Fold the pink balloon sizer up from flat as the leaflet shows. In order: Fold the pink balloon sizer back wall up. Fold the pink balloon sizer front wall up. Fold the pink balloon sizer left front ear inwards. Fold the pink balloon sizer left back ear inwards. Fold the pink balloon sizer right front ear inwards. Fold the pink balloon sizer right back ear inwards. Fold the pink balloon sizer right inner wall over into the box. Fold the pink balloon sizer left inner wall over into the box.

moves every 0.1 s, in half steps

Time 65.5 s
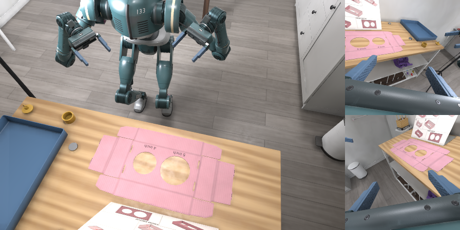C557 R417673438566540437431500428110e348718486 L508669438432539438432495573110e565716495

hold
R500496500 L500496500
R500482500e500482500 L500482500e500482500
R500466500e501466502 L500466500e498466501
R500452500e500454500 L500452500e500454500
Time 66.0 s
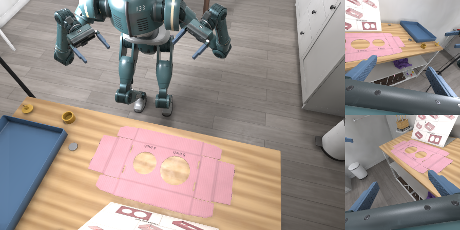C557 R417668438566540437431500428110e348714486 L508664438432539438432495573110e565712495

R500446500e499448493 L500446500e505446496
R500446500e499446493 L500446500e507444496
R500454500e500454497 L500454500e502454499
R500458500e500458500 L500458500e500458500
R500460500e500460503 L500460500e498460501
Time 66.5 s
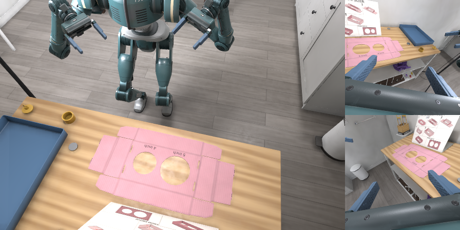C557 R417655438566540437431500428110e348701484 L508651438432539438432495573110e566699494

R500466500e501464507 L500466500e495466504
R500478500e501476513 L500478500e491480505
hold
hold
hold
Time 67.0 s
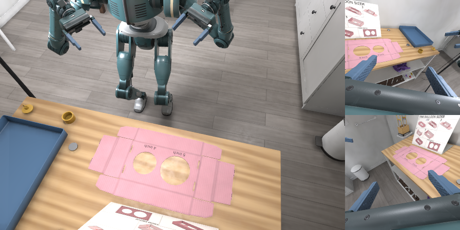C557 R417651438566540437431500428110e348696486 L508647438432539438432495573110e564695495

hold
hold
B502501499
B510505496
B521511490
B534517485
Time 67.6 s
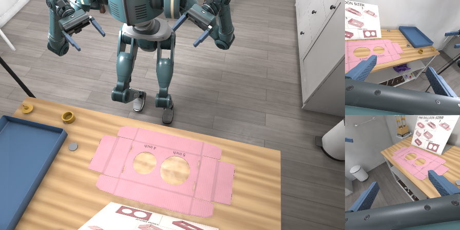C557 R417651435566540436430500428110e349696483 L508647434431539439432495574110e565694489

B544522481
B551526478
B555528475
B557529474
B557528475
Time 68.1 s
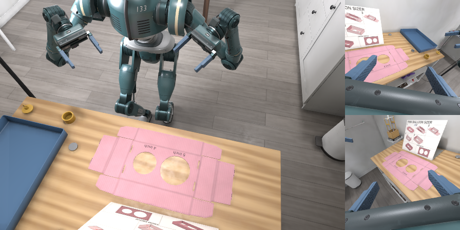C557 R417651409560540431424500434110e353696463 L508647400426539445439495579110e570694451

B553526477
B546523480
B536519483
B525513488
B514507493
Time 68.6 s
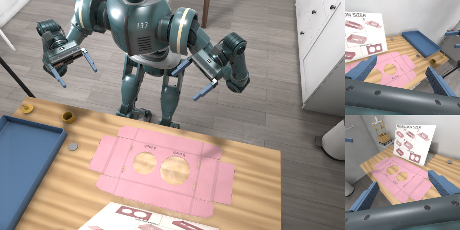C557 R416651387555540427420500440110e356696446 L506647372422539451445495583110e571694419

hold
hold
hold
hold
hold
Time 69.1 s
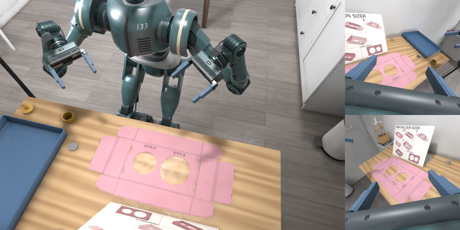C557 R415651386555540427420500440110e356696445 L505647371422539451445495583110e571694417

hold
R511532480508494509485 L502528463505490496491
R525564459517488517470 L502558426511480491483
R534580454520486520500 L497576412512478489500
R535580464518486521467 L491578420512478489487
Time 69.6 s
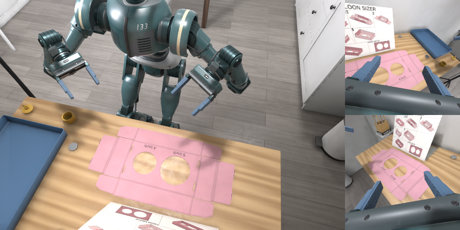C557 R420661379555552435424499435089e358696443 L505657359430546446436493577093e571695419

R534582473518486521500 L484580427511478491500
R537584476520486520470e524504479 L478584432509478489493
R538586477521484521500e527504476 L473588439509478489500
R537584478521484521478e526500475 L470590447511478491492
R536582477520486520500e529498472 L463592455511478491500
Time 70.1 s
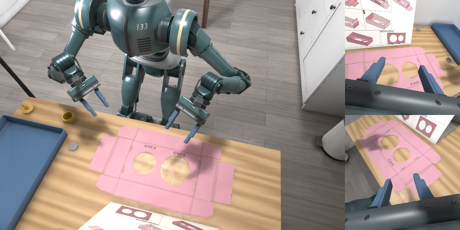C557 R430684373551573454435498424044e364696437 L499679342446557438422493562071e572693417

R536582474518486521500e533498471 L460594463511478491491e469522474
R536580474518486521500 L459596477512476489500e456536477
R531574475519488518500 L458598489512476489494
R519548486512492511500 L460600500514474488500
R506518495504496505500 L461602507515472487500
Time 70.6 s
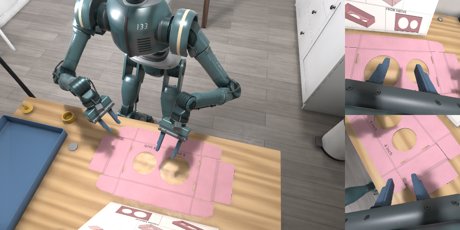C557 R438703366542586472444500417040e372695430 L488705336466569436410495543056e560702412

R500500500 L467598511515470487500
L474592507512470487500
L486558505508482491500
hold
hold
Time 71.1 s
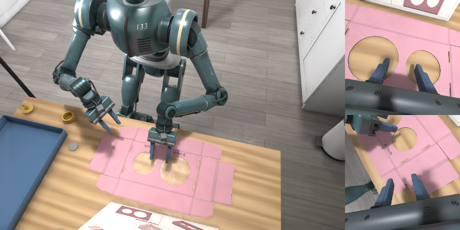C557 R438703366542587472444500417040e372695429 L483723338485576437403501525056e549710411

hold
L496522483
L492542470501500502497e493502492
L493542474e499496490
R500500500 L497528487500500500485e506492492
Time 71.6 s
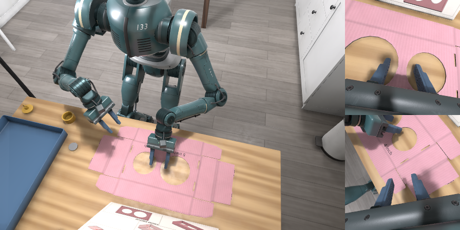C557 R438703366542587472444500417040e372695429 L482729334484577438403500525053e548710410

L499518496e507492496
L499514498e506494498
Le504496499
L502516499502500499476
hold
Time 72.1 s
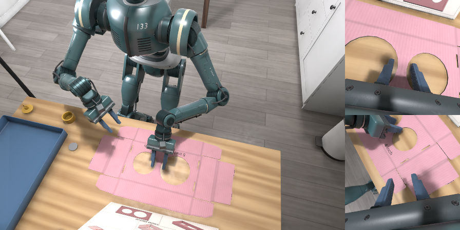C557 R438703366542586472444500417040e372695430 L481730333484576437403500525033e549708409

hold
hold
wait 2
L502516499504500499496
hold
hold
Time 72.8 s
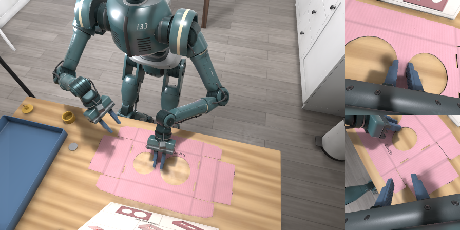C557 R438703366542586472444500417040e372695429 L481730333484576437403500525020e549708409

hold
L502516509
L503516524506500498500
L503516546513500497500
L502516560517500496500
L500516561517500496500
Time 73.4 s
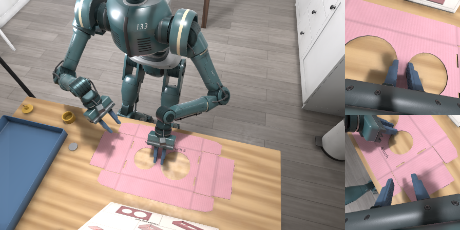C557 R438703366542586472444500417040e372695429 L482730340485579440403500525020e551709411

L501516555513500497500
L501516541510500496500
L503516524
hold
hold
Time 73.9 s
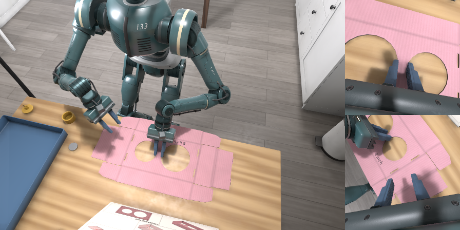C557 R438703366542586472444500417040e372695429 L482730347486581444403500524020e552709413

hold
L501512507506500498514
L501508507506504498517
L498496507509516495500
L497482505511528491508
L500470497509534489500
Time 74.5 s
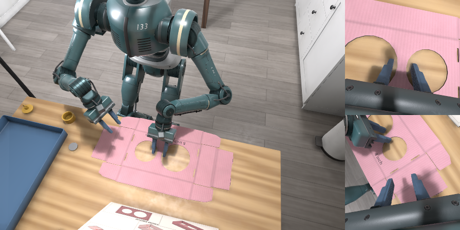C557 R438703366542586472444500417040e372695429 L482729348484584449406503534039e553707410

L503468492509534489500
L504474483509534489500
L506478476509534489505
L505484472509534489500
L506488471509534489503
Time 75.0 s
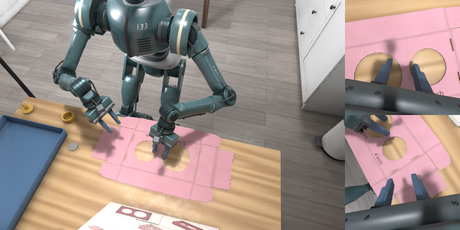C557 R438703366542586472444500417040e372695429 L483722343479590462422507562044e554699401

L505490469509534489500
L505490469506534489500
L502492469506534489500
L504494468508534488505
L504494468509534489500
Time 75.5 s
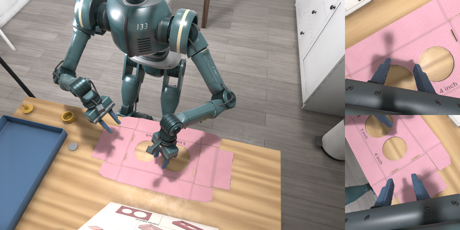C557 R438703366542586472444500417040e372695429 L484720335479595476446509584052e551693392

R506502498500500500494 L505494469509534489500
R534510487501494502500 L505494469506534489500
R563518472501488504493 L504494468506534489505
R580522464501484504500 L505496466509534489500
R583524465501484504494 L504496468509532489503
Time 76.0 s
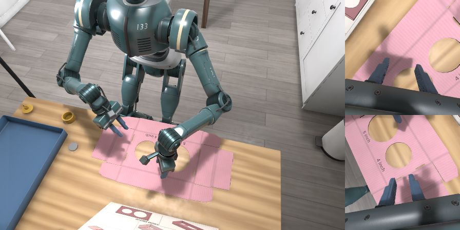C557 R449706361542588476450500413028e380693423 L485718326483598490475505597057e544687384

R582524466501484502500 L502498469506534489500
R580524464501484502494e574484470 L502502469506534489500
R580524464500484503500 L501506467508534488500
R577524467500486503500 L498508470506532489500
R548514479500492503500e531464478 L500506482505520493500
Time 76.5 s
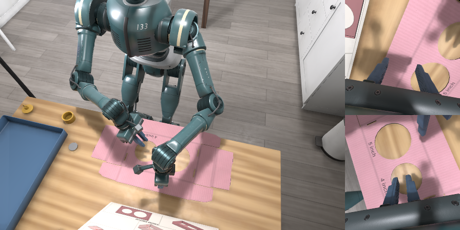C557 R470713352542589483463500407016e399687415 L485719318492600502506499600060e533680376

Re489458481
Re466456482
Re467454484
Re471450485
Re477446486
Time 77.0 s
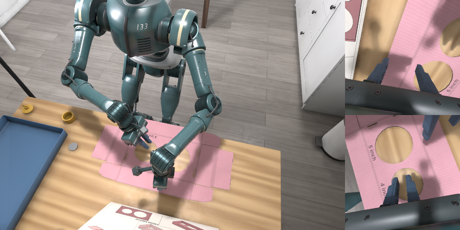C557 R472713351541590484464499407016e394675410 L485719317493600503509498600060e532679376

R509508495500498500497e495450486 L499504496500506497500
R538528486501492502500e542474487 L497512487503518495500
R559548480501486502500e580498491 L493520480506528492500
R562564483503484503500e594512501 L493524477509534489500
R545564487500486503500e582520506 L494526481508530491500
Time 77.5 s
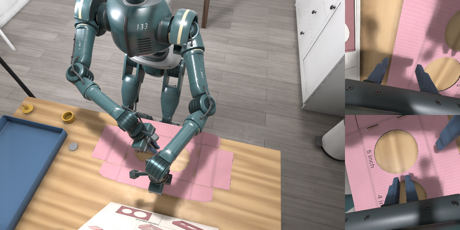C557 R482722348541590488472500404013e406670408 L484723313499600508526493596060e524676373

R524550495 L496534493503516495500
R507536499 L501538502
R500530500 L502536506
R500530500 L501526507
L503518513
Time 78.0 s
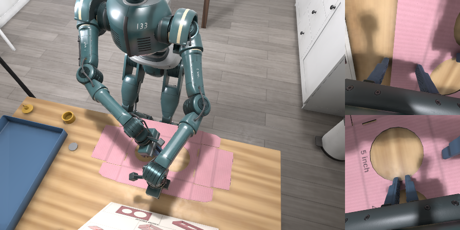C557 R485729347542590489475499403013e413673409 L484731314502600509533491594060e521678373

R499530498 L506514519
R496530493503500503500 L508514525
R495530488 L508516525
hold
hold
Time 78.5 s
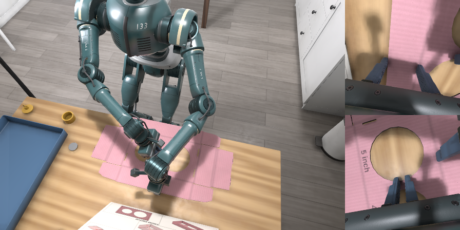C557 R485729347542590490476501403013e414672409 L484731316501600505532495595064e526680375

L507512518515500511500
L507508518520500525506
L507508518523500533500
R495532491 L504506517522500534500
L503506519520494533500e513518512
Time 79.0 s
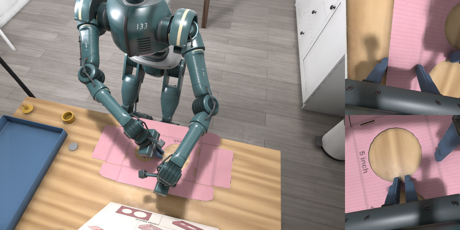C557 R485729346542590490476501403013e415672409 L485730316478597513531495595063e530681376

L501504520519490531500
L501498523517486522500
L503488521512484514500
L504480523509490508500
L503472513505496506500
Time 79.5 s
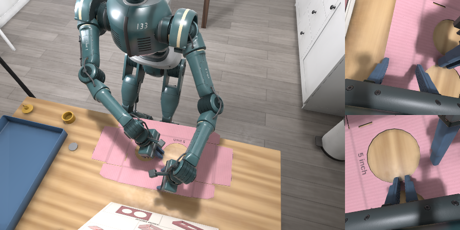C557 R486729346542590490476500403012e415672409 L485727321459590517521492597060e536685380

L504472510504502505500
L504474510502504506492
L509478508502508509500
L512480505499510511485
R496530498 L514484507499508514500
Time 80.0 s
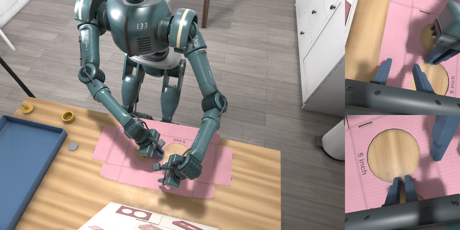C557 R486729346542590490476500403012e415672409 L486720324454587519526492596043e540684381

R495530504 L512490516499502514490
R497530505 L507494523500500518500
L501494528501500523492
L501496534501500526500
L502500538500498524500
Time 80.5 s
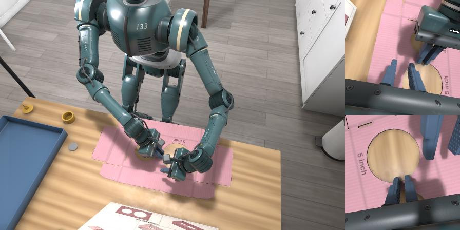C557 R486729347542590488476499403012e413673409 L488717331440577520528498596026e549689388

L506508543501498520500e534528545
L509516540503500516500e527526543
L508526533
L507532523
L505528514
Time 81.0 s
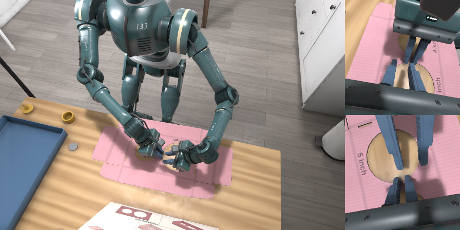C557 R486729347542590488476499403012e413673409 L490721340431570520528500596026e556694398

L504520507
L503514503
L501512502
L500510500
L500508500
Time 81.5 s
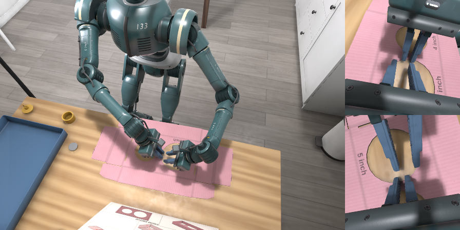C557 R486729347542590488476499403012e413673409 L490725342431570520528500596026e557695400

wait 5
L502504496
hold
L500504497
hold
hold
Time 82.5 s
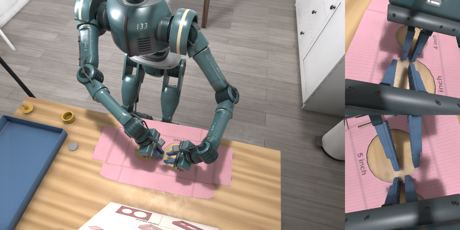C557 R486729347542590488476499403012e413673409 L490725342431570520528500596026e557696400

L511482482497500487506
L522462465495502473514
L525454452495502464500
L522460449495502464509
L512472441495502464500
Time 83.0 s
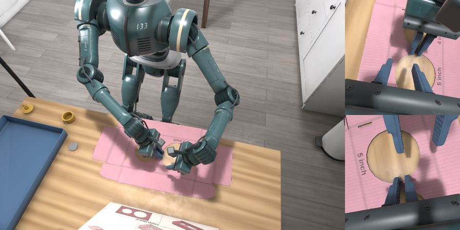C557 R486729347542590488476499403012e413673409 L494716333449584518529498596048e553687390

L503484434495502464508
L490498431493504464500
L483508432493504464504
L476522439494502463500
L469532450493502464500
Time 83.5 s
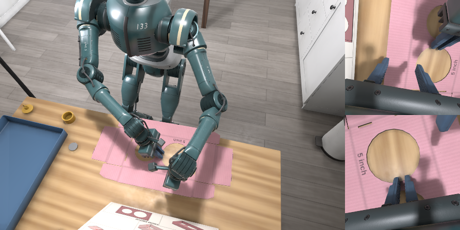C557 R486729347542590488476499403012e413673409 L492716317480597514530493595060e535677376

L464546471493502464500
L464556492495502467500
L476556503497502479500
L491550502
L501542502
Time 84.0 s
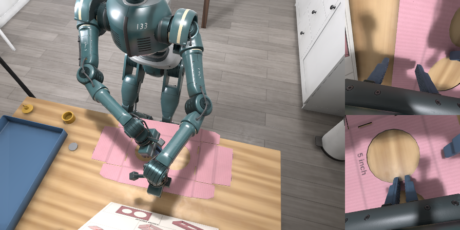C557 R486729346542590488476499403012e413673409 L485728314503600510529490595060e522677373

L501532504
L502520511
L503516519
R496532498 L505516527503500500500
R493532492 L507518529e520524514
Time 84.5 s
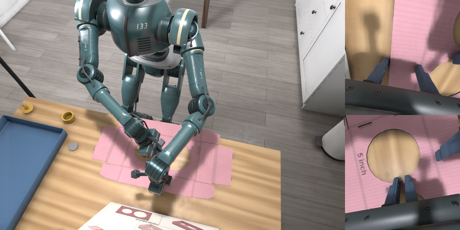C557 R486729346542590489476499403012e414672409 L485731317502600507529493595061e526680375

L506516522
hold
hold
L504516520
L506516522511502498507
hold
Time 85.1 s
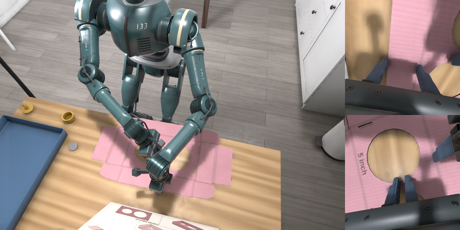C557 R486729347542590490476500403012e414672409 L486731317501600505528495596064e528682376

L506516522
L504516520514504507500
L504514520516502512500
L504512520517502517500
L504512520516502518500
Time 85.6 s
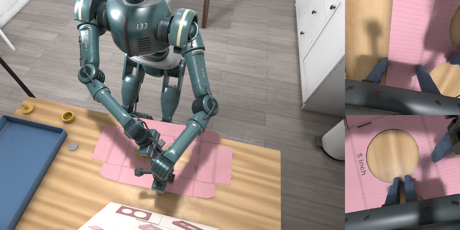C557 R486729347542590490476500403012e414672409 L486731317493599507528495596064e530682377

L504510520514502517500
L503512519516502515500
L502510517514502517500
L503510519514502517500
L501510520514500517500
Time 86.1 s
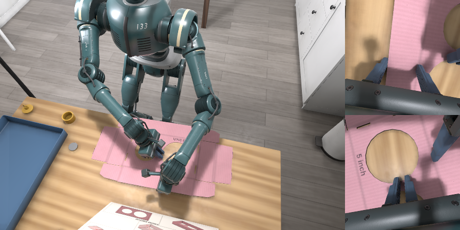C557 R486729347542590490476500403012e414672409 L486730318476596512527495596064e533684378

L501510520514498517500
L501508520514496517500
L501508520513496515500
R493532492 L500504521512496511500
L500500521511496506500
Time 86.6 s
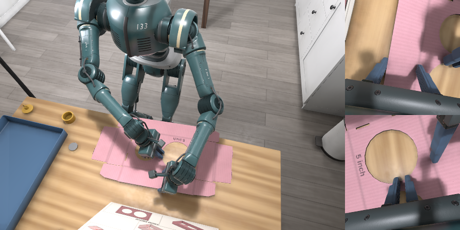C557 R486729346542590490476501403013e415672409 L486730319462591514521494598064e536686380

L500498521510496505500
L500498521510496505500
L498494523
L498492523508502503500
L500492524
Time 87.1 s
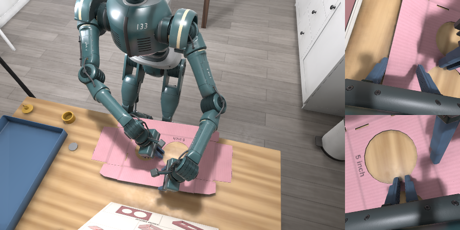C557 R486729347542590491477501403012e415672409 L486726320458590512516495599064e539686381

L500492524510504502500
L500494524511504504500
L501496526
L501496526510506502500
L503498524510508502490
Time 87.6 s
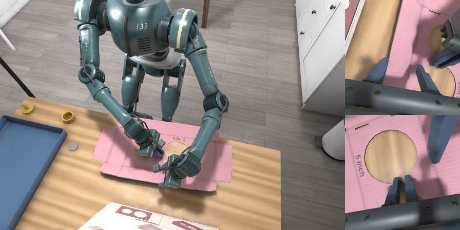C557 R486729347542590490476501403012e415672409 L486722322456589512517495598063e541686382

L504496520508512506500
L509494519508514509480
R495530497 L513496524506510510500
R494530502 L512498526505506514487
R495530504 L509498532503502519500e528522529
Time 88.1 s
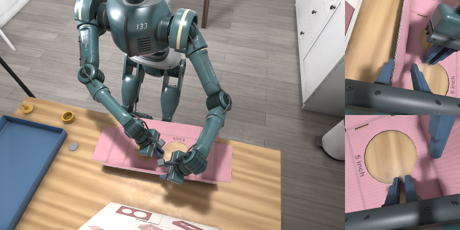C557 R486729347542590489476500403012e414673409 L488718326449584516524496597034e545686384

L503498537503500521492
L501498541501500523500
L501502544503502524497
L504506547503502521500
L505516549503502516500
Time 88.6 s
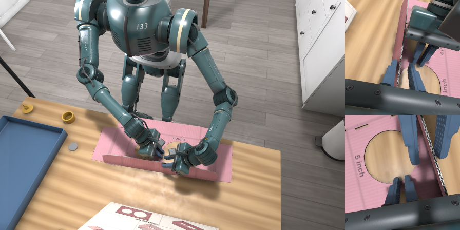C557 R486729347542590489476499403012e413672409 L489718336433572515523501597025e554693395

L506526543
L505532533
L503528521
L503532519
L503534519
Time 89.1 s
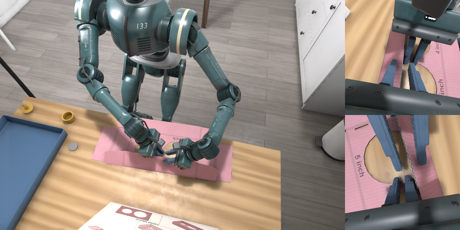C557 R486729347542590488476499403012e413673409 L489721341429569513522504597026e559695401

L503536519
L503538519510504496500
L503538519
L503538519
L503538519
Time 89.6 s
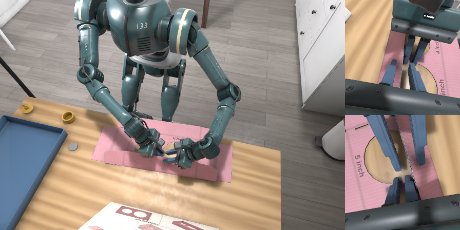C557 R486729347542590488476499403012e413673409 L489721341427567513522506597027e559695402

hold
hold
hold
hold
hold
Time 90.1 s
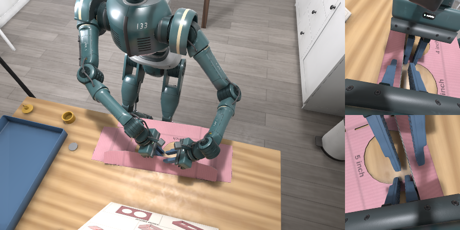C557 R486729347542590488476499403012e413673409 L489721341427567513522506597027e559695402

L503548519
L504556520
L504558520
hold
L503556519514504488500
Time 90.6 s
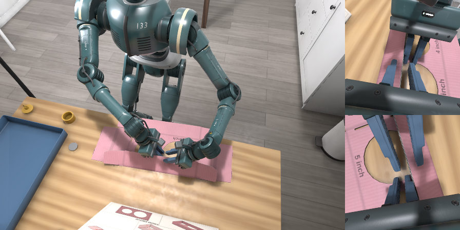C557 R486729347542590488476498403012e413673409 L490721341426566512522507597026e559696403

hold
hold
hold
L503556516
hold
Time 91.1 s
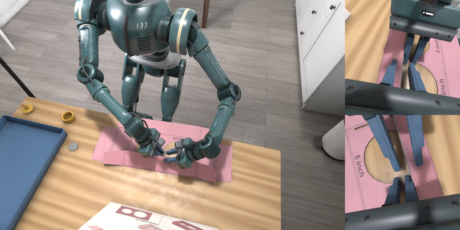C557 R486729347542590488476498403012e413673409 L490722342426567512523507597026e559696403

hold
hold
hold
hold
hold
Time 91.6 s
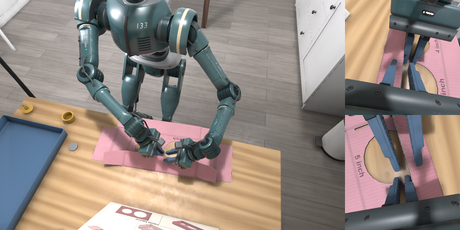C557 R486729347542590487476498403012e413673409 L490722342426567513523507597026e559696403

L503554516
hold
hold
hold
hold
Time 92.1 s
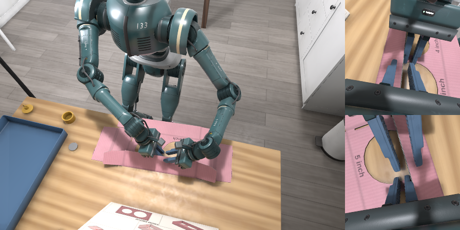C557 R486729347542590488476498403011e413673409 L490722342427567513523507597026e559696403

hold
hold
hold
hold
hold
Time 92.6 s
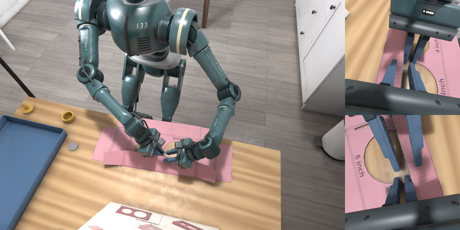C557 R486729347542590488476498403011e413673409 L490722342427567513523506597026e559696403

hold
hold
hold
hold
hold
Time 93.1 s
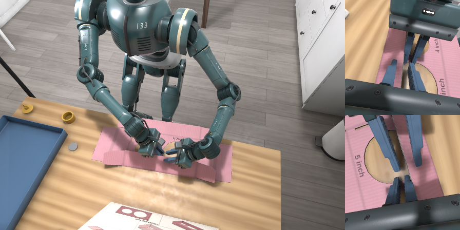C557 R486729347542590488476498403011e413673409 L490722342427567513523506597026e559696403

hold
hold
hold
hold
hold
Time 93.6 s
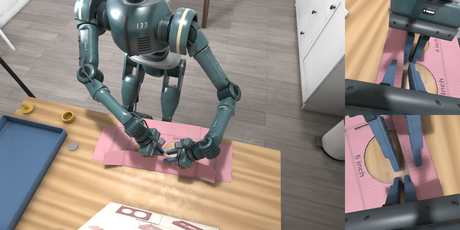C557 R486729347542590487476498403011e413673409 L490722342427567513523506597025e559696403

hold
hold
hold
hold
hold
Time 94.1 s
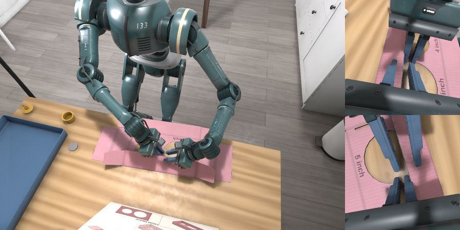C557 R486729347542590487476498403010e413673409 L490723342427567513523506597025e559696403

hold
L502548511
hold
hold
hold
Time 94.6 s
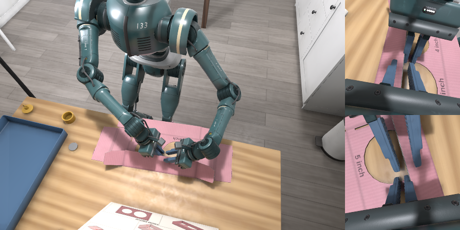C557 R486729347542590487476498403010e413673409 L490723342427567514523506597025e559696403

hold
hold
hold
hold
hold
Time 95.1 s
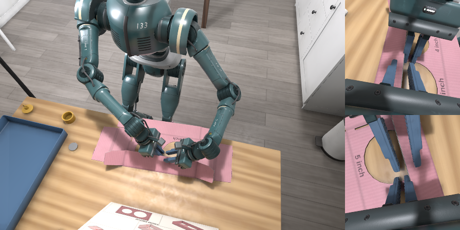C557 R486729347542590487476498403010e413673409 L490723342427567514523505597025e559696403

hold
hold
hold
hold
hold
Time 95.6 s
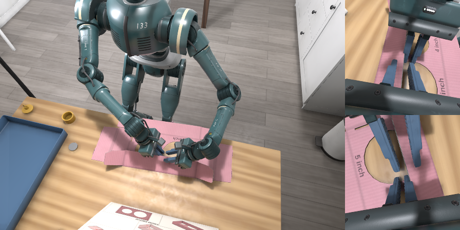C557 R486729347542590487476498403010e413673409 L490723342427567514523505597025e559696403

hold
hold
hold
hold
hold
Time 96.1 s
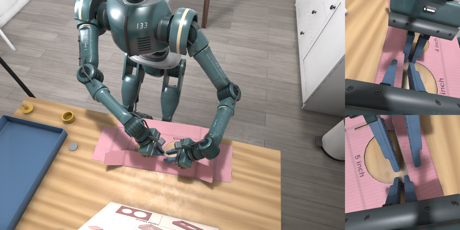C557 R486729347542590487476498403010e413673409 L490723342427567514523505597025e559696403

hold
hold
hold
hold
hold
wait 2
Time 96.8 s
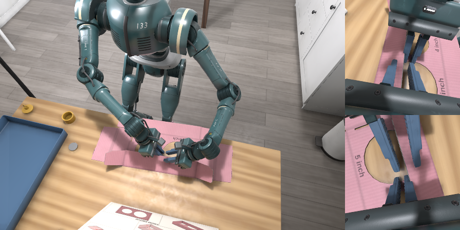C557 R486729347542590487476498403010e413673409 L490723342427567514523505597025e559696403

hold
hold
hold
hold
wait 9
R496514501
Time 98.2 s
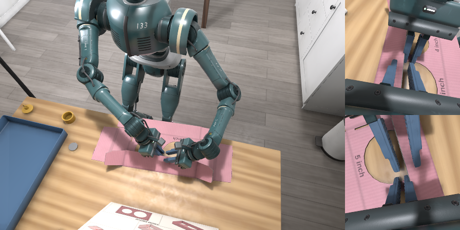C557 R486729347542590487475498403010e413673409 L490723342427567514523505597025e559696403

R495500504
R495496512504492502500
R493494517503486500500
R496500514503488500500
R500506506
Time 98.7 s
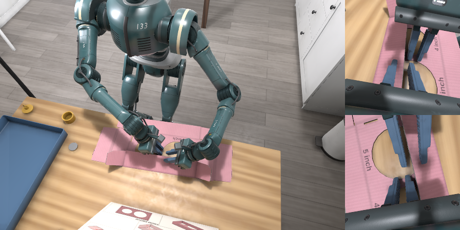C557 R485728351542591492482500402013e410673409 L490724343428567515524504597025e559696403

R502516499 L501540510
R502524499 L502542511
R502528499 L502542511
R500534500 L501538510
R500536500 L501538510
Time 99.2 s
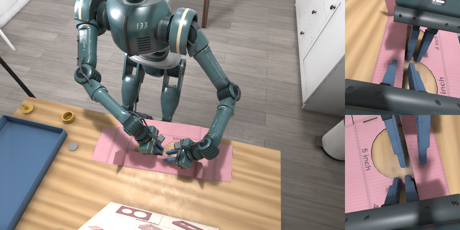C557 R485729351543590492483499402013e410673409 L490725343428568514523504597025e559696403

L502540511
hold
hold
hold
R502540499 L500506503509498492500
R502544499 L500474494509494492500
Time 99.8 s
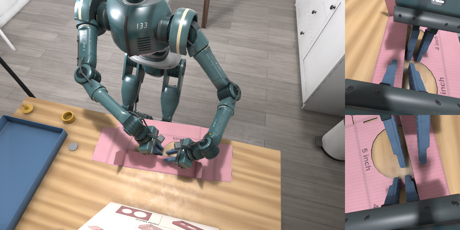C557 R485729351543590492483499402013e410673409 L490725343428569514522504597025e560696403

L499454480505494490500e492484473
L499446466501498486506
L510444462499500480500
L528442471499500477510
L555454499496498483500
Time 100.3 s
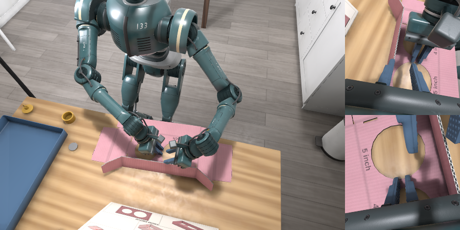C557 R485729351543590492483500402013e410673409 L492710337439578512520501598038e558689395

L573472529492496491508
L568492557490496495500
L549506574490496498508e579472585
L524516585492498497500e561490588
L510524587492498497507e531524587
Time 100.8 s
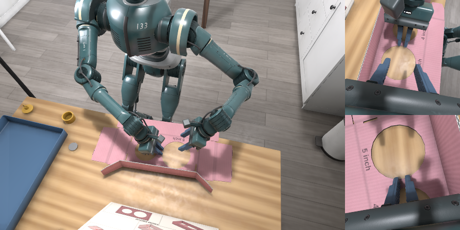C557 R485729351542590492483500402013e410674409 L506707353443582502517509598054e576682412

L505530588492498497500e514542592
L503534588493496498505e508544597
L491542584493496498500e501540592
L476552576492496497500e491538584
L463562564492498497500e487534570
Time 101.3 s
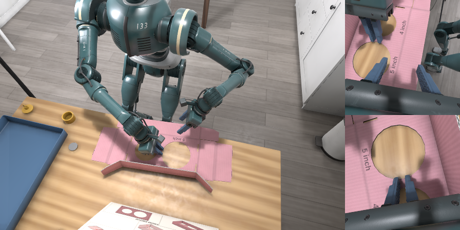C557 R485729351542590492483500402013e410673409 L504716377446584493514517598066e578693437

L455566552492498497500e484528554
L468562528490498498500
L487552501489498499500
L498542486491500502500
L500532482
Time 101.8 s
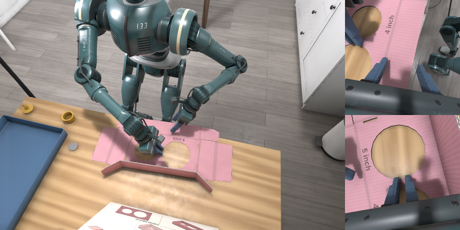C557 R485729351543590492483500402013e410673409 L497729383447583483512527596066e574698448

L500520482498500501500
L500508482
L499502487500500500500
hold
L502504496
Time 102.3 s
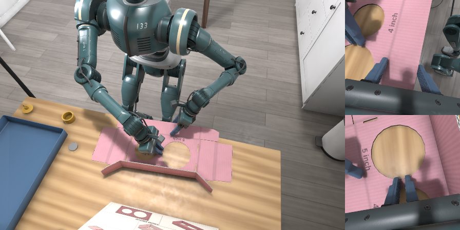C557 R485729351543590492483500402013e410673409 L497731380447583482512528595066e574699446

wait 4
L502506493
hold
hold
hold
L501496492
L501488489
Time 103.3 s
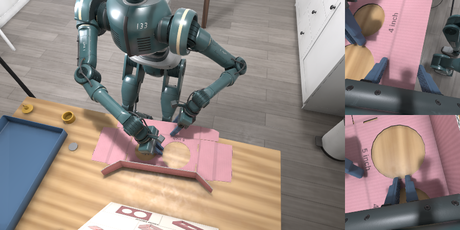C557 R485729351543590492483500402013e410673409 L497731380447583483513528595066e574699446

R501544502 L501482486503500500500
L500478484506500500494
R502544506 L499474480510498499500
L497472476513498499494
R502544509 L496472471514498498500
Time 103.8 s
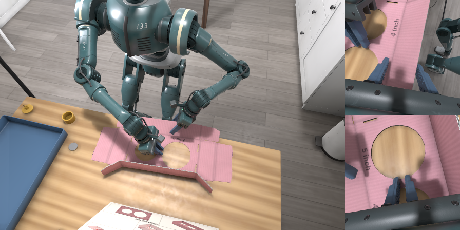C557 R485729350543590491482499402013e410674409 L497724379448585492515518597059e575697437

L497474466514496498493
L495478464513496499500
L496488461510496499488
L496492461507496505500
L495492464506498510488
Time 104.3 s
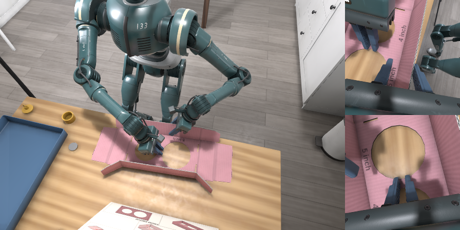C557 R485729351543590491482499402013e409674409 L495719372447585502514506599039e574694424

L494494463507498518500
L494498460508498522491
R502544506 L493498456507498523500
R501544504 L495500451507500523500
R501544502 L492506448506500519497e470522478
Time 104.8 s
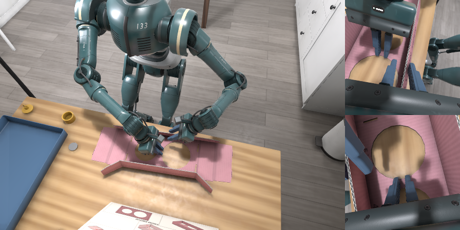C557 R485729350543590491482499402013e410674409 L494718364433573509514501599025e569698420

L492516446503498516500
R500544500 L493526453
L497534463
L496534471
R501544502 L498538473499496498500
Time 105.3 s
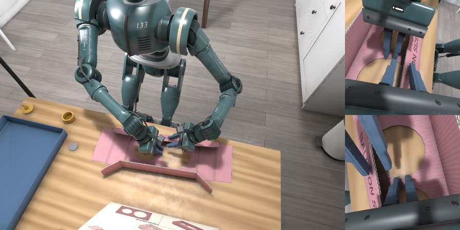C557 R485729350543590491482499402013e411673409 L492720358428569512515499599028e564701416

L499540474
L499542474495494497506
L498542473
L498544473493494495500
hold
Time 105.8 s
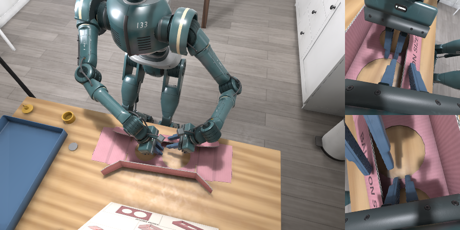C557 R485729350543590491482498402013e411674409 L492720357427567514516497599028e563701415

hold
hold
hold
hold
hold
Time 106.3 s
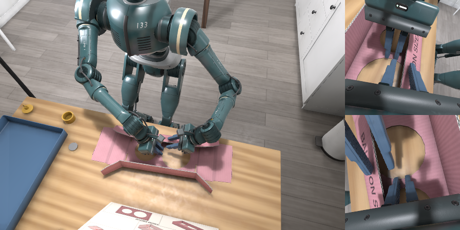C557 R485729350543590491482499402013e410674409 L492721357428568514516497599028e563701415

hold
hold
hold
hold
hold
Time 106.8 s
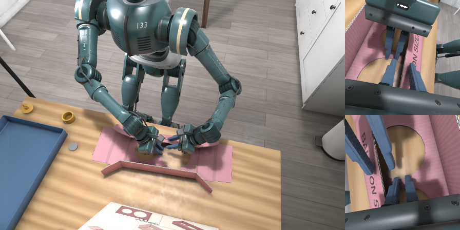C557 R485729350543590491482499402013e410674409 L492721357428568513515497599028e563701415

hold
hold
hold
hold
hold
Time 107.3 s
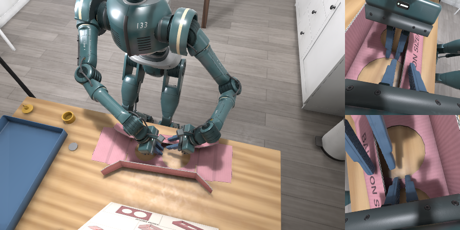C557 R485729350543590491482499402013e410674409 L492722357428568513515497599027e563701415

hold
hold
hold
hold
hold
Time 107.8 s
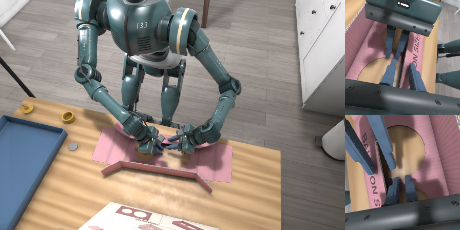C557 R485729350543590491482499402013e410674409 L492722356428568513515498599027e563701415

hold
hold
hold
hold
hold
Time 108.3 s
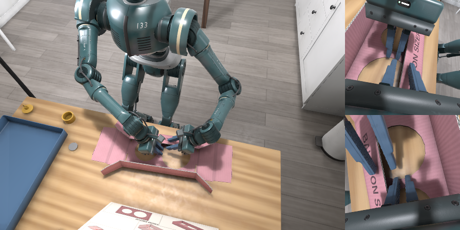C557 R485729350543590491482499402013e410674409 L492722356428568512515498599027e563701415

hold
hold
hold
hold
hold
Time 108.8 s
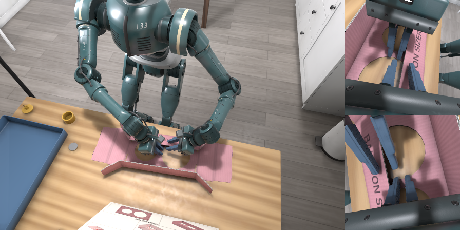C557 R485729350543590492482499402013e410674409 L492723355428569511514499599025e563702415

hold
hold
hold
hold
hold
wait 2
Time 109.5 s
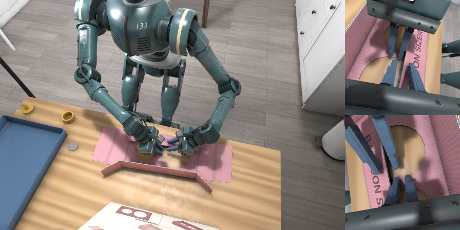C557 R485729350543590492482499402013e410673409 L492724355428569510513500599025e563702415

hold
L502516493
hold
L501516492
hold
L501518492
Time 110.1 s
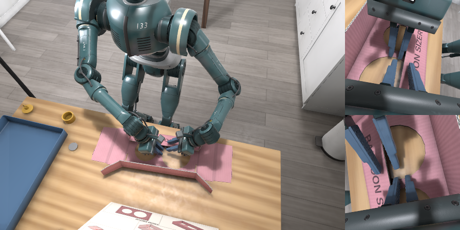C557 R485729350543590492482499402013e410673409 L492724355428569510514500599025e563702415

hold
hold
hold
hold
L501518492
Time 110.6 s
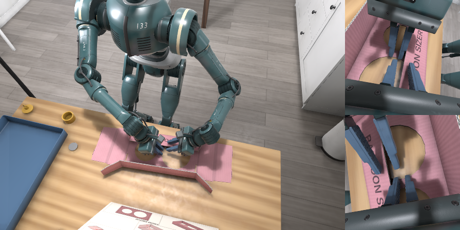C557 R485729350543590492482499402013e410673409 L492724355428569510513500599025e563702415

hold
hold
L501518492
hold
hold
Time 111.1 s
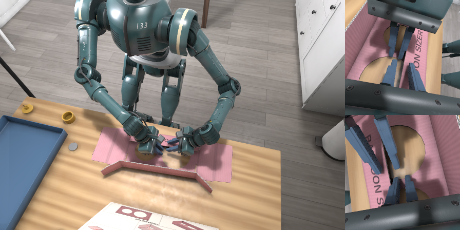C557 R485729350543590492482499402013e410673409 L492724355428569510514499599025e562702415

hold
L502500499499500498500
L504480507497500497510
L506464519498500494500
R500540500503500503517 L508454527498502489500
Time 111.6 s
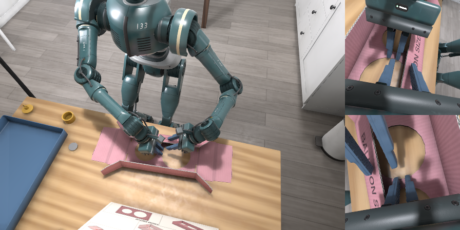C557 R485729350543590492482499402013e410673409 L492720357430571509514500599035e565700416

R500520497 L518446524499502480500
R499500493503500503533 L534444518497498476485e529458491
R499492490 L559458522499486480500e539464524
R502490496500500500534 L581474532501474489477e545476564
R501492502 L590484539503468492500e535494586
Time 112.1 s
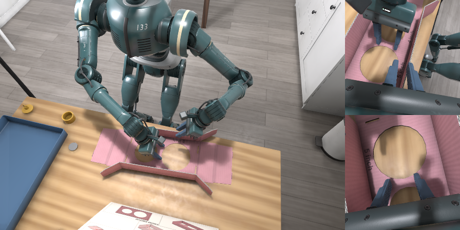C557 R485728349542591493483500402055e411672408 L505708364442581502504500600015e575691421

R500498500500500500531 L591488537502468490485e518510588
L591496540501468492500
R500504500 L591504543502468493500
R500506500 L591514543503466492500e500508598
R500510500 L582520542502468490500e498500592
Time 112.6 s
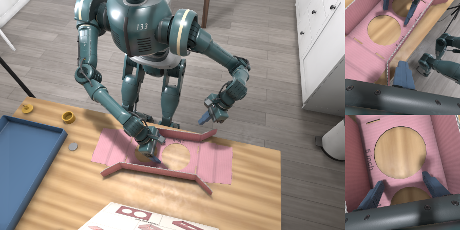C557 R485728349542591493483501402086e411672408 L528706374449585487474500597000e576695445

R500518500 L553516528502480493500
R500524500
R498530501 L503504500
R498540501
R498542501501500502500
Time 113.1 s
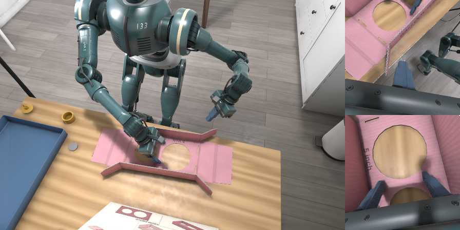C557 R485729349543590492483499402085e412673409 L535708378453587483466500594000e576695452

hold
hold
hold
L501546492
L505582482
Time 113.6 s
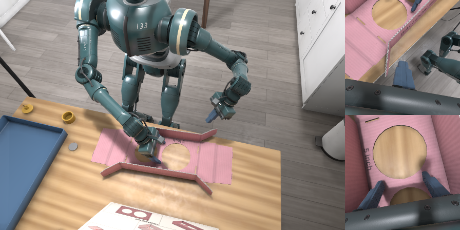C557 R485729349543590492483499402085e411673409 L535714378453587483466500594000e575696453

L530570455
L552532426
L538508401
L503502394
L461498404
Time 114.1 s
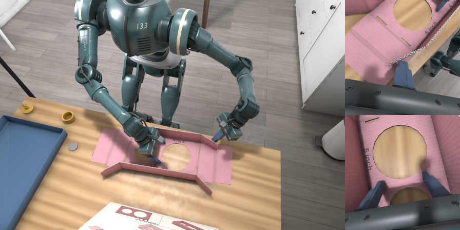C557 R485729349543590492483499402085e411673409 L540720357453587484466500594000e578693439

L429496424
L409500457
L406508492e486510472
L410512531
L421514553
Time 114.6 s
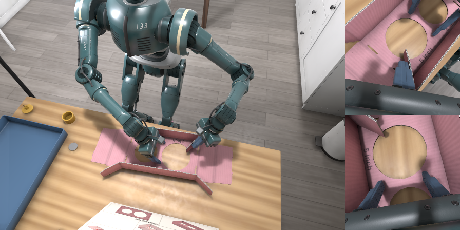C557 R485729349543590492483499402085e411673409 L518720354453587483466500594000e577691427

L450514549
L478510533
L493506514
hold
L498506501
L503506495
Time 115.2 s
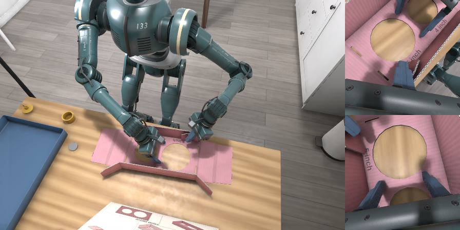C557 R485729349543590492483499402085e411673409 L513722360453587482466501594000e576694432

L526508466
L555508439
L580502443
L588494463500498500500
L563476456500490500500
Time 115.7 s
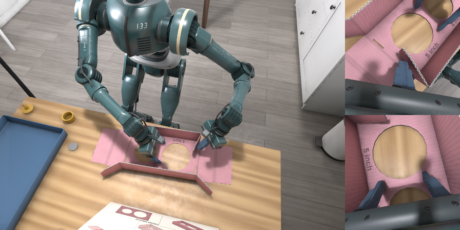C557 R485729349543590492483499402085e411673409 L527721351453586483466500594000e578690429

L527460434500482500500e500478455
L508452418500476500500e496472437
L504452414500474500500e493470434
L499462411500476500500e485474431
L489474409500476500500e471486430
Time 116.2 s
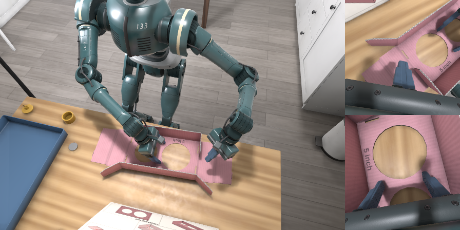C557 R485729349543590492483499402085e411673409 L530709331457586474448500585000e576683414

L481488408500476500500e457500429
L472500407500476500500e445510428
L467508407500476500500e438514432
L466510413500478500500
L478508445500486500500
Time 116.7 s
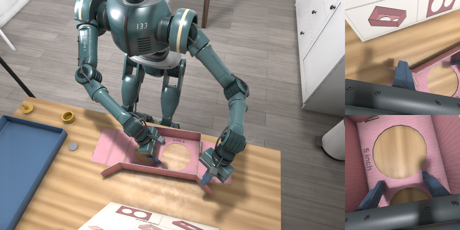C557 R485729349543590492483499402085e411673409 L524707308464587466431500572000e562684395

L493508477
L500508494
hold
hold
hold
L500508497
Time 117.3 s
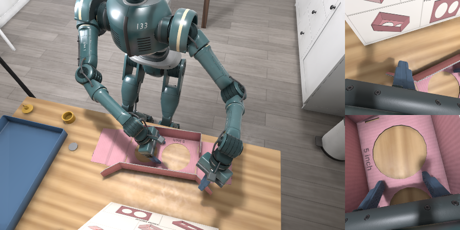C557 R485729349543590492483499402085e411673409 L522707306465587464429500571000e560684394

hold
L502508496
hold
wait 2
L502548496
L509582498
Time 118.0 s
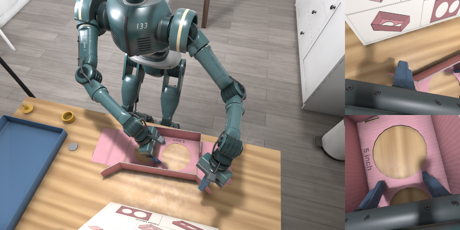C557 R485729349543590492483499402085e411673409 L523711306465586464429500571000e560685394

L543574518
L575534543
L569514576e571490581
L535510594e563498594
L488506598e544504584
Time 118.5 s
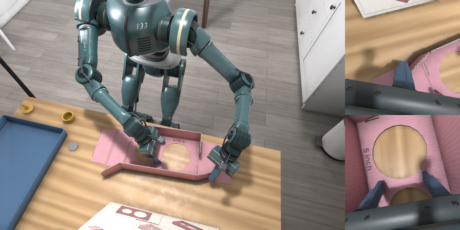C557 R485729349543590492483499402085e411673409 L535720321465586464429501571000e573686411

L450502586e526508563
L421506558
L405512528
L402516488
L410516461
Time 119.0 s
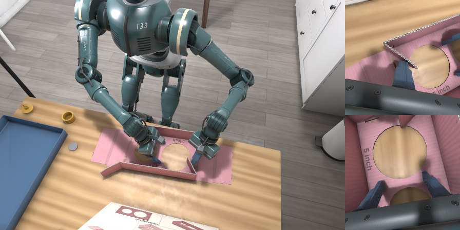C557 R485729349543590492483499402085e411673409 L515721333465587464429501571000e573690415

L441512456
L471508470
L490506482
L498506491
hold
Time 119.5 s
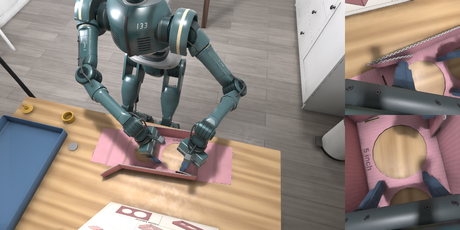C557 R485729349543590492483499402085e411673409 L506722327465587464429500571000e565693407

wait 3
L502504496
hold
hold
L534506521e528494532
L569508543e554478562
L593504530e557468562
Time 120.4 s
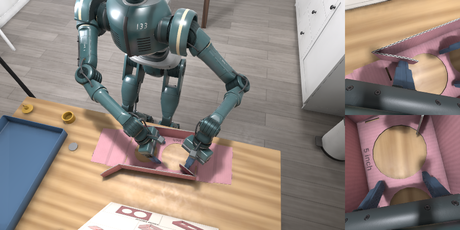C557 R485729349543590492483499402085e411673409 L513722332465587464429500571000e571691414

R500536500503500503485 L593492503500502500519
R500514494 L571466499502512499500
R498486491501500502472 L538438507503524497528
R486452499500508500500 L493430517505530496500
R470420508499516498480 L457438524503530495526
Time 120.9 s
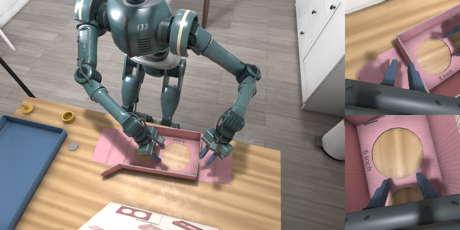C557 R484725348542590491480500402057e409671408 L527711334461587471440500580029e579681417

R457416514500520497500 L427468529502528496500
R455424521499520496483 L413494531503524497523e477514467
R452440539499520496500 L406506532503522497500
R449456558500520497482 L403506532502524499522
R449476569500520497500 L404514530500524497500
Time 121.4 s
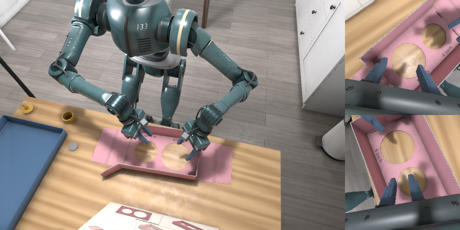C557 R472707357542589482462499407022e386664409 L505708343459589482460500592070e573683407

R449488576500520497485e417510530 L409528526502522499520
R451496580500520497500 L418548521502522499500
R451498580500520497491 L428566515502522499500
R451502580500520497500 L437578510500522497500
R449508579500520497500 L446578508500522497500
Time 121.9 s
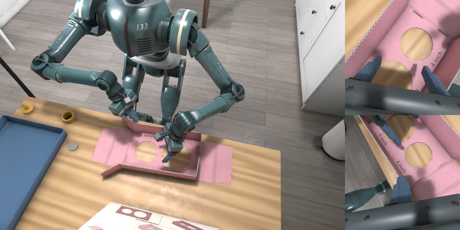C557 R458704378541587473446500416000e366666418 L484721348458590491480500598090e560693401

R449516576499518498500 L469560504
R453520571499518498500 L490542501500504500500
R470516545 L500536500
R489508515502504499500 L501536502e495516512
L503538500
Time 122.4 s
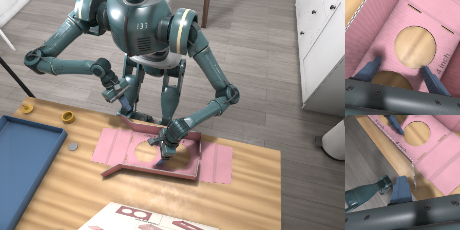C557 R449707392539586467436500423000e355669427 L480730348457590494486500599090e557697401

hold
hold
hold
R500500497
R500514497
R502538499
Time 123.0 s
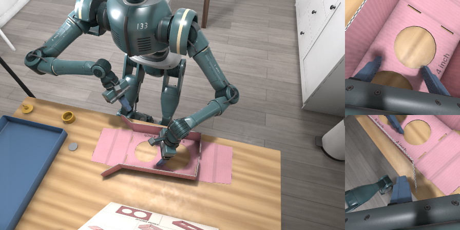C557 R449709392539586468436500423000e355670427 L480730348456590494486500599090e557697402

R501556502
R503562503
R481550490
R444526466
R429504440e463472527
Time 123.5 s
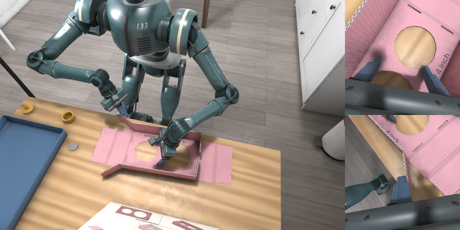C557 R442720389539586468436500423000e352676433 L480730348456590494486500599090e557697402

R446492414
R484486400
R524484397
R557490416
R579500442
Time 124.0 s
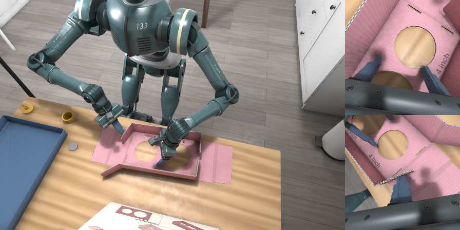C557 R445717366539587468436501423000e358671425 L480730348456590494486500599090e557697402

R590510475
R595514505
R579516521
R549514523
R522510513
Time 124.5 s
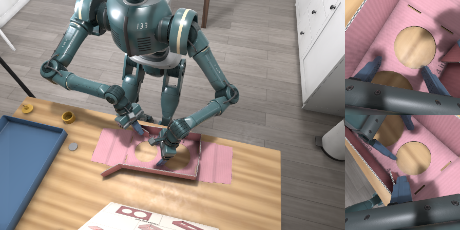C557 R463719368539586468436500423000e373674416 L480730348456590494486500599090e557697402

R507510505
R482510489
R443508468
R409506468
R398504496e426486540
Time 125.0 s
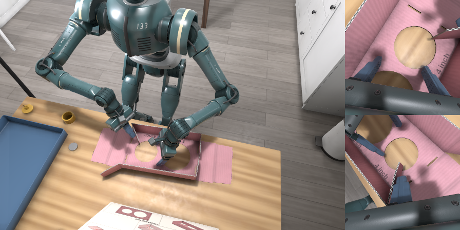C557 R452720365539586468436500423000e367673419 L480730348456590494486500599090e557697402

R418486494500506500500
R443468459501514502500
R462458427501520502500
R470454414500524500500
R473464412500524500500
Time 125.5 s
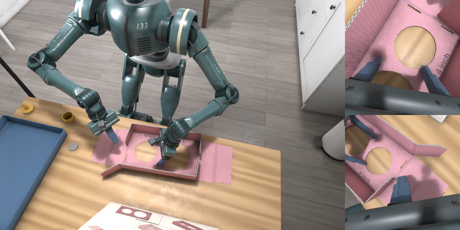C557 R439710352533586462425500434000e362667421 L480730348456590494486500599090e557697402

R482472407500524500500
R488486401501524502500
R493500400501524502500
R497510399500524500500
R501514398498524501500
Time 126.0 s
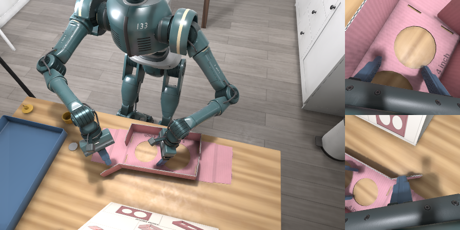C557 R436708327524587457412501452000e376663412 L480730348456590494486500599090e557697402

R501514419498520501500
R501510459
hold
R500504494
hold
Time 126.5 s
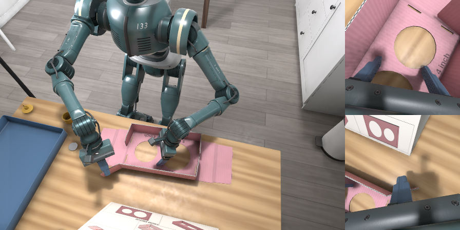C557 R436709319521587454409500458000e386662408 L480730348456590494486500599090e557697402

hold
R500548494
R496584501
R471572531
R450528565
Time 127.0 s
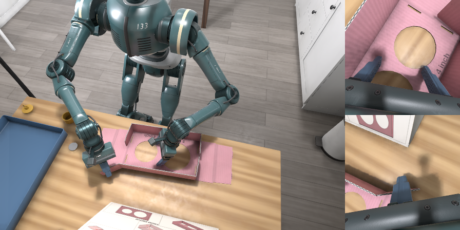C557 R433720323521586454409500458000e384668410 L480730348456590494486500599090e557697402

R461504590
R499498599
R542494588
R572492567
R593498533
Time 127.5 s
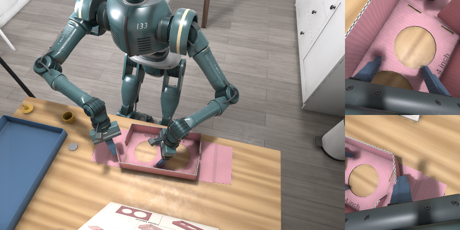C557 R439718345521586454409500458000e368670417 L480730348456590494486500599090e557697402

R601506500
R593514464
R578518440
R548516445
R521512463
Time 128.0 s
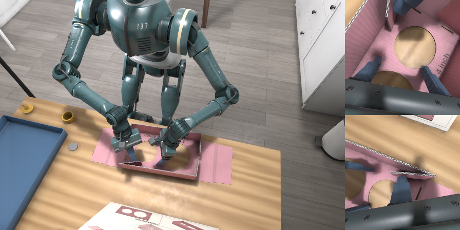C557 R459721336521587455409500458000e389670410 L480730348456590494486500599090e557697402

R504508480
R497506497
R475504530
R448502556 L501534502500500494485
R420498548 L503514503
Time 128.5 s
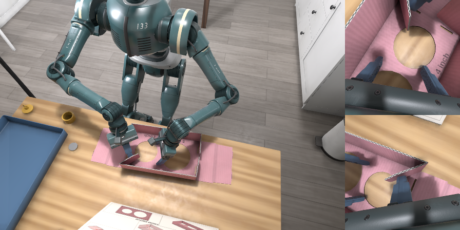C557 R452721343521586454409500458000e382671412 L480730349457590494486500599081e557697402

R410496528502502499500 L504494502499498496486
R422498517500508494500 L504488499499486498500
R445500522501516489500e447504530 L503488497498470501495
R459504523501520486500e454504529 L504496499498462501500
R460504521499522487500e458510531 L503500497498462501496
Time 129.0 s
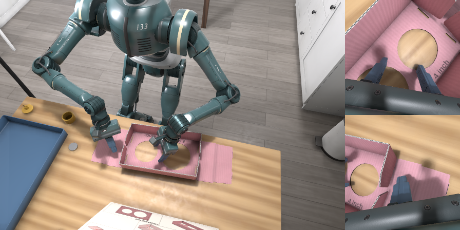C557 R435720348523585452405508468000e364672420 L481728348460590485466500594063e558697403

R459504520499522487500 L502500499498462501500
R458504518501520486500 L502500499497462503496
R458506516501520486500 L503500497498462501500
R458506516499520487500 L502500499498464501496
R457504511499522487500 L502500499498464501500
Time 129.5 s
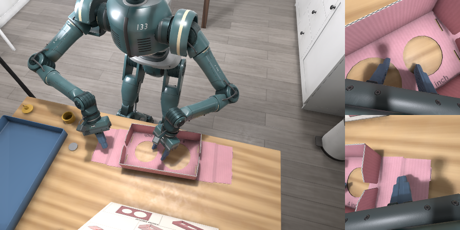C557 R424721353523582447403520487000e355676430 L481728348466589470436501577054e558700406

R457506511499522487500 L502500499498462501496
R457506508498520486500 L503502497498462501500
R454506508498520486500 L502502499498462501496
R453504507499522487500 L502500499498462501500
R456504507501522486500 L502500499498462501500
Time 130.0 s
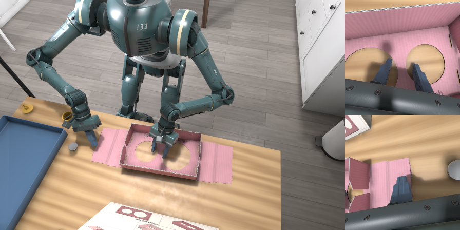C557 R412722355523578442405532506000e347679440 L482728347477588459413501550046e554705408

R456506507501520486500 L503500497498462501500
R458506507499518487500e479498531 L502500499498464501500
R474504504499512493500 L502500499498464501500
L502504499498466501497e485502489
L502514499500478500500e504488486
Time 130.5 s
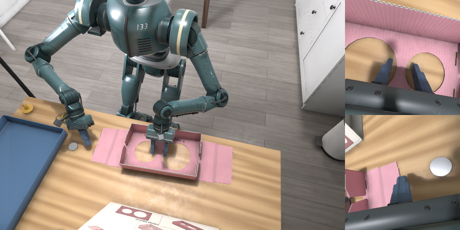C557 R405723356522576439409539516000e343679446 L482728347491587452402500519043e548708407

L503524497500492500495e518482490
L500524500e514490498
L501518502e507496502
hold
R499502498 L500516500503500500478
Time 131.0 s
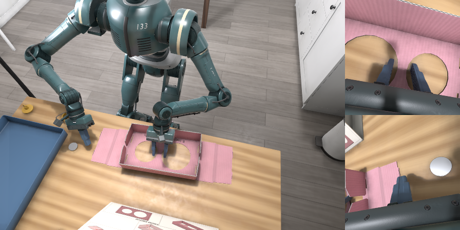C557 R405723356522576439409539516000e343679446 L482730347491587451402500518035e551705406

hold
L498516501
hold
hold
hold
L497516503503502500496
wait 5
R503500495 L500500497504500505500
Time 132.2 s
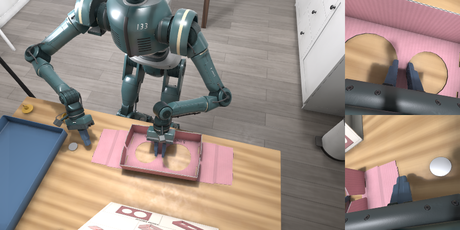C557 R405723356522576439409539516000e343679446 L483730347491587451402500517020e551706406

R506498492 L503482495506500510500
L506466495505500514500
R506500498 L506462498503500516500
R524504495 L503478500
R543506492500500497512 L500494500
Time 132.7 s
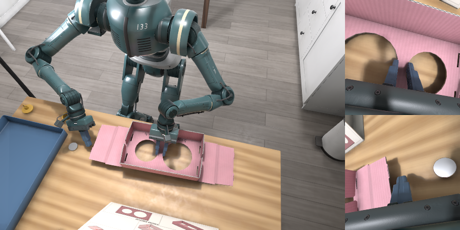C557 R408723355522576439409539516000e345679444 L484724346483587454402489517020e554704406

R533506495499500493500 L499508498499500496500
R513502499498500489523 L497518500498502491500
R511494501495500486500 L491522502498502491500
R518488500495500486521 L490522504498502491500
R529484496494500484500 L494520502499500493500
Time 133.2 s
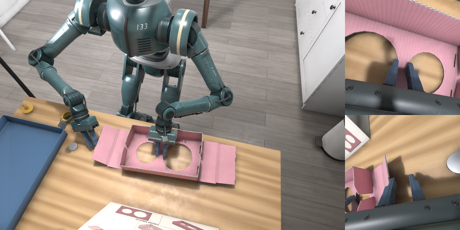C557 R413722354528573437413547516034e346682444 L484728345489587453401497517019e552704406

R537478494494500481520 L494520502499502493500
R543466492494502478500 L496518501
R534466494496502483500 L498518501
R487514501501498507500 L502500499501500502500
R476528503503498513500
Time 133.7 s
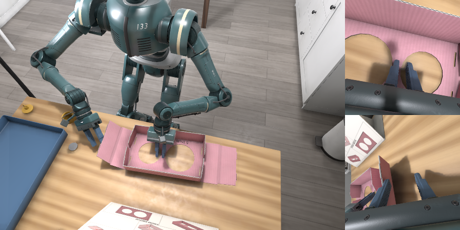C557 R418718353535567435419557514054e347684444 L483730346492587452402500517016e551705405

hold
hold
hold
hold
L498510501
L498518501
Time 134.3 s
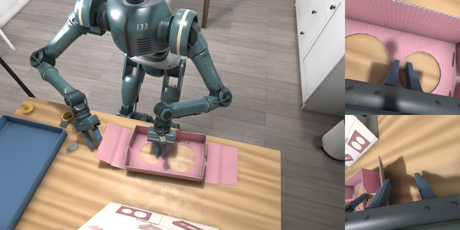C557 R417720353534569436417554514054e347684444 L483730345491587452402500517016e551705406

L500524500
R502500499 L500528500
R514500495500498497500 L500530500
R530494489499498493500
R548480488498500489500
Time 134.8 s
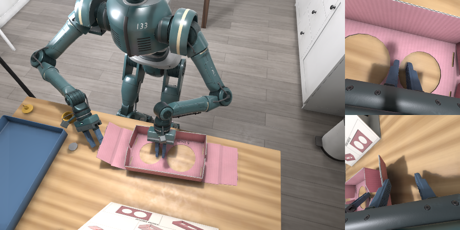C557 R419718353536567435418556513054e348684443 L483730345492586450402501517016e552705406

R559466486495500486514
R568464486494500484500e527510474
R573470484494502484522e532514472
R578478485496504483500e542522472
R578488485496502483500
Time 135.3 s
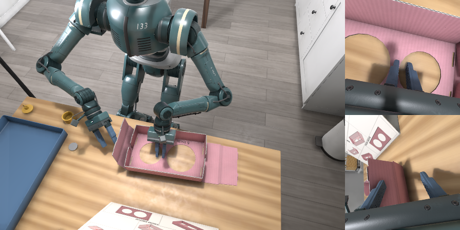C557 R436710350544558432428568512078e356688437 L483730345492586450401501517016e552705406

R552494489498500489500
hold
hold
R500502497
hold
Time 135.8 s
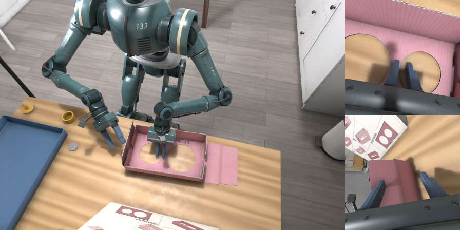C557 R442709349547555431431572511078e360690435 L483730345492586450401501517016e552705406

R506504495500500500496
R528508489 L500530500505500509500
R549514483498500501489 L500532500507500518500
R552522484501500510500 L500534500508500522500
R539526487504502520481 L500536500510502523500
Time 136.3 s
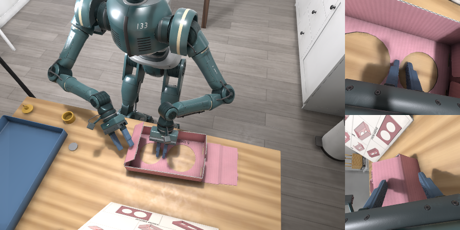C557 R451711347544557430428569511066e367693431 L484729345482585451402489517016e555704409

R521530490507502529500e534484463 L500538500511502522500
R511532491508500533489 L500540500511500522500
R503526492506500534500 L500542500510500521500
R501526492507500536490 L498544501510500521500
R503524495509500537500
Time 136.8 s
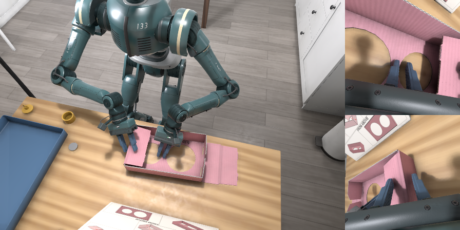C557 R454716346526570433412545513041e375688422 L484729345466581453406470517015e561703414

R503524495509500540492
R503526495510500542500
R502530493510500542493 L497544500
R502528493509500540495 L496532501
R506526492509500540500e557472474 L497518500508502501500
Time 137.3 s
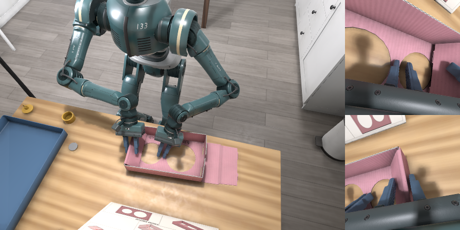C557 R455720345498578437402510516031e388681414 L484729345466582454406470517016e561703414

R502522493509500540500e556458473 L500502500
R498516494509498537490e548454476 L510484499504500502497
R495510497506498532490 L533460498
R492504499504500523490 L556442497499500498500
R487504503503500516490 L567436497497500497500
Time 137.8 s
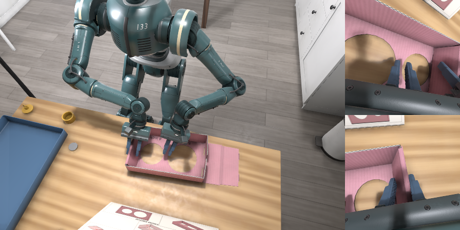C557 R455721344479577440402485515028e398673409 L492720345466583455406470517013e566697414

R483504502504502510490 L568440496497498497496
R483502502504502507490 L571444493
R486500502502502506500 L576452490499498498500e542452527
R490500501502502506490 L581464483497498497500e533466532
R492502499503502503490 L584476477497500497493e525480534
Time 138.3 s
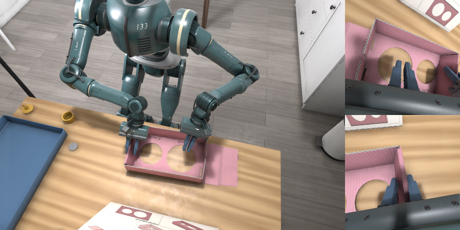C557 R453720345481578440402487515021e396673409 L512707342468582453405473516003e578684420

R494502500500502497490 L587486475497500497500
R497502500499502490490 L588490473497498497500
R499502498498502486491 L588494473497498497500
R500502500498500483493 L588494473497498497500
R500502500499500490495 L588494473497498497500
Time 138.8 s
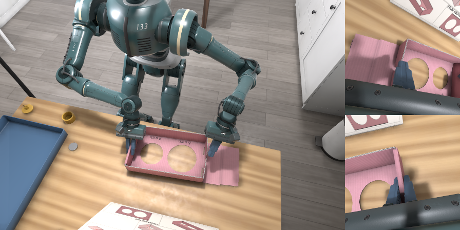C557 R453721345492579439401502516009e390675411 L535704335470582451405475516000e581684427

L581492474497498497500
L552496484
hold
hold
hold
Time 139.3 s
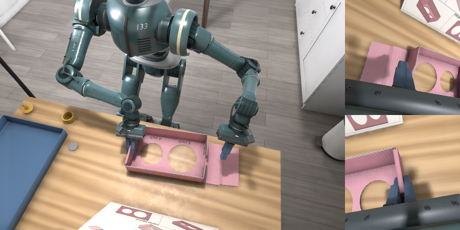C557 R453721344491579439401501516009e390675411 L544703332471582450404476516000e581684428

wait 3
L498498501
hold
L498498501
hold
hold
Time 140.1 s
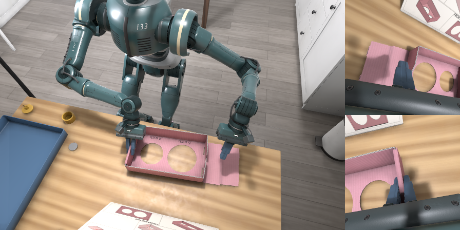C557 R453721344491579439401501516009e390675411 L544703333471582450404476516000e581683428

R500512500 L527520498498500504500
R500524500 L554538492499500508500
R501530502 L566550490501498510500
R501538502 L565550489501498510500
R500544503 L565550489501500510500
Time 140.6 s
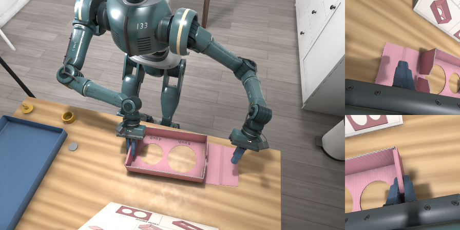C557 R453721344491578438401501516009e391676411 L558713331465579450406468515000e579688431

R500548503 L566550487502500511500
R500552503 L566548485501498510500
R500554503 L560546487501498510500
L537532491
R500540500
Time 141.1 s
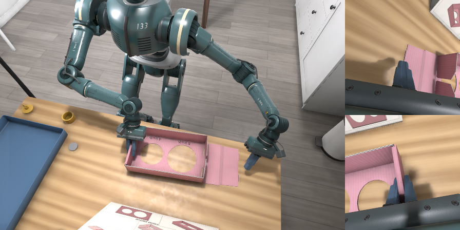C557 R453723344491578438401501516009e391677411 L571723329459576450409461515000e578690429

hold
hold
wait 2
L500504494
L502504493
L502504493
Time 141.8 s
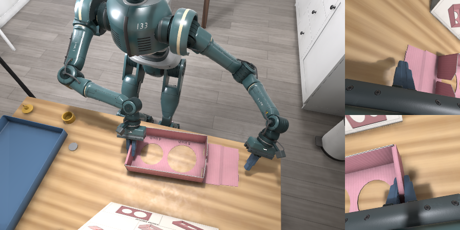C557 R453723344491578438401501516009e391677411 L571722329459576450409461515000e578690429

hold
hold
R500544500
R500550500
R500552500
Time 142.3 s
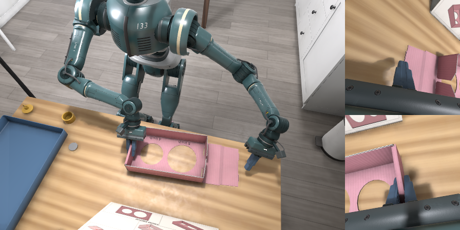C557 R453724345491578439401501516010e391677411 L571722328459576450409461515000e578690428

R500552500
R500552500
hold
hold
R500524500 L501508489500502500500
R500496497 L500508484
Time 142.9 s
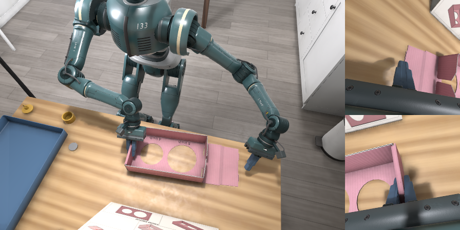C557 R453724345491579439401501516009e391677411 L571723328459576450409461515000e578690428

R500464497 L499504487
R500434497
R501428502
R500440500 L496502501
R502464499 L476506505
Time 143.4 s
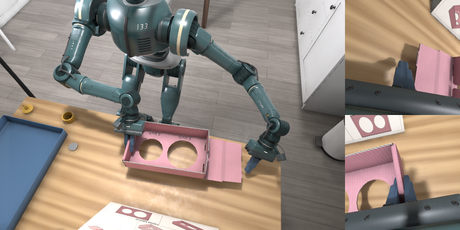C557 R453711344491579439401501516009e390671409 L571723326459576450409461516000e578689427

R500490500 L457508508501500502512
R500518500 L466506506502502506500
R500536500 L486502502502502511526
R506548500499500498500 L491498502500500516500
R508550501500500500500 L487492503500498516523
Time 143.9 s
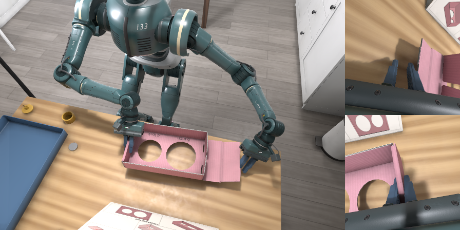C557 R453715344490579439401499516009e390672410 L565724327454574451412455515025e577691428

R507548502501500502500 L477484504500498516500
R504542502501500504500 L467478505502500517520
R501532502 L460466506500500521500
R500522500501500504500 L456456507500498524520
R497514500500500506500 L448456508501498523500e490518506
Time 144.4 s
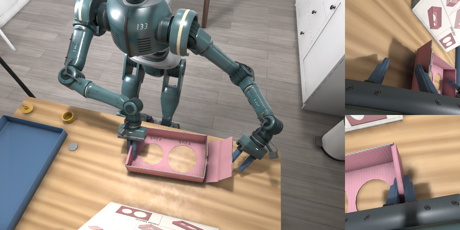C557 R454724344490579440401499516009e392676411 L556716329442565451421440514063e575694429

L441462509500498521515
L430474511499498520500
L420486512500498518497
L421500510501498513500
L430510508500500503493
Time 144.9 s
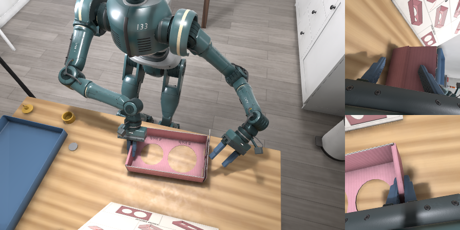C557 R454724344489579440401499516009e392677411 L538710332434555449431428512074e571700432

L447518506498500491500
L461526504497500481492
L474526501496502474500
L486528499495502467491e507490496
L493524498495500464500e509488495
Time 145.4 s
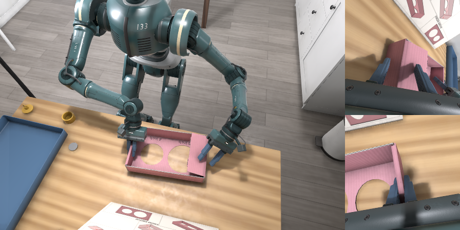C557 R454724344489579440401499516009e392676411 L528715333443563447421441514051e572700433

L497524497496500461491
L497524497496500461500
R497508500498500504513 L497524500494500460492
R497504500498500501500 L497524500496500459500
R497498500497500497522 L499526498496500459495
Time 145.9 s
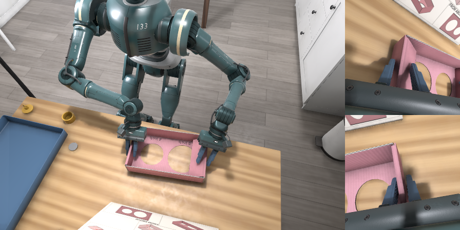C557 R453724344490580441401499516022e392677411 L527719333467575443406472516034e575696431

R499488498496500495500 L500524497496500459500
R500472500496500498508 L499522498496500459500
R503444513494494500500 L502520496496500459500
R502422527493490501503 L506516495496500459482
R486414533490488501500 L510510496497500466500
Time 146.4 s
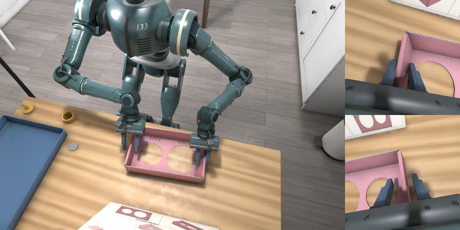C557 R454713347494577437401502512042e387673411 L526722332495578438402507517026e575693424

R468420536490486501503 L511506498499500474490
R442436534491486502500 L516506500500500482490
R424450532491486502500e409470532 L517504498501500486490
R416458531491486502500 L517502498
R419462529491488502500 L517500498501498489500
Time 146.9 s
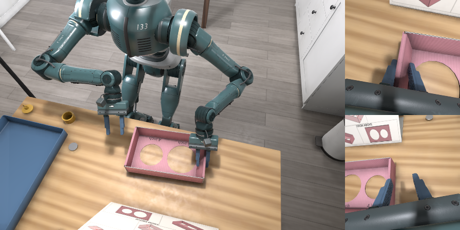C557 R438696357501571430400501499045e366665417 L527722332499578437402513517026e575692423

R449478518 L516502500502500490500
R481494506498498501500 L513502499502500493500
L510504499503500500490
R502502499 L504502499505500509500
L503500500505500514490
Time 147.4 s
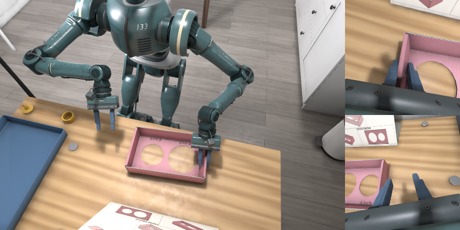C557 R432694359503569428400500496045e359664422 L528721332494578438402506517018e576692425

L503500500505498514491
L503502500502500509492
L502502499501500502494
L502502499500500497495
L500500500499500498495
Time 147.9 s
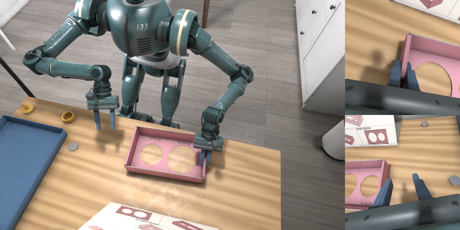C557 R432694359503570428400500496045e359664422 L528722332488579440401498517009e576692426

R500500500 L500500500500500500495
L500500500500500500500
hold
hold
L501498502
L501498504
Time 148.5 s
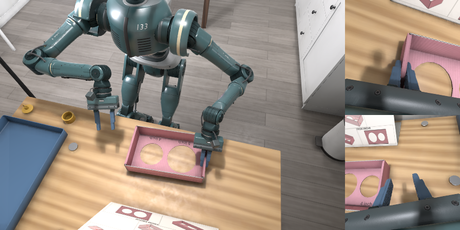C557 R432694359503570428400500496045e359664422 L529721332488579440401498517009e576692426

L498498504
L498498501
hold
hold
L500512500
L500524500
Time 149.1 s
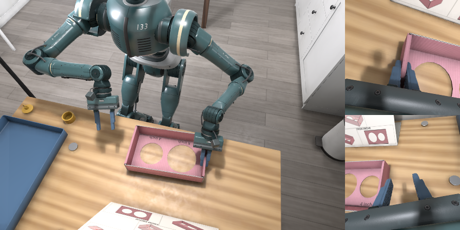C557 R432694359503570428400500496045e359664422 L528722332488579440401498517009e576692427

L500530503
L500538503
L500544503
L500550503
L500552503
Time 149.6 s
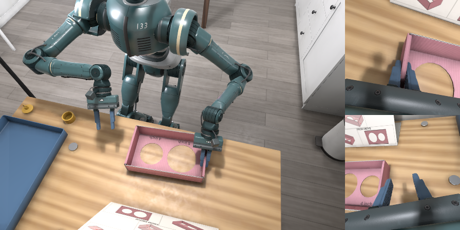C557 R432693360503569428400500496045e359664422 L528722332489577437401499517009e576693428

L500554503
hold
hold
L500544503
hold
L500544503
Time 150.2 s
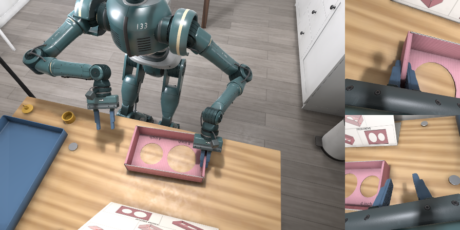C557 R432693360503569428400500496045e359664422 L528724332489577438401499517009e575694428

L500550503
L500556503
L500560503
L500562503
hold
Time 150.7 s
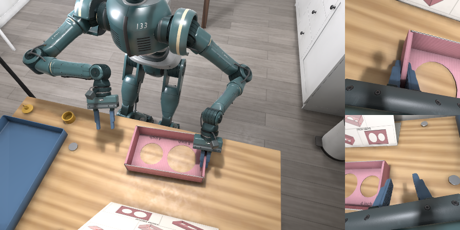C557 R432693360503569428400500496045e359664422 L528724332489578439401499517009e575694427

hold
L498532501
L500512500504500502513
L500504500
L499500498501500502525
L499488498
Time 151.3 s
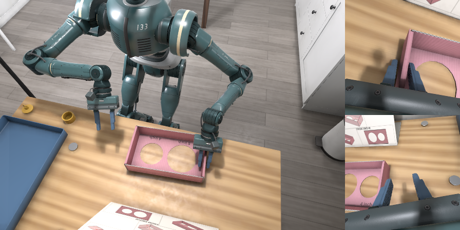C557 R432694359503570428400500496045e359664422 L529724332489580440401499517029e575693427

L500474503498502501510
L503444516496506501500
L508422527491512502503
L522412531490514501500
L538416528490514501503
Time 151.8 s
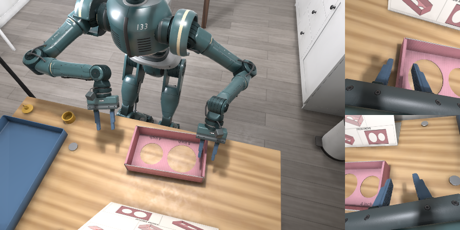C557 R432694359503570428400500496045e359664422 L531709337483576437403498524042e580688431

L561432518490514501500
L579450508490514501500
L592460502490514501500
L589466502491514502500
L557480501
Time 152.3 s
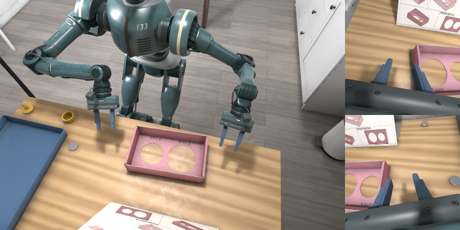C557 R432694359503570428400500496045e359664422 L551695340473570434407499537045e580690441

L520494499497502500500
hold
hold
hold
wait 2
L499502498
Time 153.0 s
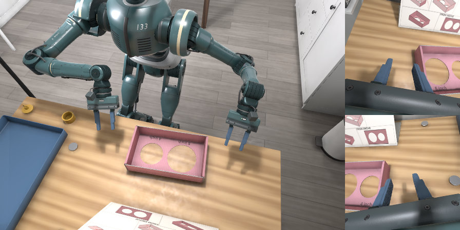C557 R432694359503570428400500496045e359664422 L553694339473569433407500538045e579691442

hold
hold
hold
hold
hold
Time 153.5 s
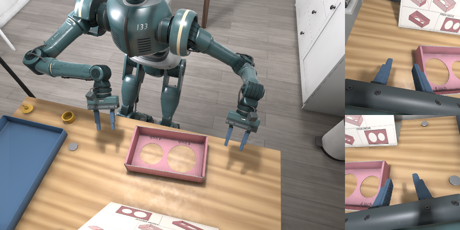C557 R432694359503570428400500496045e359664422 L553694339473569433407500538045e580691442

hold
hold
hold
hold
hold
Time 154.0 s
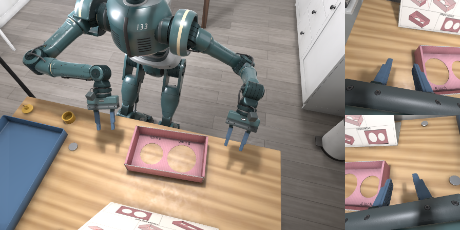C557 R432694359503570428400500496045e359664422 L553694339473569433407500538045e580691442

done
